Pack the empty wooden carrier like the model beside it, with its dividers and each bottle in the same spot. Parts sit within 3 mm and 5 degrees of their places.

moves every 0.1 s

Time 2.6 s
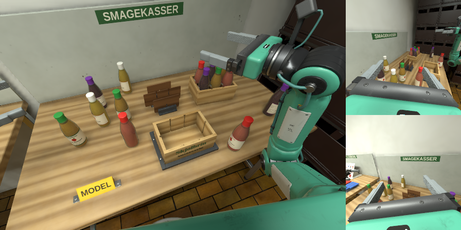C548 R526542350428506569568491572110e592627309 L395566327568507573571517432110e354610207

R501499499 L501499499
R501496499 L501496499
R501490499e500491500 L501489499e499490501
R501481499e500483499 L501481499e499481501
R502476498e500477500 L502475498e499476501
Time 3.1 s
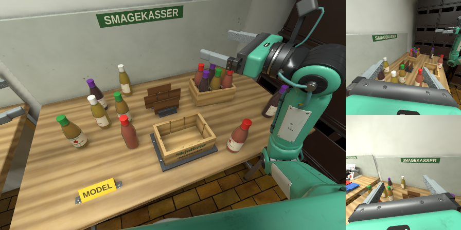C548 R526541350428506569568491572110e592626310 L395565327568507573571517432110e354610207

R502476498e500477502 L502475498e499477501
R501478499e500480500 L501478499e499479501
R501485500e499486494 L501485500e502483500
Re499495494
hold
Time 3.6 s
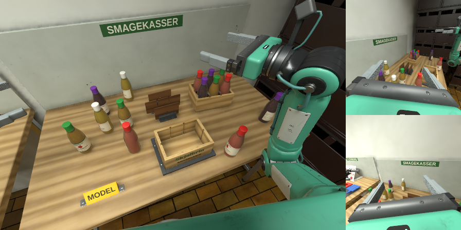C548 R526542350428506569568491572110e592627309 L395567327568507573571517432110e354610208

hold
hold
hold
L501498498
L500499499501500501500
L499500502502499502500
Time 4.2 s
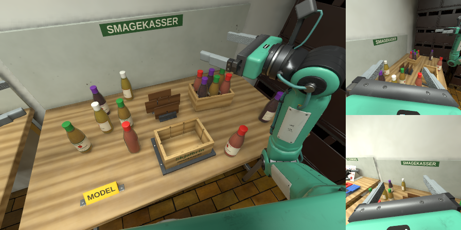C548 R526542350428506569568491572110e592627309 L395566327568507573571518432110e354610208

L498500506503497503500
L496500508504495505500
L495501510505495507500e499501506
L493501513507494509500e500503508
L491501517509492511500e500503508
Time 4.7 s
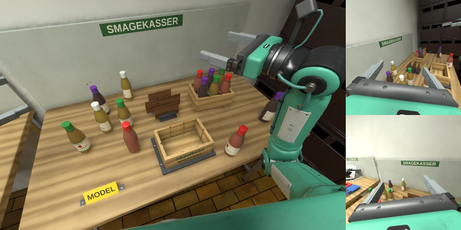C548 R526542350428506569568491572110e592627309 L393567332563508578573529438110e354611210

L490501518510491512500e500502509
L489500519511491514500e500502510
L488498520512490516500e500502511
L487496521514489518500e500502512
L487494522515488520500e499503513
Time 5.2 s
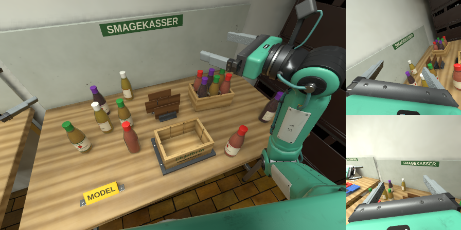C548 R526542350428506569569491572110e592627309 L385567344545504589569562463110e354613215

L487491522516488523500e499502514
L488488521517488525500
L490485519519487526500
L494482517520487528500
L497478516521488530500e500501518
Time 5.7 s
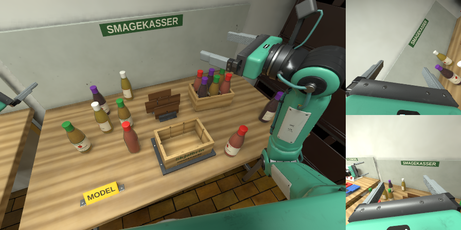C548 R526542350428506569569491572110e592627309 L379561355524489596535594502110e355614223

L501476514521488532500e499499519
L507474511522488533500e500500520
L513472508523488535500e501501521
L519472506524489537500e501500521
L526473504525489538500e501499522
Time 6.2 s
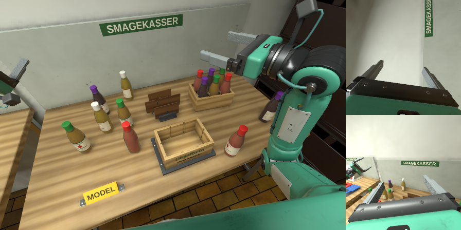C548 R526542350428506569569491572110e592627309 L384547362520462591469585542110e355614233

L533475502526490539500
L539479500526490541500
L544483499527490541500
L549488499529490542500
L554495501530490543500e506497530
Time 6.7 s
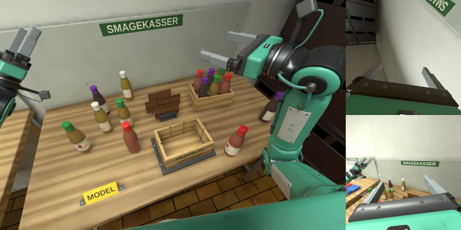C548 R526542350428506569569491572110e592627309 L405537363542444571419512557110e356613246

L557502502530491544500e507496532
L560508502531492545500e507494533
L560515503532493544500e507492533
L559521505533494543500e508490534
L557527506533496543500e509488534
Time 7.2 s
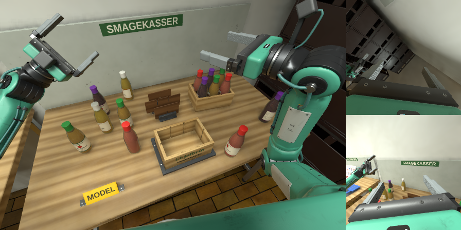C548 R526542350428506569569491572110e592627309 L437544365576457549441423524110e360610263

L552532507532498543500e509487533
L546536508531500542500e509486531
L540539509530501540500e509485529
L533539510529502539500e509483528
L526539512527503538500e508482526
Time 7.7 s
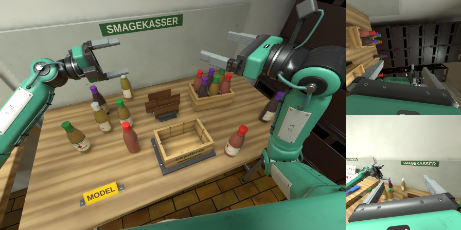C548 R526542350428506569569491572110e592627309 L460564370594501535512406469110e365603279

L519537513525504536500e509482525
L512535514523505535500e509483523
L507532515520506533500e509483521
L502528514518506530500e508483519
L498524514516505528500e507485516
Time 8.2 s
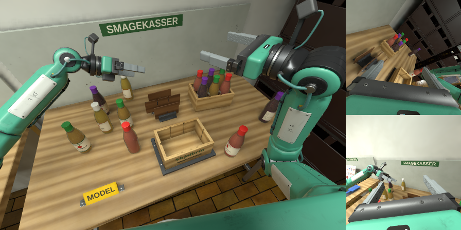C548 R526542350428506569569491572110e592627308 L466581378585540534553444436110e369594290

L495520514514505526500e507486515
L493516513512505523500e507487513
L493513511510504520500e506489511
L493509509509503517500e505490509
R500499498 L493507507507503514500e504492507
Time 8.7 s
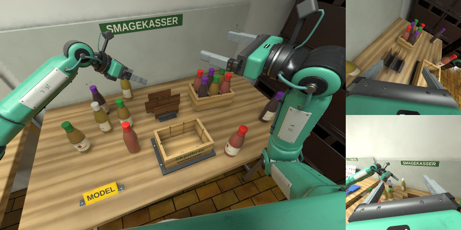C548 R526542350428506569569491572110e592627309 L462591386563566541561489422110e372587296

L494504506505502511500e504494506
L496502504503501507500
L498500501502501504500
hold
L500499499500500500500
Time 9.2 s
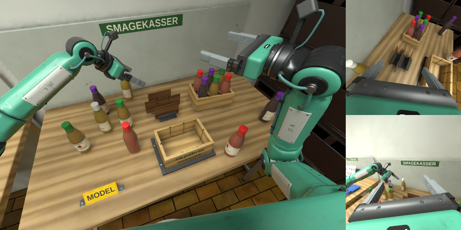C548 R526542350428506569568491572110e592627309 L460593388556571543560501420110e372585298

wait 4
L501499498
L501498497
hold
hold
hold
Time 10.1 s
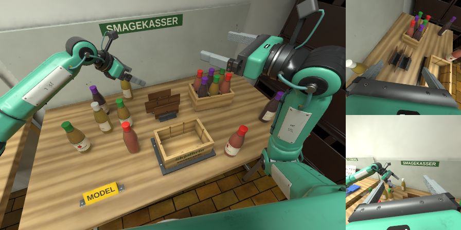C548 R526542350428506569568491572110e592627309 L461592387556571543560500420110e372585298

R510505505497503500500 L506507504499502503489
R521512511494507499500 L512515510497504506468
R533519518491510499500 L520523517495507508500
R540523522488513499500 L525527521494508510474
R544525524487514499500 L528531522494509512500
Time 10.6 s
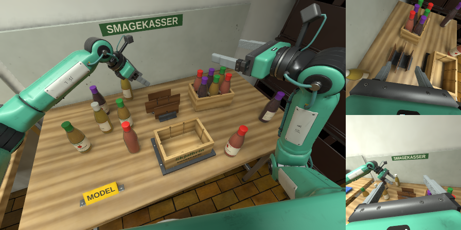C548 R538549357438517577578499563110e599628303 L468602394552579532552501415057e384583307

R544525523487514498500e516502486 L527531522494509512482
R543526523487514498500e514501488 L524534520495509511500
R542525522487515498500e515499490 L521537518495508510493
R542525522487515498500e515497492 L515541513496505507500
R543525522487514498500e514496493 L510540508498503505500
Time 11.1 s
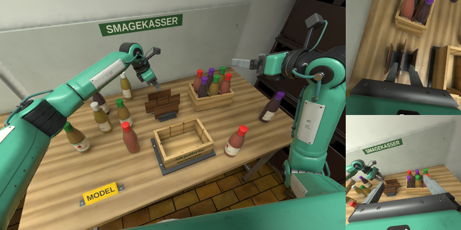C548 R562564370460538584592509539110e607628297 L480622405539590516538500408032e407582318

R542525521487514498500e513495494 L503534504
R542525521487514498500e513493496 L500523501
R542525520487515498500e515491497 L499512499
R543525520487515498500e527483493
R543525520487514498500e530479493
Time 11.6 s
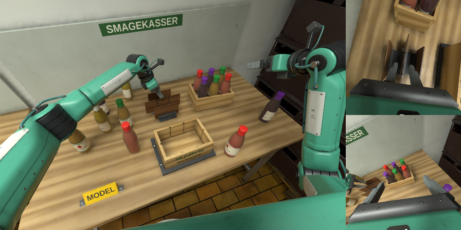C548 R585578383483559579599513511110e617623293 L482633406538591515537500407032e411586318

R544524520487514498500e531475494
R543524520487514498500e522478499
R542524520488514498500e520476502
R541524519488515498500e518475504
R542523519487515498500e516473507
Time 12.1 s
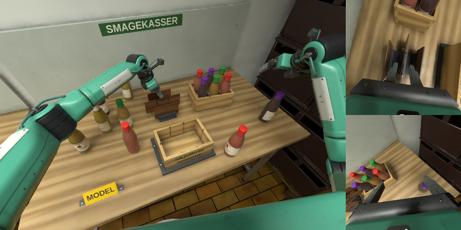C548 R609592394504577564598509483110e630610292 L481633406537591515537500407032e411586318

R541522518487514499500e511474510
R539522517488513499500e503480514
R531517513491510498500e501484513
R521511509494507498500e502485510
R510504504497504499500e502490505
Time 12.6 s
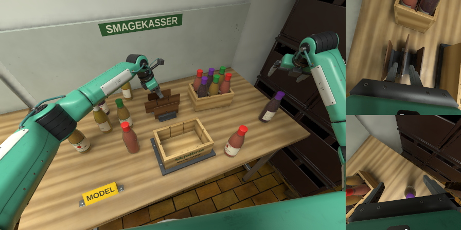C548 R627603403518587545592501461110e633599297 L481633406537591515537500407032e411586318

R502500500
hold
hold
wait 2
R498498499
R498497498 L498499499
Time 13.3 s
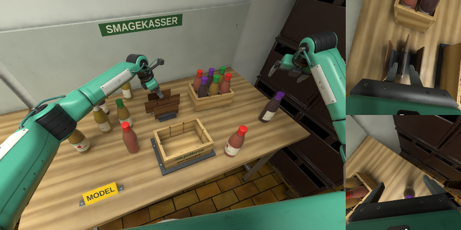C548 R628604403519588544592500460110e634598297 L481633406537591515537500407032e411586318

R498497498
hold
hold
L504509499500501500500
L508519499500501500494
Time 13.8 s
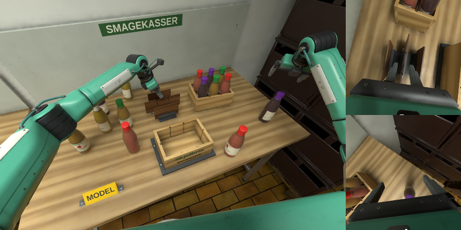C548 R628603403519588544592500460110e634598297 L482635406538591515537500407032e412586318

L511526501499501500500
L510525503
L509520502
L505513500501500500495
L501506500
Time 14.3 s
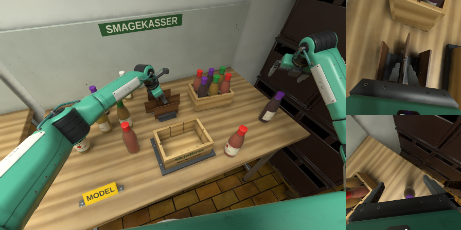C548 R628603403519588544592501460110e634598297 L487647407538592514536500407021e419590319

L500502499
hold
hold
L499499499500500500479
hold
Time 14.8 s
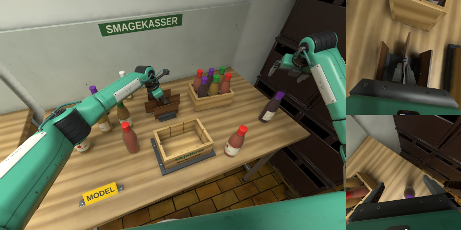C548 R628603403519588544592501460110e634598297 L487648408538592514536500407004e420591319

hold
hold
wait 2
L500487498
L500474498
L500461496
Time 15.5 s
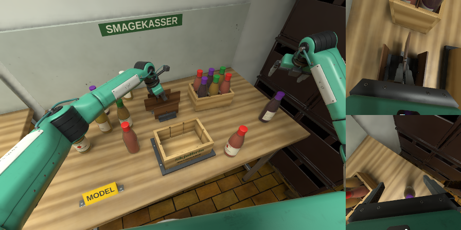C548 R628603403519588544592501460110e634598297 L487641408537592514536500407004e419588319

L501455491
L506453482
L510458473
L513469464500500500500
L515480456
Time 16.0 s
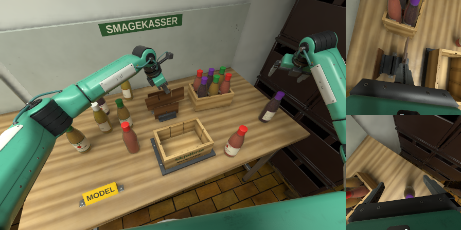C548 R628603403519588544592501460110e634598297 L492620395537592515536501407003e409581319

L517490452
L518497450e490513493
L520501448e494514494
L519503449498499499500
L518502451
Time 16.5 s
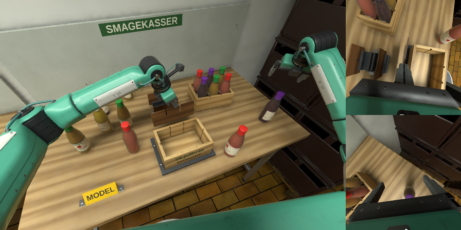C548 R628603403519588544592501460110e634598297 L502620369537592516537501407003e402586316

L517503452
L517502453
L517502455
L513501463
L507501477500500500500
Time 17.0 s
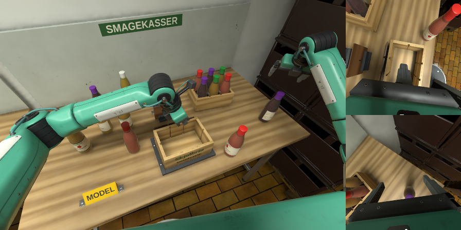C548 R628603403519588544592501460110e634598298 L511621349537591515537501407000e403590315

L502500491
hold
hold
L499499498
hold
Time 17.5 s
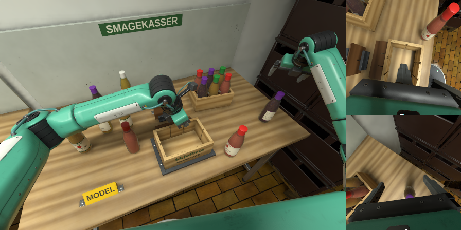C548 R628603403519588544592501460110e634598297 L511621346537591515537501407000e403590315

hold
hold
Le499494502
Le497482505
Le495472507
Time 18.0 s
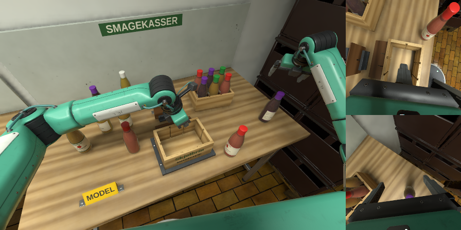C548 R628603403519588544592501460110e634598297 L511621346537592515537501407000e402587315

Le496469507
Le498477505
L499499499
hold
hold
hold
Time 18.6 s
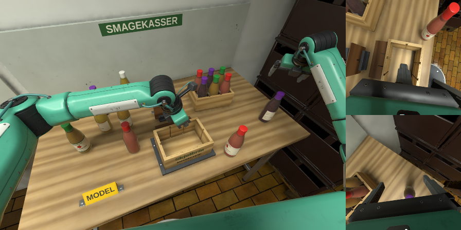C548 R628603403519588544592500460110e634598297 L511621346537591515537501407000e400577317

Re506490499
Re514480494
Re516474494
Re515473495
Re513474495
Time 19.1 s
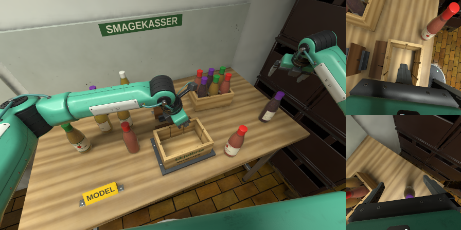C548 R628603403519588544592500460110e640588295 L511621346537591515537501407000e400577317

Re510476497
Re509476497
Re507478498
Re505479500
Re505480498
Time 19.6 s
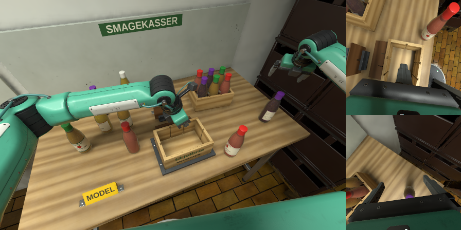C548 R628603403519588544592500460110e646575292 L511621346537591515537501407000e400577317

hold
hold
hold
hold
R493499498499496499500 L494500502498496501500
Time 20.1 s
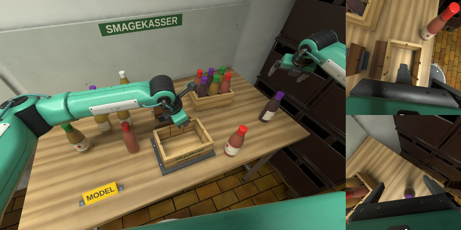C548 R627603403518588544592500461110e647572291 L511621347537592515537500407000e400577317

R486500497498491499500 L488501506496492502500
R478501496497487498500 L482502509494489503500
R473502496496484498500 L478503511492486504500
R470502496495482498500 L476504513492485505500
R470501496495482498500 L476504513492485505500
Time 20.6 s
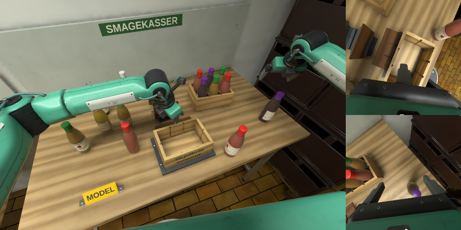C548 R616605402511590542599496484110e645573294 L502623352529595511556493417000e398576317

R471501496495482498500 L476503513491484505500
R471502496496482498497e493501511 L476503512491484505500
R470502495496482498500e493500511 L476503513491485505500
R470502495495481498500 L476503513492485505500
R471501495495481498500 L476503512492484505500
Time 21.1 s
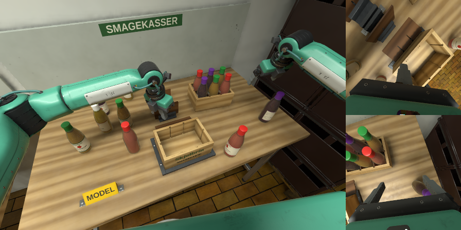C548 R599606400500594535597491523107e642573299 L488625360517599501580487441000e397575316

R471502495495482498500 L476503512491484505500
R471502495496482498500 L476503512491484505500
R471502495496482497500 L477502512492485505500
R472501495496482497500 L477503512492485505500
R471501495495482498500 L478506511491485505500
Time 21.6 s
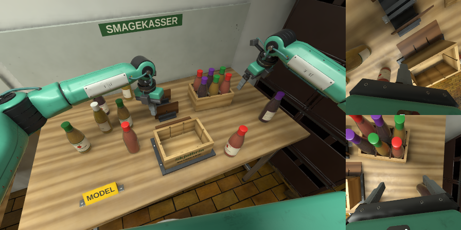C548 R584608398494596527583490554107e637575305 L476627367510599488594487470000e397574316

R471502495495482498500 L479516509492485505500
R472502495495482498497 L482527505493486504500
R472501495495482498500 L490540498496492503500
R472501494496482498500 L498547492499497501500
R472502494496482498500 L503550489
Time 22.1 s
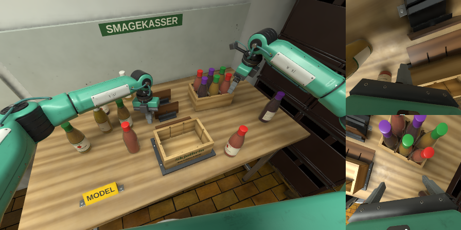C548 R570610395491598516560493580104e630576313 L471647367507598481599490486000e398581315

R472502494495482498500 L503546489500500500500
R471502495495482497500 L503535491
R472502495496482497500 L501523494
R472501495496482498500 L501511497
R472501495495482498497 L501504498
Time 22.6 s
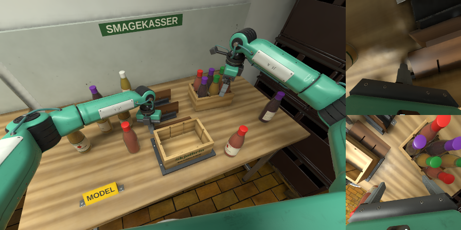C548 R555611393492600504529498596104e620577321 L472661364507598480599490486000e400590313

R473501494495482498500 L503500500
R473502495496482498500 L506500502
R473502495496482498500 L510499503
R472502495495482498500 L513499504
R473501495495482498500e476489516 L514498505
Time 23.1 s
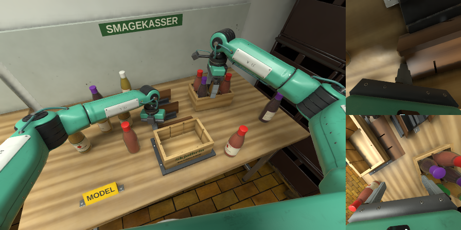C548 R540613391497600493496507600101e608577329 L477662366507598480599490486000e405590315

R473503495496482497500e476488515 L513498504
R473507495496482497500e475490514 L510499503
R473515495496482498500e475492513 L507499502
R479528496496486499500e479500509
R485538497497490499500e481513505 L501499499
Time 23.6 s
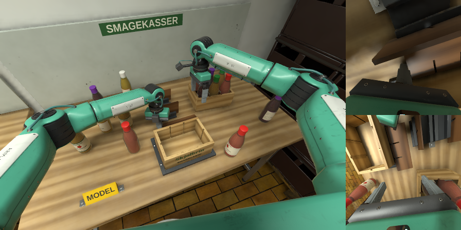C548 R528623389505599486467515593101e597572336 L482661368507598481599490486000e410590317

R492537497499494499500 L500500499
R497527498
R500514499
hold
hold
hold
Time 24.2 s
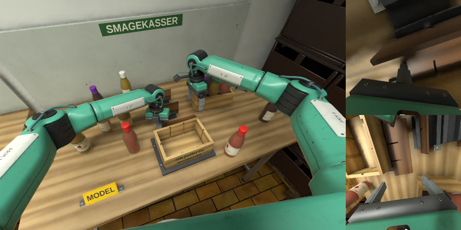C548 R527633389506599486463515592101e594578336 L482662368507598481599490486000e410590317

R501511497500501500500 L495489500
R502524496500501500497 L491477501
R502532494 L492463504
R501533493 L495454507
R502534493 L496450508
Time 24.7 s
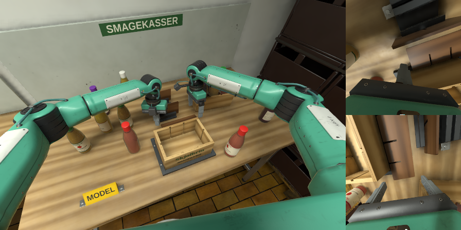C548 R527644388506599485464516592098e595583334 L479650369507598481599490486000e407583318

R502534494 L496448509
R501528494 L496448508
R501522495500500500493 L496448507501500499510
R500512497 L496449502503499498507
R500505498 L496449496506497496504
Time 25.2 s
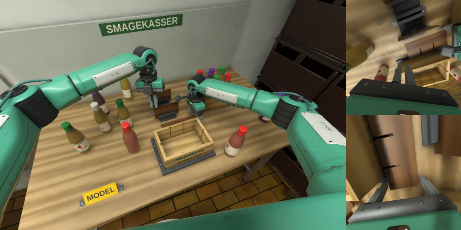C548 R528660385506599485464516592091e594589332 L477620374509598483599489487004e404569320

L497450488509496493500
R499502498500500500460 L496452483510495492512
R499502498499500500460 L497454480512495491500
R499501498499500500490 L498457478513495490507
R499501498500500500490 L498457477513494489500
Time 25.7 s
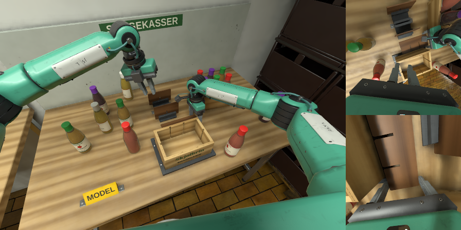C548 R528660386505599486464515592084e595590332 L476595366524597505597477492023e387562313

R500501498500500500490 L498457477513494489506
L498458477513494490500
L498461478512495491503
R500501499 L498468483509496493500
L499477488506497495500
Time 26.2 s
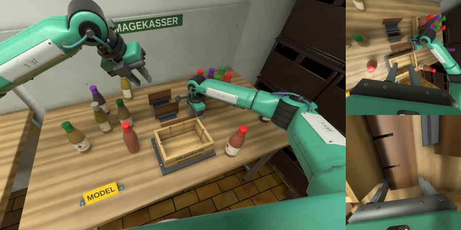C548 R529660386505599486464515592084e595590333 L475574355538588529592462494032e374557304

L500488494503499497500
hold
hold
L501500499500500500500
hold
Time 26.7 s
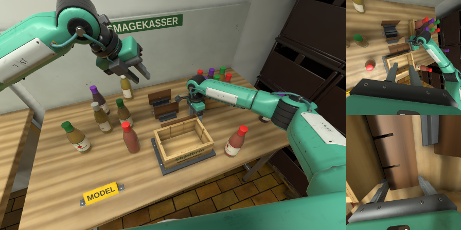C548 R528660386505599486464515592084e595590333 L475571354540586532591460494032e373557303

R500497499
R499490500
R498478502
R498467504
R498458505
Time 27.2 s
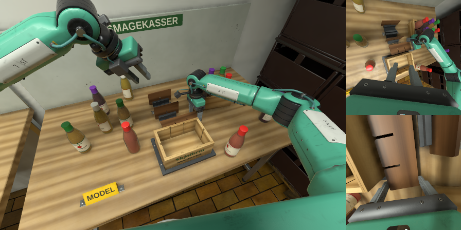C548 R528652387505599486464515592084e595586333 L475571353540586532591460494032e373557303

R498450506
R496447504498502501500
R495449501495505502500
R494457496492508504500
R494469491490511506500
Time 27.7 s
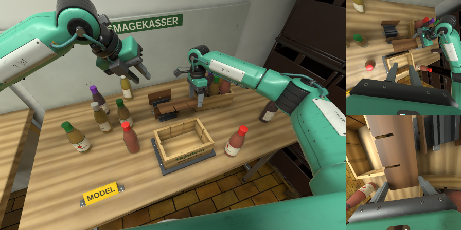C548 R526626388501598479470520593084e594576336 L475571354540586532591460494032e373557303

R494479487489513507500
R494484486488513506500
R494486486488513506500
R493488486488513507500
R494489486488514507500
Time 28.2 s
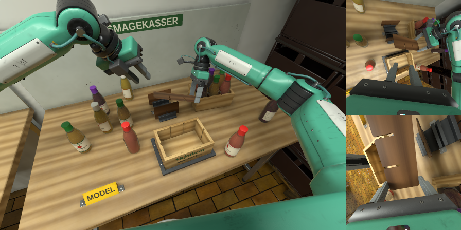C548 R522618381482590461489538592084e596577335 L475571353540586532591460494032e373557303

R494489486488514507500
R493490486488513507500
R493491486488513507500
R493490487488513507500
R494490487488513506500
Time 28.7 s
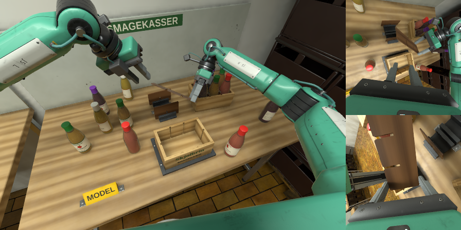C548 R519613375460576449505557582084e601583332 L475571353540586532591460494032e373557303

R494489488489513506500
R494489488489514507500
R493489488488514507500
R494490488488513507500
R493489488488513507500
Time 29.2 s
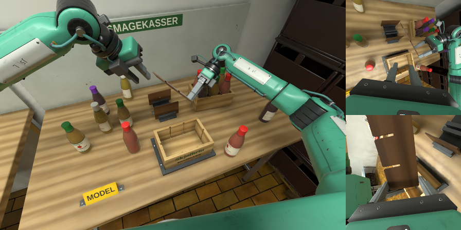C548 R515608369439559447516575564084e608588326 L475571354540586532591460494032e373557303

R493489489489513507500
R494489489489513507500
R494489489488514507500
R494489489488514507500 L503500502500499501500
R494489490488513507500 L510500507500497504500
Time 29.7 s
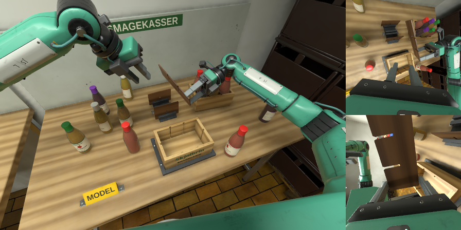C548 R512603364421541453519588544084e617594318 L475571354540586532591460494032e373557304

R495489490489513507500 L520501514500495507500
R495490490489513507500 L529502520500494510500
R496490490488513507500 L534503524500493512500
R495489491488513507500 L535502525500492512500
R495490491489513506500 L534501525500492512500
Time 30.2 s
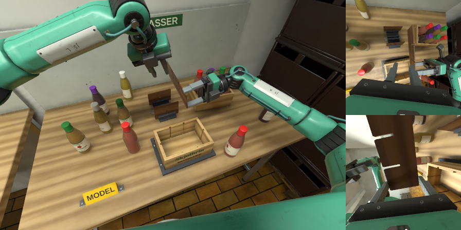C548 R509597359407519470515598517084e625598309 L490573365519592535597477506032e395548317

R495491491490511505500 L532501523500492511500
R496492493492509505500 L527501519500493510500
R497494495495507503500 L519501515500495508500
R497496496497504502500 L511500509501497504500
L503499503501499501500
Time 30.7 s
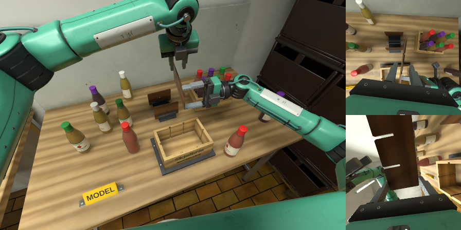C548 R507594356402509483509600502084e629599302 L503574375500594535598493517032e417541323

hold
hold
hold
hold
L500499498
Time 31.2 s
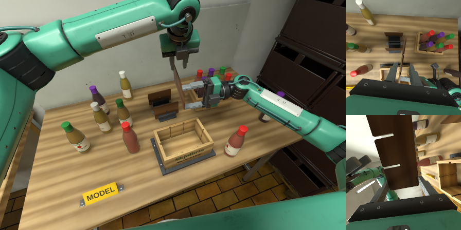C548 R507594356402509483508600501084e629599302 L503574376501594535598493517032e418541323

R500500499
hold
hold
hold
L498511502499499501500
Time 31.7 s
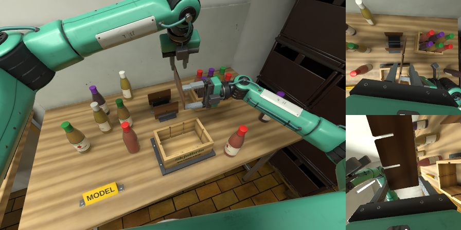C548 R508594356402509483509600501084e629599302 L503574376500594535598493517032e418541323

R499499498 L498522506499498502495
L499529509
L499530510500500500497
L498527508
L498522506500500500494
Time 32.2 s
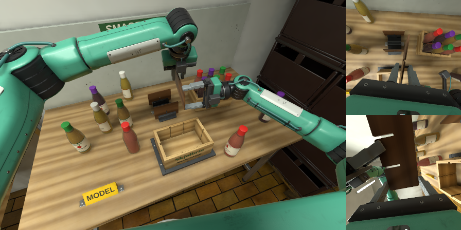C548 R508594356402509483509600501084e629599302 L503590381499594534598495518018e419548324

L499512504
L500504501
hold
L499499498
L499499498500500500482
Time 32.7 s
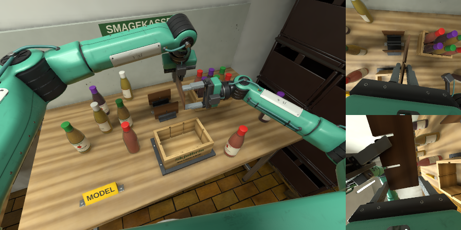C548 R508594356402509483509600501084e629599302 L503592382498594534598495518008e419550324

hold
hold
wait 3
R499499499500500500516
hold
L499499499
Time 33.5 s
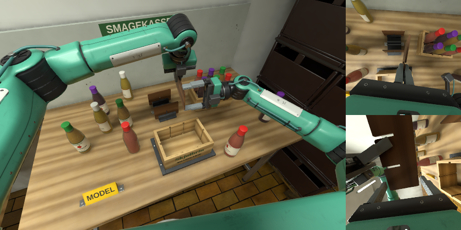C548 R508594356402508482508600501100e629600302 L503592382498594534598495518003e420550324

hold
R507498500
R522497503
R534497506502502496500
R538498508505503490497
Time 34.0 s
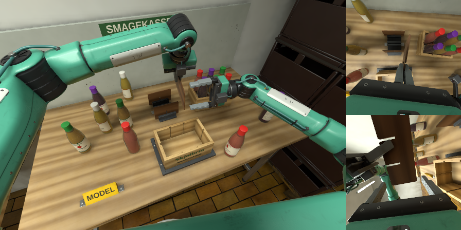C548 R516594358402511484510599502100e634597299 L503592382498594534598495518003e420550324

R534499508507504486500 L500500496501502500500
R527500508507504484500 L500504493501506500500
R521501507507505483495 L501507489500511500500
R520501507507505483500 L502510486500515500500
R521501507507505484500 L504512484500517500500
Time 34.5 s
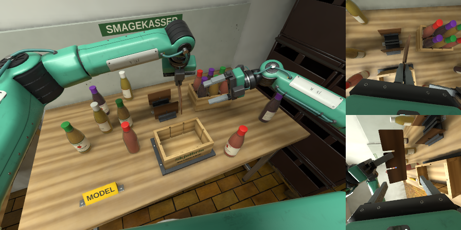C548 R531594363408539495539591512092e642583295 L504595378503594535600495504003e416552324

R522501507507505484500 L505513483500518501500
R522500508507505483495 L505512482500519501500
R522500508507504483500 L504512482501519500500
R521500507507504483500 L504512482501518500500
R521500507508505484500 L504513483500518501500
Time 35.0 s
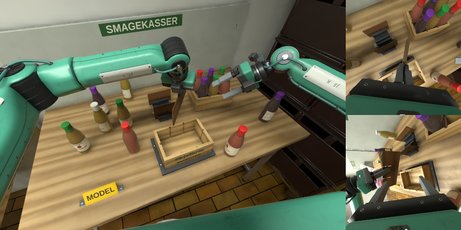C548 R544595368424565509565573519087e645574293 L507603369513594533595497469003e411557323

R523500507508505484495 L504512483500519501500
R524499507507505483500 L504513482500519500500
R522498508507505483497 L504513481500518500500
R522499508507505484500 L504513482500518501500
R523499508507505484500 L504512482500518501500
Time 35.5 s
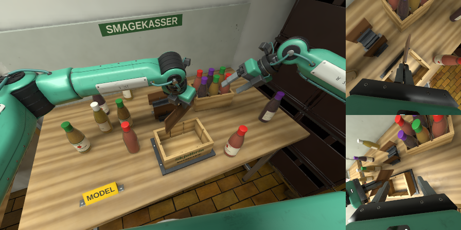C548 R555595372446581524584550520079e647569292 L509609361522594527581498442003e408562322

R524498507507505484500 L504512481500518500500
R523498507507505483495 L504512481501519500500
R523497507508505483500 L504513482501519501500
R523497507508505484497 L504513482500518501500
R523496507507505484500e500495502 L503512482500517500500
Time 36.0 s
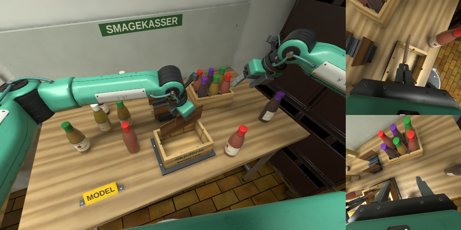C548 R568594377475588539597520516071e647566292 L512617352528594519556500417003e406567321

R520497506506504486500e499495503 L502510485500515500500
R514497504504503489500 L501507488500512500500
R508498502503502494500 L501504492500508500500
R503498500
R501499499500500499500 L500499498
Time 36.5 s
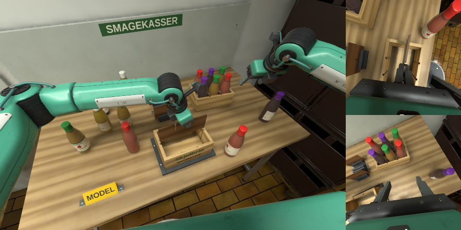C548 R577593379494588548599501511071e647565292 L513621346532594512537500407003e405569320

hold
hold
L499503499
L500508499501500501500
L500512499
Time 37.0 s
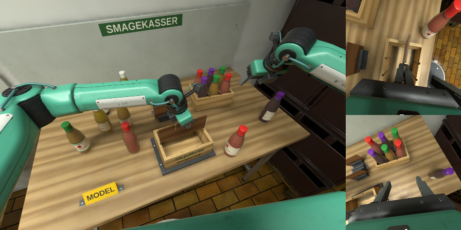C548 R577593380494588547599500512071e647565292 L514623346531594513537501407003e406570321

L500515499e502505500
L499525499
L499535498
L499540498
L499538499
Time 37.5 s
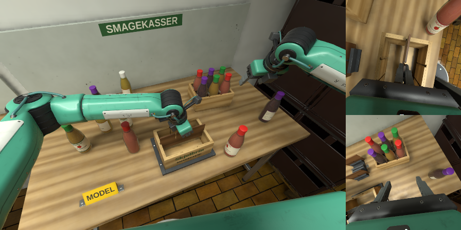C548 R577593380494588547599500512071e647565292 L514638346531594513537501407003e407577319

L499528499
L499517499
L499507498
L499502499500500500519
L499500499
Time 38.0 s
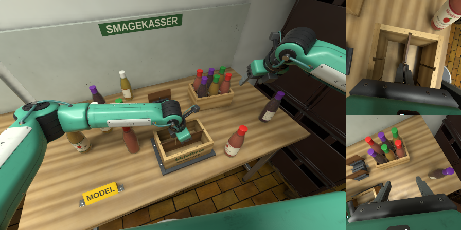C548 R577593380494588547599500512071e647565292 L514647346531594513537501407005e407583318

hold
hold
hold
hold
L499488499
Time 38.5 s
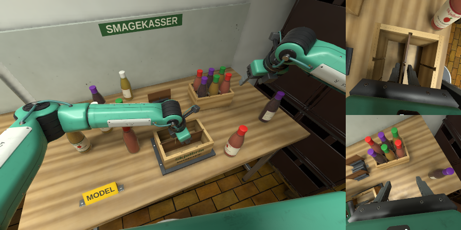C548 R577593380494588547599500512071e647565292 L514648346530594513537501407022e407583318

L499475499
L498463500
L496458503
L487465515499500499500
L477479527499500498504
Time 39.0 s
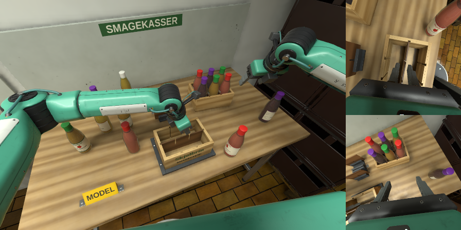C548 R577593380494588547599500512071e647565292 L511630349531594513537500407022e404574320

L470493535499500497500
L468500538499500497500
L468504538499499497500
L470504538499499497503
L469505538499500498500
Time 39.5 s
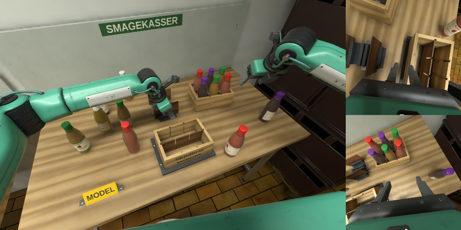C548 R577593379494588547599500512071e647565292 L495630369536593510537496407029e396575316

L469505537499500498500
L469504537499500497500
L471503534499500497503
L477502527
L484501518
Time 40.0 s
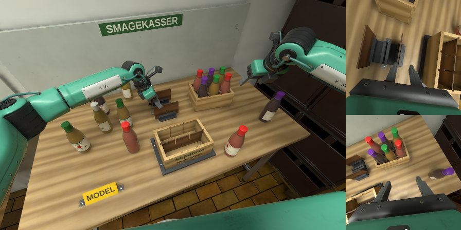C548 R577593379494588547599500512071e648565292 L480633388540591508537492407032e395577315

L492501509
hold
hold
L499498498500500499500
hold
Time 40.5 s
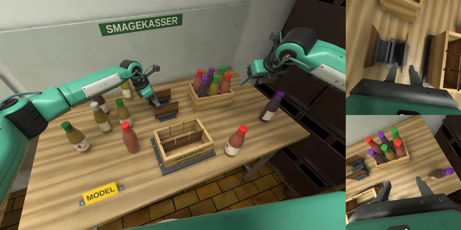C548 R577593379494588547599500512071e647565292 L478633390540591508537492407032e395578315

L499499499
L500501499
L504509500
L508518502500500501494
L511525502
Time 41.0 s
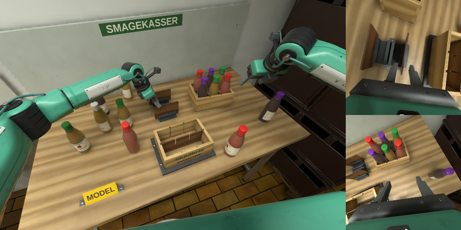C548 R577593379494588547599500512071e647565292 L480637391540591508536492407027e398580316

L512526501
L509521500
L505513500501500500495
L502506499
L501502499
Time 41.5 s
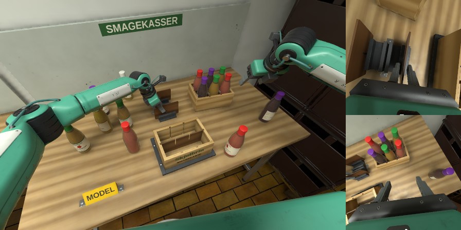C548 R577593379494588547599500512071e647565292 L484647392540591508536492407021e403584316

hold
hold
L499499499500500499479
hold
hold
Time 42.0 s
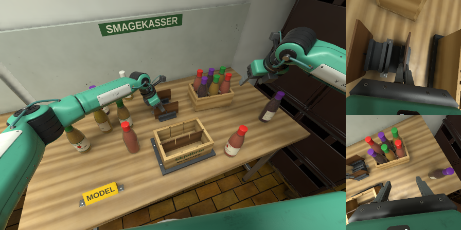C548 R577593379494588547599500512071e647565292 L485647392540591508536492407003e403585316

hold
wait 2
L499486499
L499472498500499500500e496483503
L501458494500495501500
L504453488500491501500
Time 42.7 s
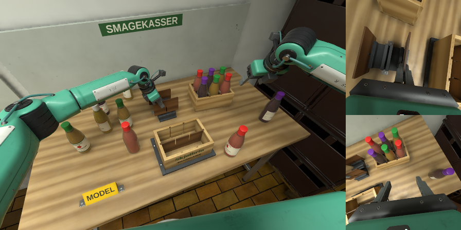C548 R577593379494588547599500512071e647565292 L485637391540591509539492408003e401578317

L506459482501487500500
L507470479501483500500
L507481477500481501500
L507487476500481501500
L507492476500481501500
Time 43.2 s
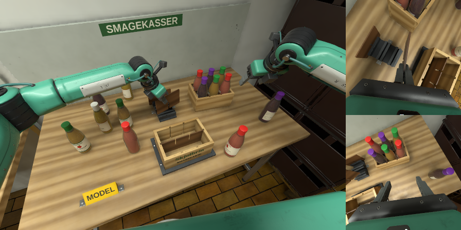C548 R577593379494588547599500512071e647565292 L489623381533592522565494425003e394569316

L507495476500481501500
L508497476500481501500
L507498476500481501500
L507499476500481501500
L507499475500480501500
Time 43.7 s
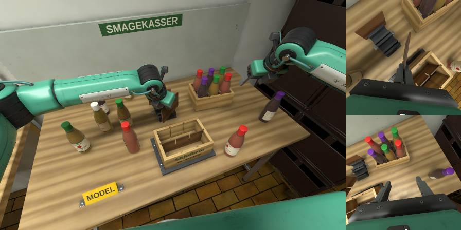C548 R577593379494588547599500512071e647565292 L493621369522592532588496452003e395566317

L507499475501480501500
L506499475501481501500
L506499475500481501500
L506499475500481501500
L507499475500481501500
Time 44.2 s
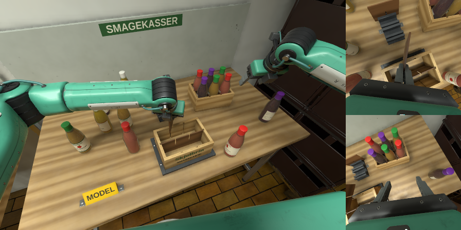C548 R577593380494588547599500512071e647565292 L497621356507592539599498486003e402566320

L507499475500481501500
L506498474501481501500
L506498474501481501500
L506499474500481501500
L506499476500482501500
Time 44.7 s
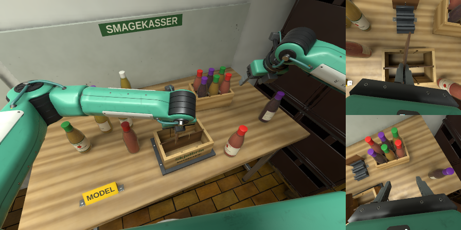C548 R577593380494588547599500512071e647565292 L501621344493591540598500518003e413569323

L505499481500485501500e519499504
L503499486500490500500e514493503
L501499492500495500500e508494502
hold
hold
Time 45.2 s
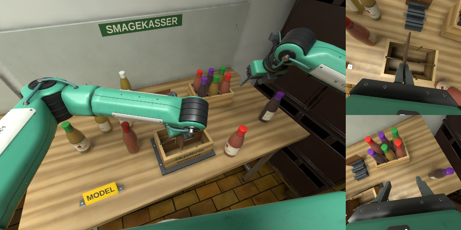C548 R577593380494588547599500512071e647565292 L503621337484591537593501537003e419568324

hold
L499503499501500500500
L499507498
L499511498501500499500
L499515498
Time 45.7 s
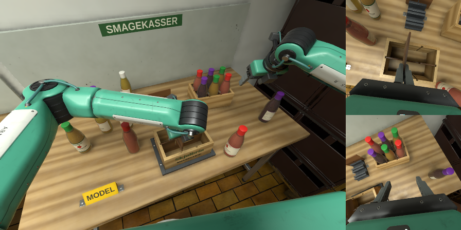C548 R577593380494588547599500512071e647565292 L503624337485591538593500537003e419569324

L499526499
L499535499
L499540499
L499538499
L499528499
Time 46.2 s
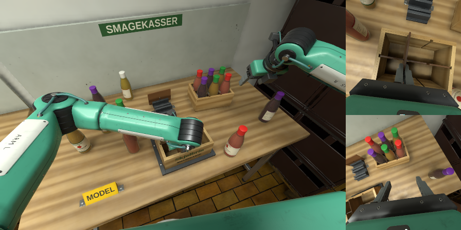C548 R577593380494588547599500512071e647565292 L503642337485591539593500537003e419579322

L500516499
L500507498
L499503499500500500519
hold
L499499499
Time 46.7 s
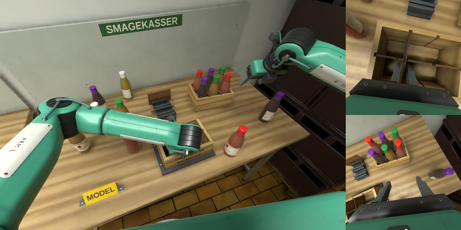C548 R577593380494588547599500512071e647565292 L503647337485591539593500537022e420582322

hold
hold
hold
hold
L499487499e501492502
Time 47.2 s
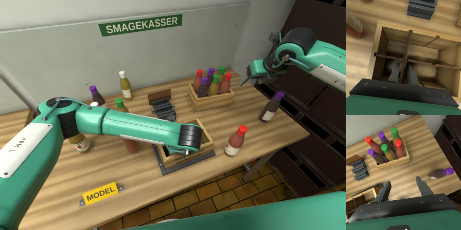C548 R577593380494588547599500512071e647565292 L503647337485591538593500537022e420582322

L499473499e500484504
L500460499e499477505
L498455501500501500500
L494465513500507500500
L489482525500514500500
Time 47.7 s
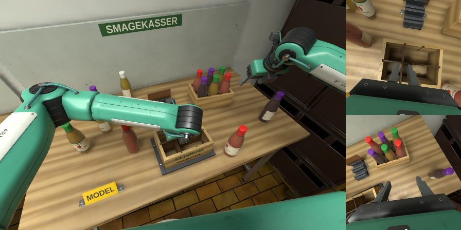C548 R576593380494588548599500512071e647565293 L501629341488591539595500530022e417571324

L485494532500517500500
L485499533500518500503
L485501533500519500500
L486501533501519500500
L486501532501519500500
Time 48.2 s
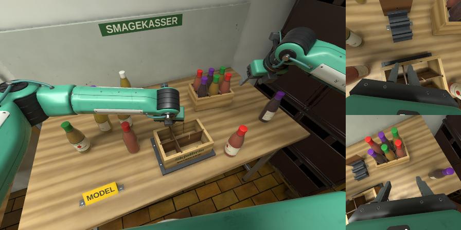C548 R577593380494588547599500512071e647565292 L494629359501591541600500496025e403567320

L486502532500519500500
L485502532500518500500e484497494
L485502532500518500500e487496495
L486501531501519500503
L485501531501519499500
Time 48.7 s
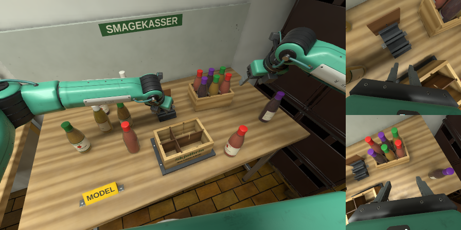C548 R577593379494588547599500512071e647565292 L486630376515591538593501462028e395565317

L485501531500518499500
L485501532500518500500
L486501531500519500500
L486502531501519500500
L485502531501519500503
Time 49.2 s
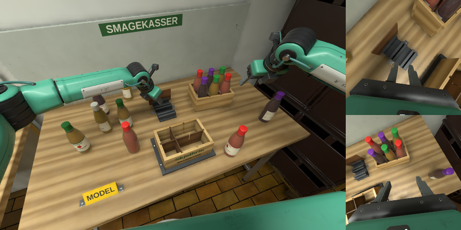C548 R577593379494588547599500512071e647565292 L479632394527591530575500433029e394567316

L485501530501519500500
L485500531500519500500
L485502530500518500500
L485501530501518500500
L486501528501517501500
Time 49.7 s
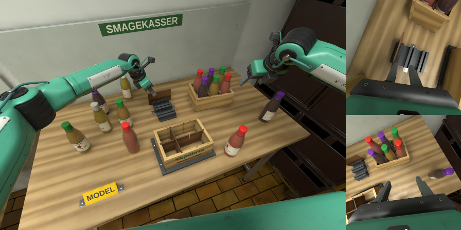C548 R577593379494588547599500512071e647565292 L471633411536591519548500412031e403572319

L489501521501514500500
L492500514501510500500
L495499507501505500500
hold
L499499499
hold
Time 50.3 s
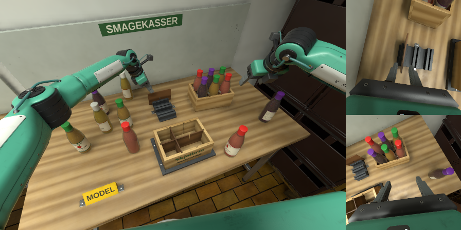C548 R577593379494588547599500512071e647565292 L468633416538591515537500407031e412573322

L500500499
L503508501500500501500
L506518502500501501495
L509524503
L510526503
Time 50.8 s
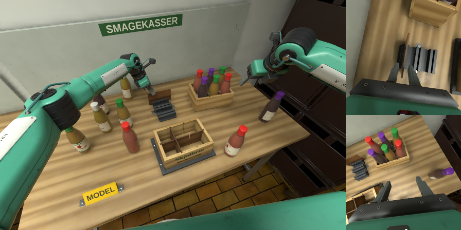C548 R577593379494588547599500512071e647565292 L470640418537592514536500407026e419576323

L509520501
L506513500500500500495
L502506499
L500502498
hold
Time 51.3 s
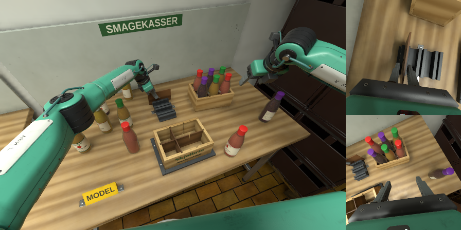C548 R577593379494588547599500512071e647565292 L473647419537592514536500407021e426579323

hold
L500498498501500500479
hold
hold
hold
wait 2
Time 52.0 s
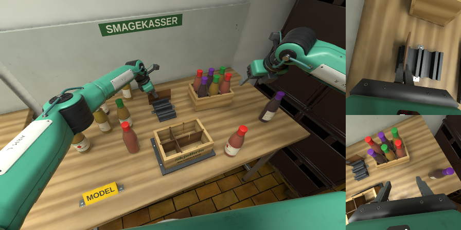C548 R577593379494588547599500512071e647565292 L474647419537592515536500407003e426579323

hold
hold
hold
L498498497
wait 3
L500486498
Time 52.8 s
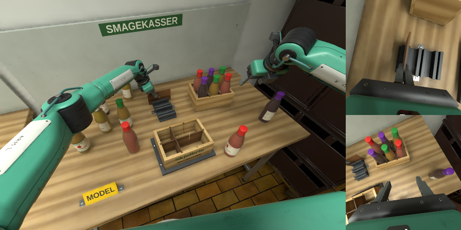C548 R577593379494588547599500512071e647565292 L473647419537592515536501407003e425579323

L500472497500499500500
L504460490500494500500
L510458480500489499500
L514467473500485499500
L518480468500482500500
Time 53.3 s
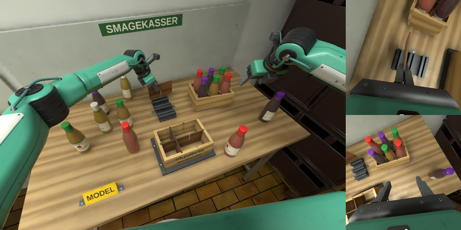C548 R577593379494588547599500512071e647565292 L477630412535592521549501413003e410570322

L520489466499481500500
L520491466499481499500
L519491466500480499500
L519491466500480500500
L518491466499480500500e503484502
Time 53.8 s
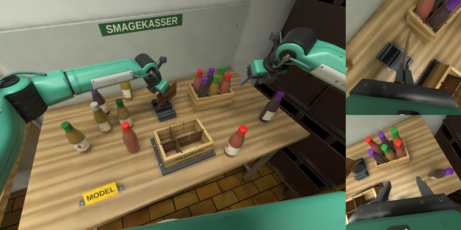C548 R577593379494588547599500512071e647565292 L487625397526591531575501434003e402562320

L519492466499480500500
L519491466500480500500
L518492466500481500500
L518491466500481499500
L518491465500480499500
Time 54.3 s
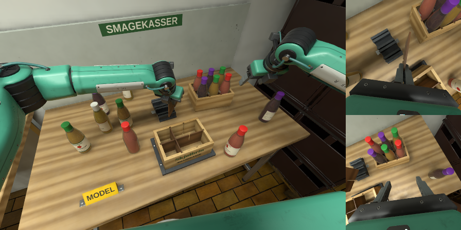C548 R577593379494588547599500512071e647565292 L499621377513591539595501467003e406556322

L518491465500480500500
L518491465499480500500
L518492466499480500500e528494506
L518492466500480500500e528492505
L518491465500480500500
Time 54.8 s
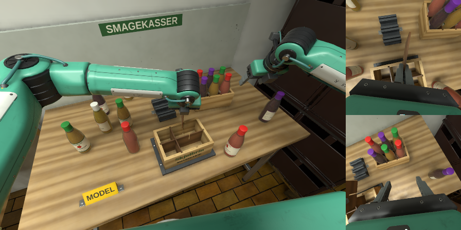C548 R577593379494588547599500512071e647565292 L509616359498591541600500504003e419551325

L518491465500481500500
L518496465500481500500
L516503467500482500500
L511512477500487500500
L505518488500494500500
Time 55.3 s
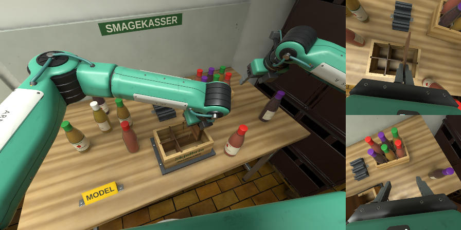C548 R576592380494588547599500512071e647565293 L518616343485591538594500535003e434552326

L500514496500498499500
hold
hold
hold
hold
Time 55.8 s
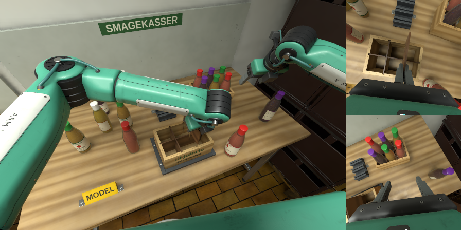C548 R576592380494588547599500512071e647565292 L518620342485591538593500537003e435555326

hold
L500499500
hold
hold
hold
L498504500500500501500
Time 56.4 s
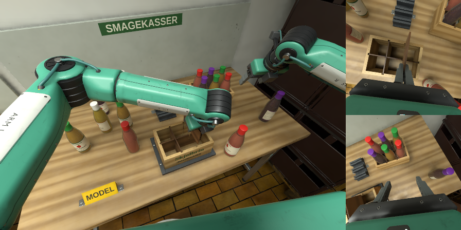C548 R576592380494588547599500512071e647565292 L519620343485591538593500537003e435555326

L498509500
L498513499
L499515499
L499525499
L499535499
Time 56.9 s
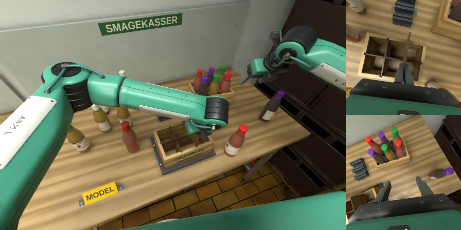C548 R576592380494588547599500512071e647565293 L518629343484591538593501537003e436559326

L499540499
L499538499
L499528498
L499516499
L499507499
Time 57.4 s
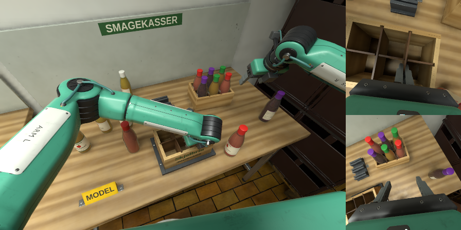C548 R576592379494588547599500512071e647565292 L518646343484591538593501537003e438569325

L499502499500500500519
hold
hold
L500499499
hold
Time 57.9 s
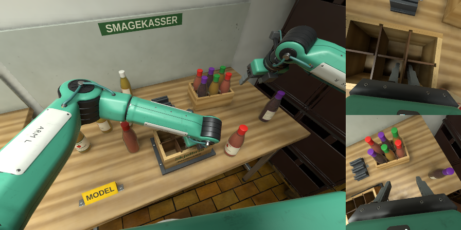C548 R576592380494588547599500512071e647565292 L518647343484591538593501537022e438570325

hold
hold
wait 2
Re497509503
Re495519504
Re494523504
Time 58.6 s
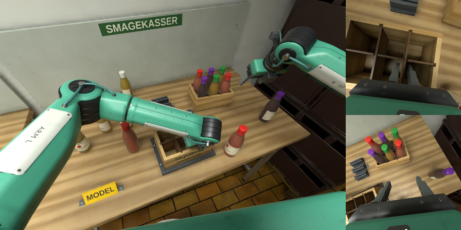C548 R577593380494588547599500512071e646569293 L518647343484591538593501537022e438570325

R499499499e493523505
Re492525505
Re490527506
Re488529506
Re486531507
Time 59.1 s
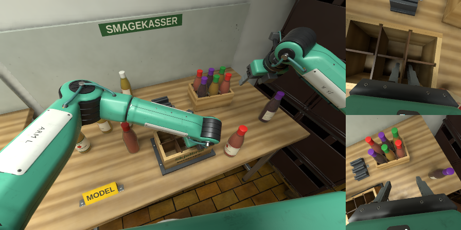C548 R576593379494588547599500512071e642583295 L518648343484591538593501537022e438571325

R498499499e484532507
Re481533508
Re483527507
hold
hold
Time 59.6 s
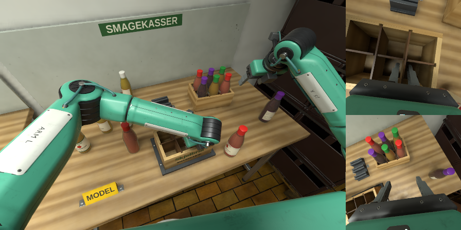C548 R576593380494588547599500512071e634596298 L518647343484591538593501537022e438570325

R500498498
hold
hold
L499487499
L498473499
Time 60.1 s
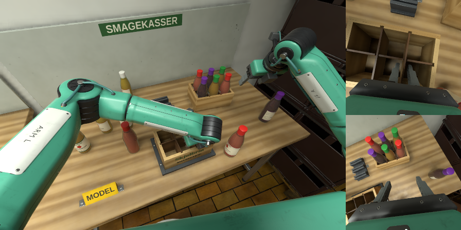C548 R576593379494588547599500511071e634595298 L518644343484591538593501537022e438569325

L496459500500501500500
L491453501500501500505
L477458507500503500500
L462470513501505500507
L453479516501506500500e450482495
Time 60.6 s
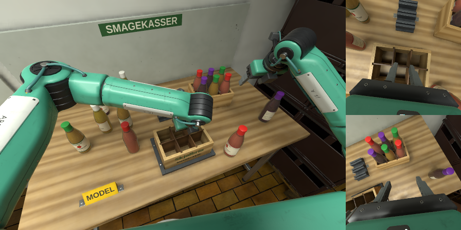C548 R576594379494588547599500512071e634596298 L506625347487591539595500532033e425557326

Re498503501 L450484517501507500505e447483491
L449487516501507500500e446485487
L450488516500507500505
L450485518500507500500
L450487517501507500505
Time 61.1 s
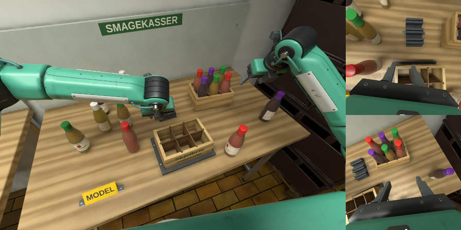C548 R577593379494588547599500511071e634596298 L483617356492591541598500520043e397549318

L449487516501507500500
L449487516501507500505e456492474
L450487517501507500500
L450487517501507501505
L450487516501507501500
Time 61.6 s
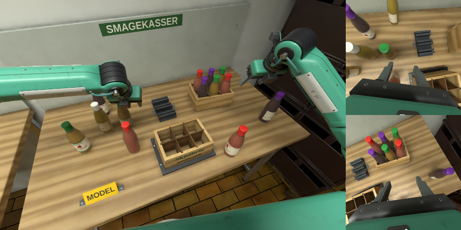C548 R577593379494588547599500511071e635596298 L453611366497590543600500505058e374546304

L453487515501506500500
L462490512501505500500e479496479
L473493508500504500500e487497486
L487495504
L496498501500500500503
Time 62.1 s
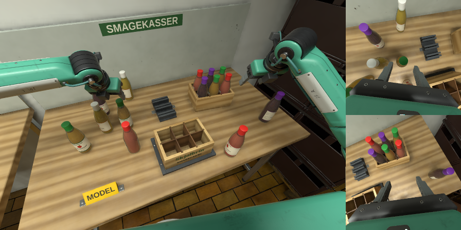C548 R577593380494588547599500511071e635596298 L438607371501590544600500498058e363545293

hold
hold
hold
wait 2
L500508504501500500500
L500518509501500500487
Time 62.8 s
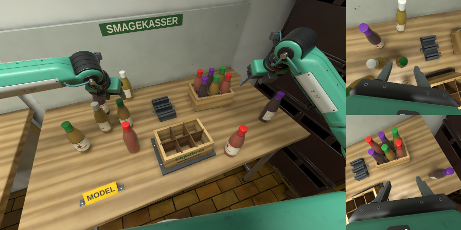C548 R577593379494588547599500511071e635596298 L438607371500590544600500498061e363546294

L499525512
L499525512
L500520509
L500513505501500501495
L500506502
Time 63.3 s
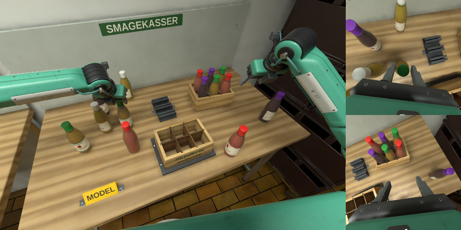C548 R577593379494588547599500511071e635596298 L439620378500589545600501498043e366552297

L499502500500500500500
L499500500
hold
hold
L500499499500500500460
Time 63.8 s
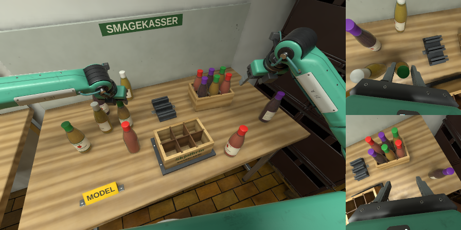C548 R577593379494588547599500511071e635596298 L438621378500589545600501498043e366553298

L499499498500500500460
L499499499500500500461
R499499499
hold
hold
hold
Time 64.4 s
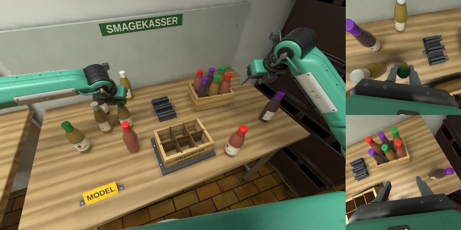C548 R577593380494588547599500511071e635596298 L438621378500590544600501498030e366553298

R497502487500496500497e511490490 L499487498e501492500
R494506473499491499500e520485480 L500473498e501485498
R492509458498487499500e522487473 L505457497501501500500e502480498
R489513450497484500496 L512449494501502500500e503479500
R488514447497482500500 L525453490501505500500e510480506
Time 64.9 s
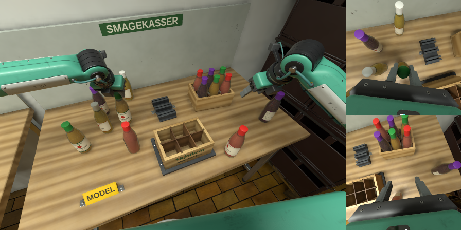C548 R574597367489589545597499526064e644590287 L440609377500590544600501497030e367545297

R488514446497482499497 L537464486501508500500e514483510
R489514446497482499500 L546476484501510499500e519486514
R490514449496483499500 L550484482500510499500
R491511458497487499500 L551488481500510500500
R493507470498490500500 L551488481500511500500
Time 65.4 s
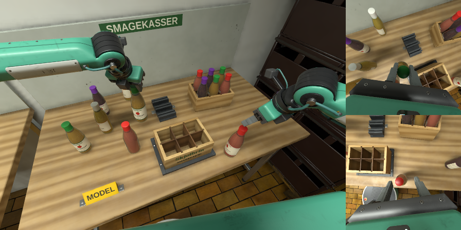C548 R568605339478591534583499556061e655576269 L465594369508590544598501480030e377538305

R496503483 L551488480500511500500
L551489480500511500500e531493518
L552488480500511499500e533492517
L551488481500511499500e535492516
L549490481501510500500e535493515
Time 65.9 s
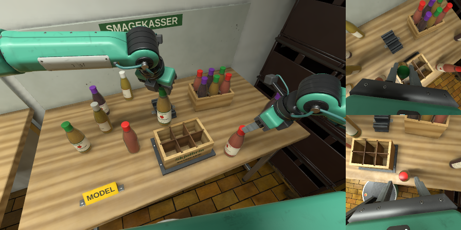C548 R567606335476592532580500560061e656571266 L493588360517590541592500460030e394534314

L545494482501509500500e533495513
L530505487500507500500
L514513493
L502511497
hold
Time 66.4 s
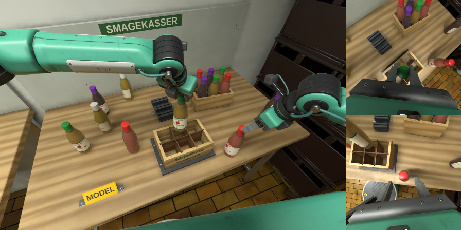C548 R567606335476592532580500560061e656572266 L507592355521590539587501451030e404535318

L499498498
hold
hold
hold
R497509502500500499500 L498504499500501499500
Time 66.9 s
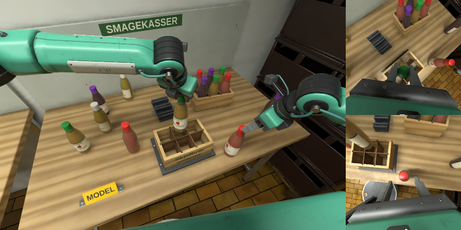C548 R567606335476592532580500560061e656571266 L507592355521590539587501452030e404535319

R495519506499499499487 L497509499
R493525508 L498513499
R493526508 L499515499
R494521505 L499524498
R496513503501500500495 L499534497
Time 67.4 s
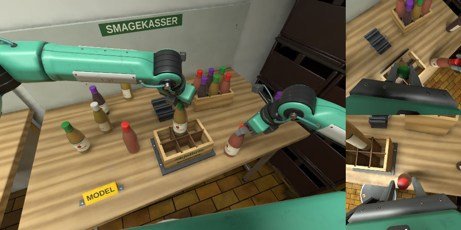C548 R564618339476592531580500560048e652586270 L507601355522589539587500451030e404540319

R497507501 L499538497
R499502500500500499460 L499537498e504522504
R499500499500500499460 L499527498e502513502
R499499499500500500490 L499515498
R499499499500500500490 L499506498
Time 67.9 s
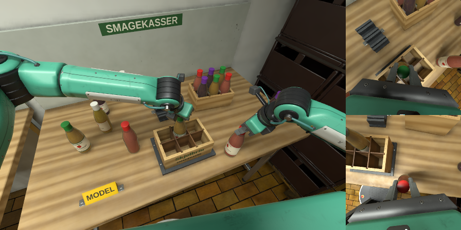C548 R563620339477592531580500560029e651588271 L507617355522589539587500451030e405549321

R499499499501500500490 L499502499500500500516
hold
L498500499
hold
hold
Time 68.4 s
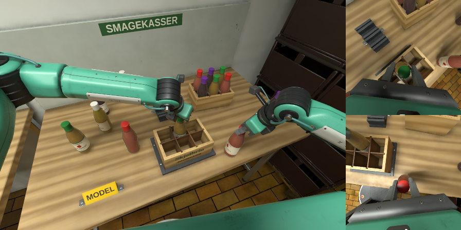C548 R563620340477592531580500560029e651588271 L507618355522590539587500451046e405549321

hold
hold
R499488499 L499488499
R499476499 L498475499
R497462499500501500500 L493462498501498500500
R494453499 L485458495500496500503
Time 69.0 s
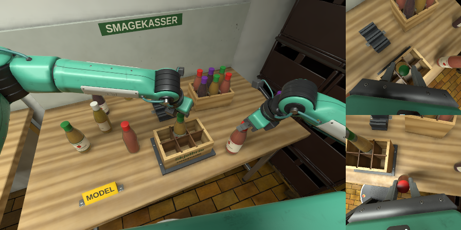C548 R563612339477592531580500560029e650587274 L506609355521589539588500452046e403544320

R485451501501501500500 L469468494500493500500e476480488
R476454502501502501500 L454484493500491500500e464488483
R465462504501503501500e466508556 L447495493500489500500e460496480
R457470505501504500500e466493559 L445500492499488500500e461500477
R453478506501504500500e468481555 L446503492499488500500e462502476
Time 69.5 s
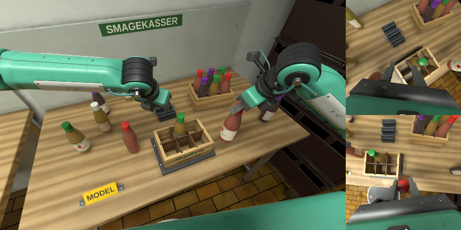C548 R549592341479592532583500556029e636589300 L483601351515590542595500468049e385539310

R453484505500504501500e469475549 L447503491499488500504e461503475
R454489504500505501500e470473542 L447502491499488500500e463503472
R458494504501504500500e472473535 L446502491500488501500e463504469
R472504502501502500500e483486520 L446503491500488501500e465505469
R487513500500501500500e493502505 L447503491499488500503e467505465
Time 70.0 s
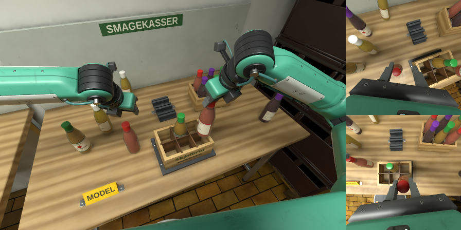C548 R529588344480592534586500551029e623577320 L458603348506590544599500487053e365541294

R497510498e499506499 L448502491499488500500e469506463
L448502491500488501500e471505463
L446503491500488501500
R500498499 L446503491499488500500
L446503491499488500500
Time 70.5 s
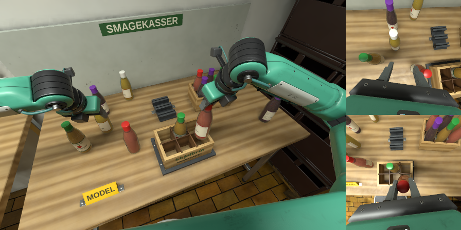C548 R527591344481592533586500550029e622578320 L426605343495590542599499512056e349544273

L448502492500488501504
L449502492500489501500e484504462
L452502492499489500500
L461501493499491500500
L473501494500494501500
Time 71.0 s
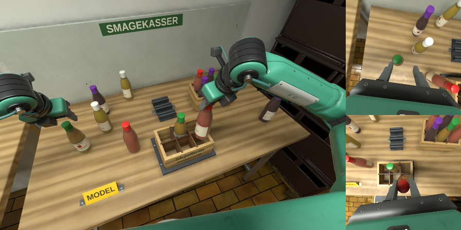C548 R527591344481592533586500550029e622578320 L400606339487591540595500531056e341548253

L487500497
hold
L501498499500499500500
hold
hold
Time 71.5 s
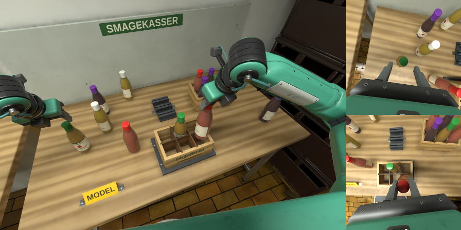C548 R527591344481592533586500550029e622578320 L396607338485591539594500534060e340549250

hold
hold
hold
R501498499 L502499499
hold
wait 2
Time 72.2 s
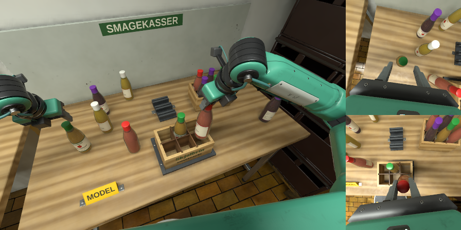C548 R527591344481592533586500550029e622578320 L397607338485591539594500534060e340549250

R502504498 L498508503
R502510498 L496517508499501500488
R501513498 L496524511
R501515499 L497526511
R501524499 L498521507
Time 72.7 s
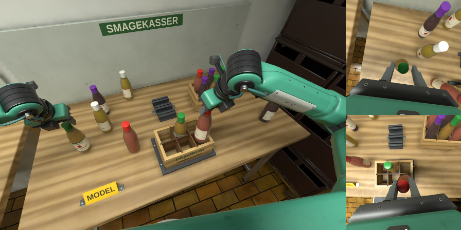C548 R527597344481592534586500550029e624581318 L395616343486591538594501533048e341551254

R501534498 L498513504501500501496
R501539497 L499506501
R501537498 L500502500500500500460
R501527498499500500500 L500500500500500500460
R501515498 L500499500500500500490
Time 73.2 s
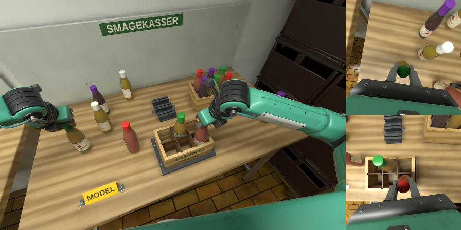C548 R527617344480592533586500550029e627590312 L394620344485591539594501533030e341553255

R500507499 L500500499500500500490e501497503
R500503499500500500517 L500500499501500500490
hold
hold
hold
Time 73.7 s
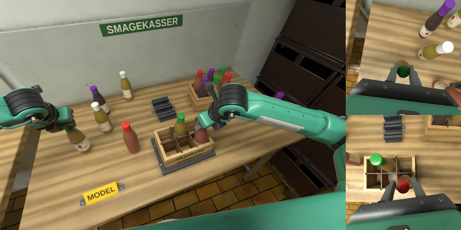C548 R527619344480592533586500550046e627591311 L394621344485591539594501533030e341553256

hold
hold
hold
R500487499 L500488500
R501474500 L501475500
R507461502500502500500 L502459499
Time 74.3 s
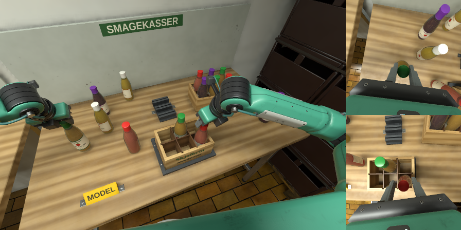C548 R528612344481592533587500550046e627589312 L395615344485591539594501533030e341552255

R516458504500504500500 L505449496500501500500
R531468511501508500500 L511445493501502500500e502482499
R543484517501512500503 L518449491501504500500e503481502
R551496520501514500500 L528456487501507500500
R552501521501515500505 L537465483501509500500
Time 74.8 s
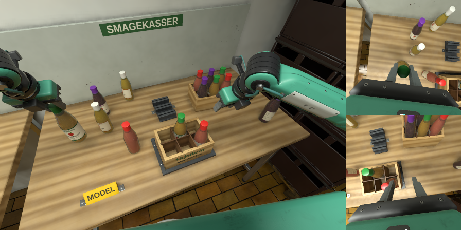C548 R547601353487592537595500533051e637580305 L404590340489591540597500526030e341543254

R552503521501515500500 L544477480501511501500
R551503521502515500500 L548487479500512500500
R551503520502515500500 L550495479500512500500e512486524
R551503520501514500503e516486475 L551498480500513500500
R551503520501514500500e513487478 L552499483500513500500
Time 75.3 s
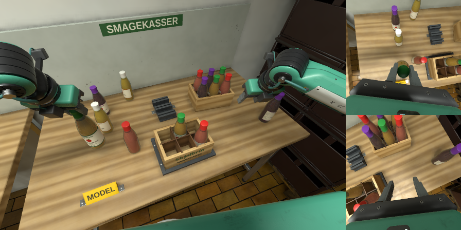C548 R575603365498591541600500506054e648573289 L429585330498591541600501504030e346536265

R551502520501515499500e511487482 L553499486500513500500
R551502520502515499500e508490485 L554499490500513500500
R551502520502515500503 L554498493500513500500
R550503519501514500500 L554498496500513500500
R550502519501514500500 L553499499500513500500e537490541
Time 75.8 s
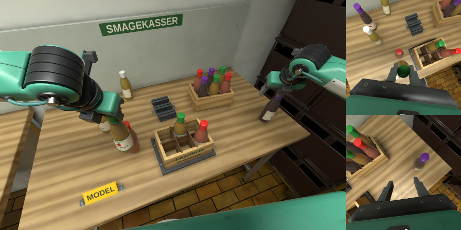C548 R602605376509590542598500479057e653567280 L459585327507591540598501480030e361529287

R549502519502514500500 L553498502500513499500e539491538
R545502517501514499500 L552497504500512499500e539493535
R536502513501511499500 L552498506501512500500e542496534
R525500509501508500503 L551499508501512500500e543498531
R513499504 L549501508500512500500e541501527
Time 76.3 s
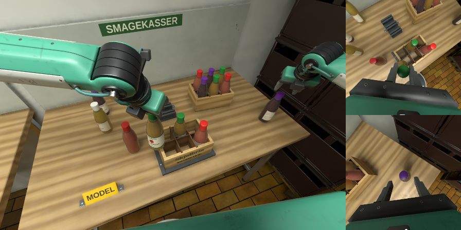C548 R622607384517590540591501459060e653566278 L487586330517591538591501458030e383526305

L544504508500511500500e537504523
L528511505500507499500e525509516
L512515501500503499500e511512510
L501511499e504507504
hold
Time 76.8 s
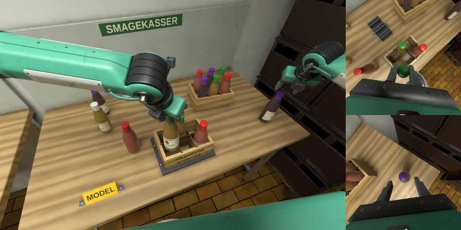C548 R622606384517590540591501459060e653566278 L498592332520591536587500450030e395529313

hold
hold
hold
hold
R498498498 L498498499
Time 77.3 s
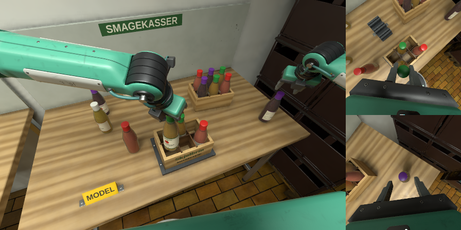C548 R622606384517590540591501459060e653566278 L498592333520591536587500450030e395529313

R497498498 L497498498
L497498498
hold
hold
L500503498501501500500
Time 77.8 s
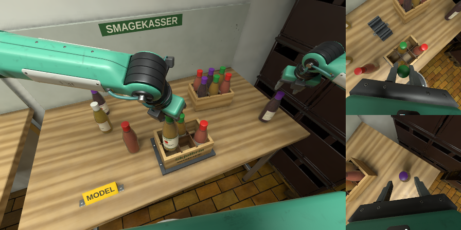C548 R621606384517590540591501459060e653567278 L497592333520591536587500450030e394529313

L501509497
L500512498
L499514498
L499524498
L499534498
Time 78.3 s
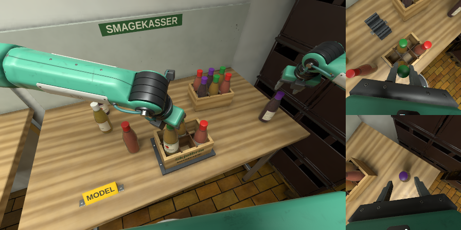C548 R621606384517590540591501459060e653567278 L498603333520591537586501449030e395535315

L499539498e505523507
L499537498e505521506
L499527498
L499515498
L499505498
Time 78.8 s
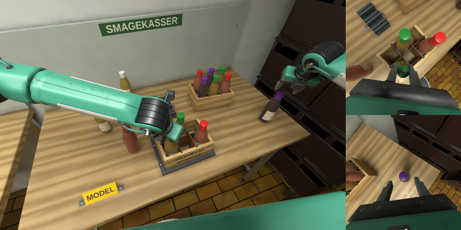C548 R621606384517590540591501459060e653567278 L498618332520591536586501449030e397545317

L499503498500500501516
hold
L498500499500500500500
hold
hold
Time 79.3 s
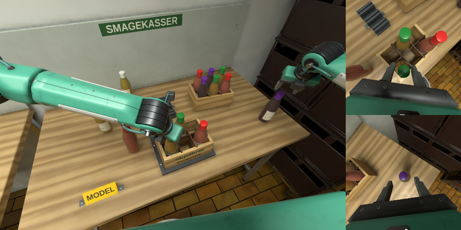C548 R621606384517590540591501459060e653567278 L498619332520591537586501449046e397546318

hold
hold
hold
L500499499
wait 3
L499487498
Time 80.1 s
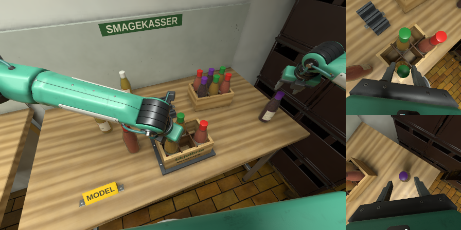C548 R621606384517590540591501459060e653567278 L498619332520591537586501449046e397546318

L498473499500500500503
L490462500500498500500e490475491
L480459501500495500503
L464473503500491500500
L450491506500488499503
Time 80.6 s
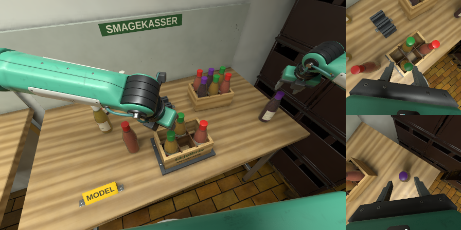C548 R621606384517590540591501459060e653567279 L489602334517591538590502456052e388535312

L443503507500487499500e454504472
L442507507500486500504e458505471
L445508506500486500500e461506470
L449507505500487500500
L458505504500490501500
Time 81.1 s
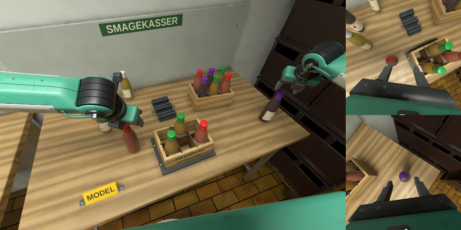C548 R622606384517590540591501459060e653567278 L460606337509591541598500479059e366539296

L469504503500493501500
L484502502500496500500
L495500500
hold
hold
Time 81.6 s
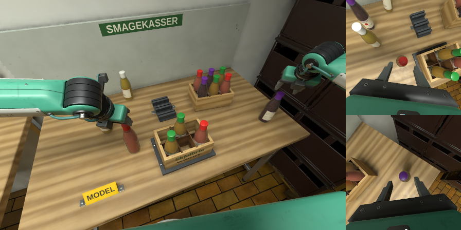C548 R622606384517590540591501459060e653567278 L452607338506591541599500486059e361541290

L499509503
L500518508501500500489
L500525511e506513509
L501526511e508512510
L501520509
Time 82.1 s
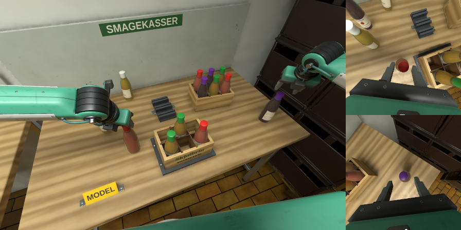C548 R622607384517590540591501459060e653567278 L452617343505591542599501486048e363546294

L500513505500500500495
L499507502
hold
L500500499
L500499499500500500460
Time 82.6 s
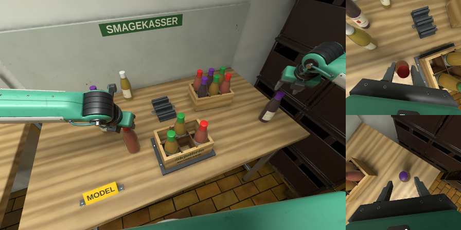C548 R622607384517590540591501459060e654567278 L453621345505591542599501486043e364548295

L499499499500500500460
L499499499500500500490
L499499499500500500490
L499499499501500500490
hold
hold
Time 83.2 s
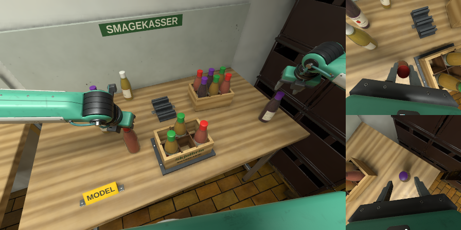C548 R622607384517590540591501459060e653567278 L453621345505591542599501486030e364548295

L499487499
L500472499
L502456499500501500500e501476496
L507448499500502500500e505471498
L519448501501504500500e512472505
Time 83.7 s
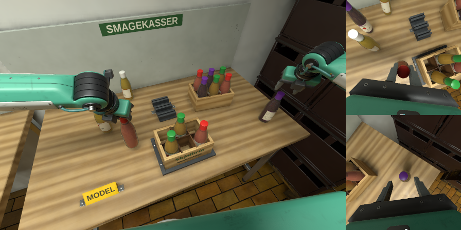C548 R622606384517590540591501459060e654566278 L454608345505591541599501485030e364539293

L532456502501507500500e521476514
L544469503501510500500e531483523
L552480504501511499500e538489528
L554487504501511499500e540492528
L551489503501511500500e539493525
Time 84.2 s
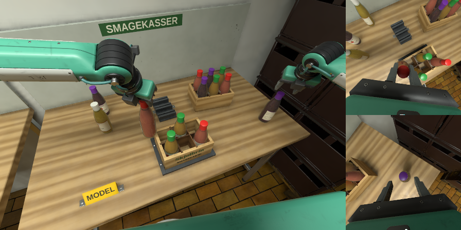C548 R622606384517590540591501459060e653567278 L478590347513591540595501468030e381530305

L540491501500509500500e532496519
L528493500500507499500e523497512
L514496499e512499506
L503497499e505502503
Le502501501
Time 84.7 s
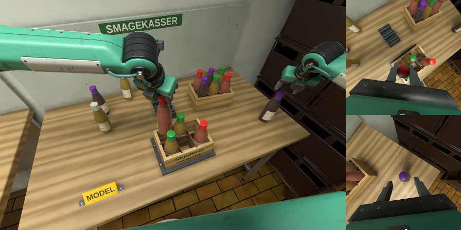C548 R621606384517590540591501459060e653566278 L491588348517591538591500459030e391529311

hold
hold
R502508504500500499500 L500510498
R504518508500500499487 L499521498
R505525511 L499523498
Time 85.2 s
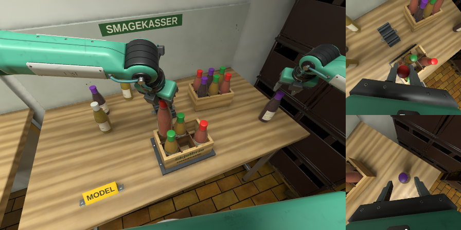C548 R622610386518590540591500459054e653568280 L491593348517591539591500459030e391531312

R505524511 L499518498
R503519507 L499524498
R502512504501500500496 L499534498
R501506502 L498539498e503522506
R500502500500501500460 L498537498e506521506
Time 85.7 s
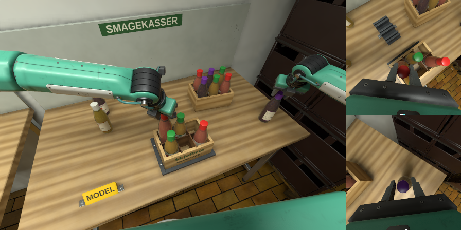C548 R625620390518590541591500459043e651571282 L491610348517591539591500459030e392540314

R499499499500501500460 L499526498500501501500e505517505
R499498499500500499490 L499514498e504509503
R499498499500500499490 L499506498500500500500e501503501
R500498498500500500490 L499503498500500500516
hold
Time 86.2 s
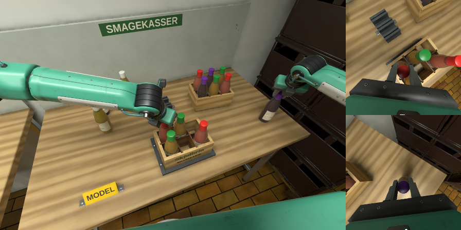C548 R625620390518590540591500459029e651571282 L491619348517591539591501458034e393545316

hold
R499498499
hold
hold
hold
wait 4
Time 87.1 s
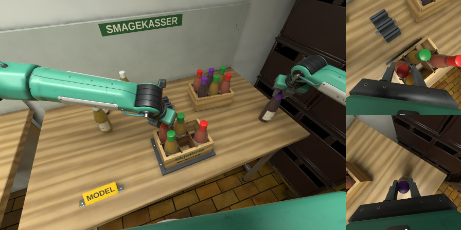C548 R624620390518590540591500459029e651572282 L491619348516591539591501458046e393545316

R500485498 L499488499
R498471498 L498475499
R491457497501498500500 L492466502501498499500
R482452494501496500500 L483465506501496499503
R468458490501494500500 L469477514500494500500e479487486
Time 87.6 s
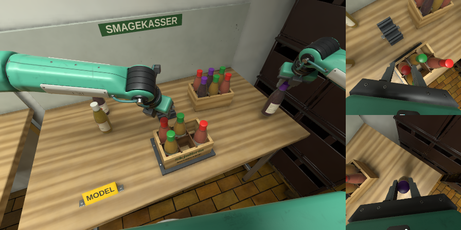C548 R620603389517590540593500462029e651569283 L486605350516590540592501461049e389539313

R454471487501491500500 L458492520500492500503
R447481485501489500500 L452500524501490500500
R446484485500489500500 L451501524501490500500
R446485484500489500500 L452501523501490500500
R446484483501489500500 L453501523501490500503e479503484
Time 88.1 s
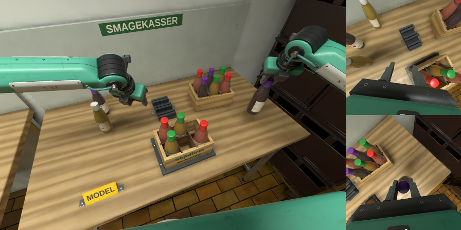C548 R595595382510590543598500479029e648571289 L464605362509590542597501477050e374540303

R446484483501489501500 L452501523501490500500e482502485
R447484484500489501500 L452500524501491500500e481503484
R446484484500489500500 L452500523501491500500e484505486
R446485484500489500500 L452500523501490500503e487505488
R446484484500489500500 L452500523501490500500e488506489
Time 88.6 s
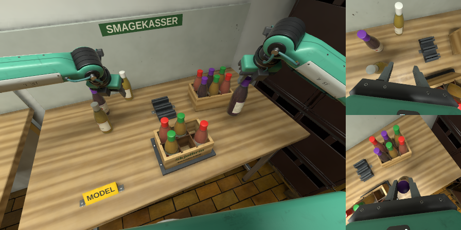C548 R564587373499590544600500501029e639574303 L436606377501590544600501496056e365541294

R446484484501489500500 L452500523501490500500e491504491
R446484484501489500500e473497532 L452500523501490500500
R447485483500489501500e473487530 L453500523501490500503
R447483483500489501500e473479529 L453500522501490500500
R448486484500489500500e472479528 L456500520501491500500
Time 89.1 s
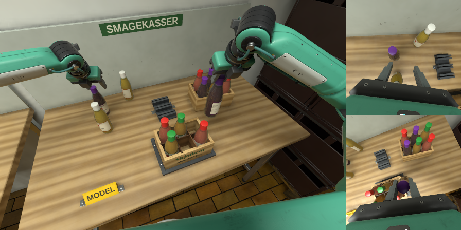C548 R536580364490590543598500522029e625569319 L411607389493589545599500514059e361543290

R452498485500489500500e471491524 L466500516501493500500
R458511487500491500500e474504519 L476500511501495500500
R475519491500495500500 L488499505
R491520495500498500500
R500512497
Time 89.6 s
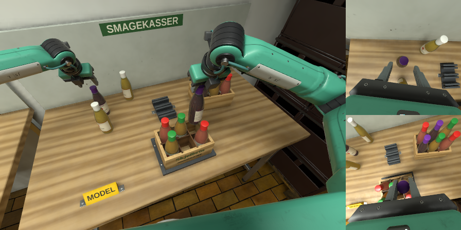C548 R521587360486590542595500532029e615570327 L402607393491589545598500520059e360544289

R502503498
hold
hold
hold
hold
R501498499
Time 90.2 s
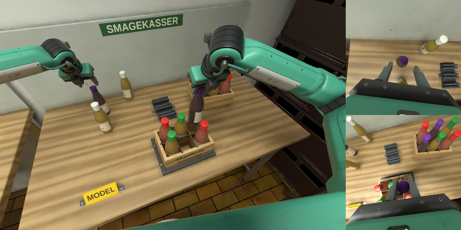C548 R521588360486590542595500532029e615571327 L402607393491589545598500520059e360544289

R502498499 L502498499
hold
hold
hold
R500511498 L498508505499500500500
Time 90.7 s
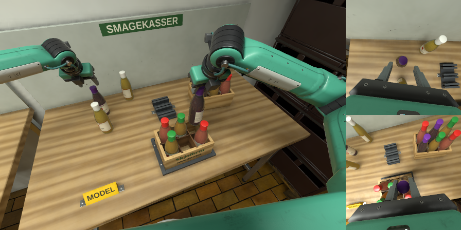C548 R521588360486590542595500532029e616571326 L402607394490589545598500520059e360544289

R500522498501499501500 L497518511499500500489
R500523498 L497525514
R501518498500500500500 L498525513500500501500
R500524498 L498520508
R500533498 L499513505500500500495
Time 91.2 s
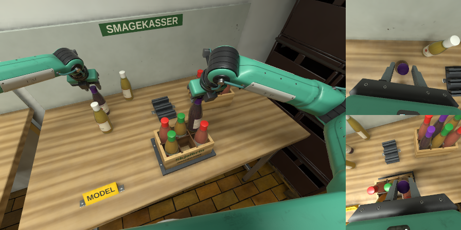C548 R521601360485589543595500533029e618577323 L401619400490589544598501520048e364550295

R501538498 L499506502
R501537498 L500502500501500500460
R500527498 L500499500501500500460
R500515498 L500499499500500500490
R500506499 L500499499500500500490
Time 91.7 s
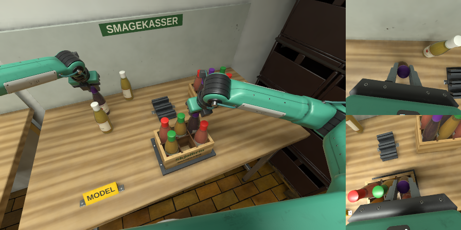C548 R521618360485589543595500533029e619585320 L401621401490589544598501520030e365551295

R500503499500500500517 L500499499501500500490
hold
hold
hold
hold
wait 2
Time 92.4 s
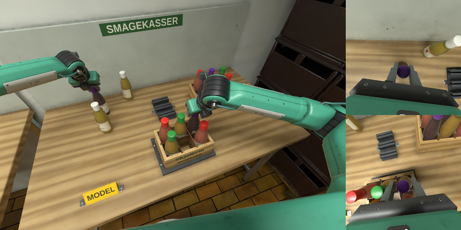C548 R521619360485589543595500533046e619586320 L401621401490589544598501520030e365551296

R501486499 L500487499
R502472499e499485506 L501473499
R509460501500502500500 L503456498
R519457504500505500500 L508447494500501500500
R536470508501508500500 L516446490500503500500e502476498
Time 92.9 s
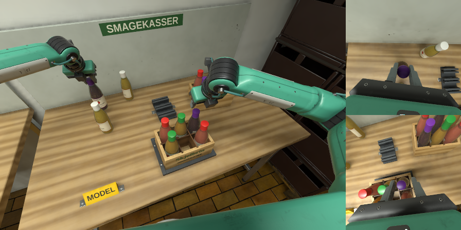C548 R525604361486589543596500529046e621578321 L402606400490589544598501520030e364545294

R549487513501512500500 L526452485501505500500
R556499515501513500500 L536461481501507500500
R556503516501513500500 L541469477500509500500
R555504515501513500500 L544477475500509500500
R552503514501513500500 L546481473501509500500
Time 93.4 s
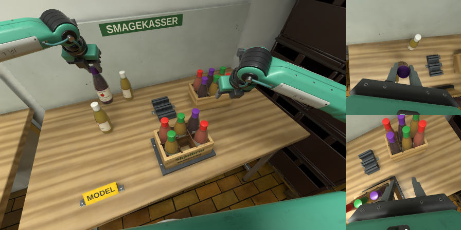C548 R553602370496589546600501507046e637574306 L420587391496589545600501507030e364536292

R542503511501511500500 L547482472501510500500e508488504
R529502508501508500500e510494487 L547482472500510500500e510486505
R515500503 L546482473500510500500
L546482474500510499500
R499499499 L546482474500510499500
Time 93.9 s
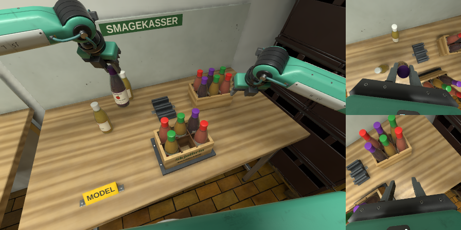C548 R567603374501588547600501495046e643571298 L445578377505589545599501489030e369529295

L546482473500509500500
L546482472501509500500e519486511
L545481472500510500500e520485510
L545481472500510500500e522486511
L545482473500509500500e524487512
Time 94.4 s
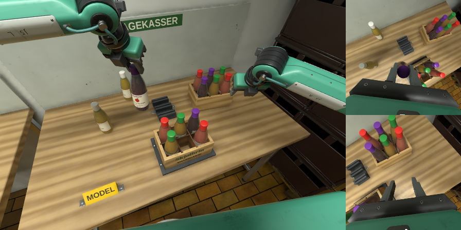C548 R566603374502588547600501495046e643571299 L470569363512589543596501471030e379522300

L546482473501510500500e526487512
L545482473500510500500e527486511
L545482473500509499500
L545485472500509499500
L545494472501510500500
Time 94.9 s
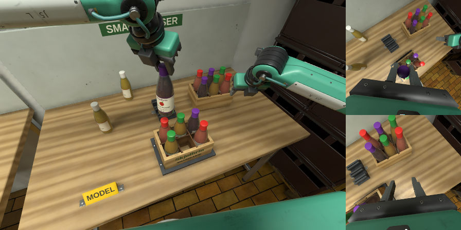C548 R566603374502588547600501495046e643571299 L496561349520589540589500455030e394514306

L543505473501510500500
L536521478500508500500
L527536482500506500500
L515545489e515518514
L505546494499502500500e508520511
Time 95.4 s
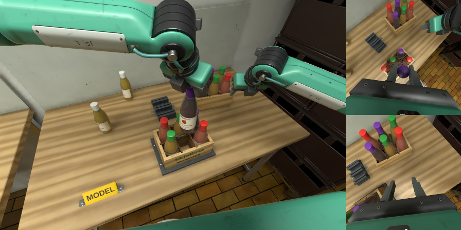C548 R566603374502588547600501495046e642571299 L513575339525589539583501444030e407518314

L500538497499501500500e504519509
L499527497e503513506
L499512498e502507503
L499503498
hold
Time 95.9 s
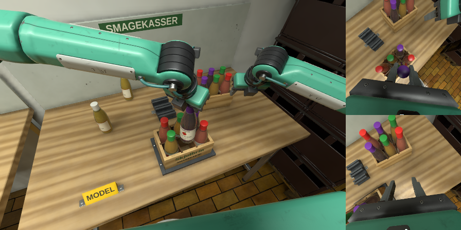C548 R566603374502588547600501495046e642571299 L514588339525589537582500443030e408524316

hold
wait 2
L498497498
R498499499 L497497498
hold
R498498498 L498498499
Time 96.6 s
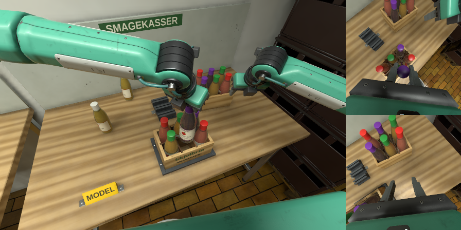C548 R566603374502588547600501495046e642572299 L513588339525589537582500443030e408524316

hold
hold
R499499499 L500510497
L500522497
L499523497
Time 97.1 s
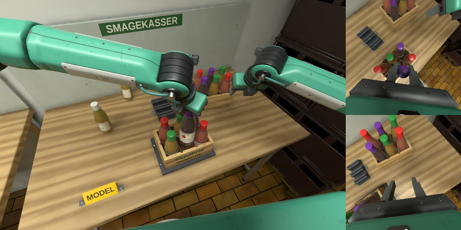C548 R566603374502588547600501495046e642572299 L514594339525589538582501443030e408526317

L499518498
L499523498
L499534498e504520507
L498539498e504523507
L498537498e504522506
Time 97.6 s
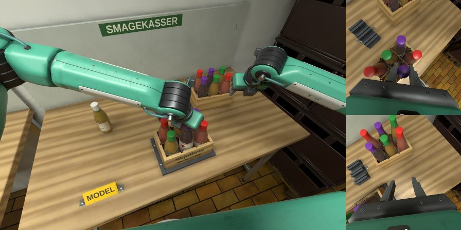C548 R565603374502588547600501495046e642572299 L513612339526589538582501443030e410536320

L499527498e503516504
L499515498
L499505498
L499502498500500500516
hold
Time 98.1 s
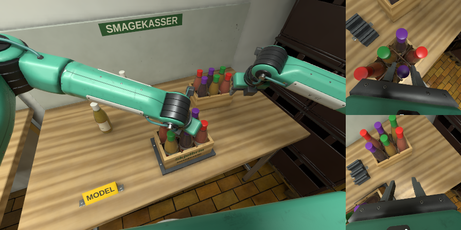C548 R566603374502588547600501495046e642571299 L514618339525589537582501443040e411541322

hold
hold
L499499499
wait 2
L499487499
L498474499500500499503
L491463497
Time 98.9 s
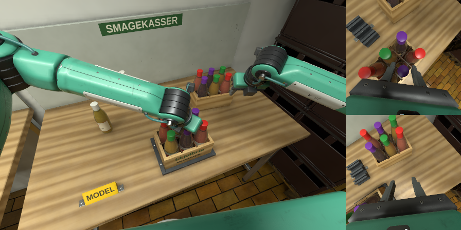C548 R565603374502588547600501495046e642572299 L513613339526589537582500443048e410538321

L481458496500500500505e479475488
L467463495e466475482
L456472493500500500505
L451478493
L453479493
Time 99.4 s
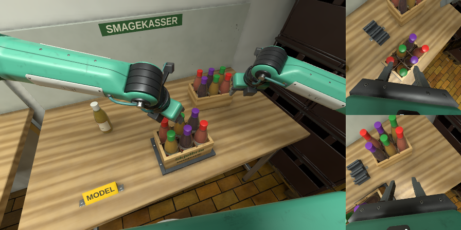C548 R565603374502588547600501495046e642572299 L495596336526589538582500443058e390528310

L463484494e465494476
L475488495
L487494497
L495498499500500500503
hold
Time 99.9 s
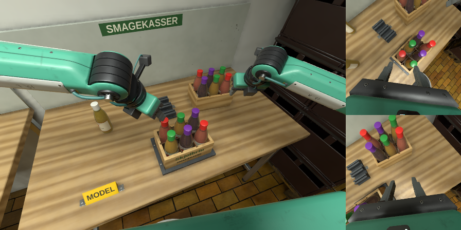C548 R566603374502588547600501495046e642572299 L484591335526589537582500443061e379526302

L500499499
hold
hold
hold
hold
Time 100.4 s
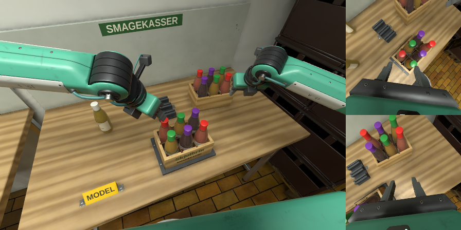C548 R566603374502588547600501495046e642572299 L484591335526589537582500443061e379526302

hold
hold
hold
hold
hold
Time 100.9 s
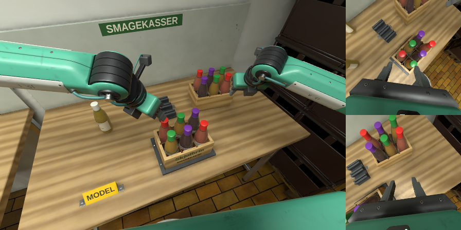C548 R566603374502588547600501495046e642572299 L484591335526589537582500443061e379526302

done
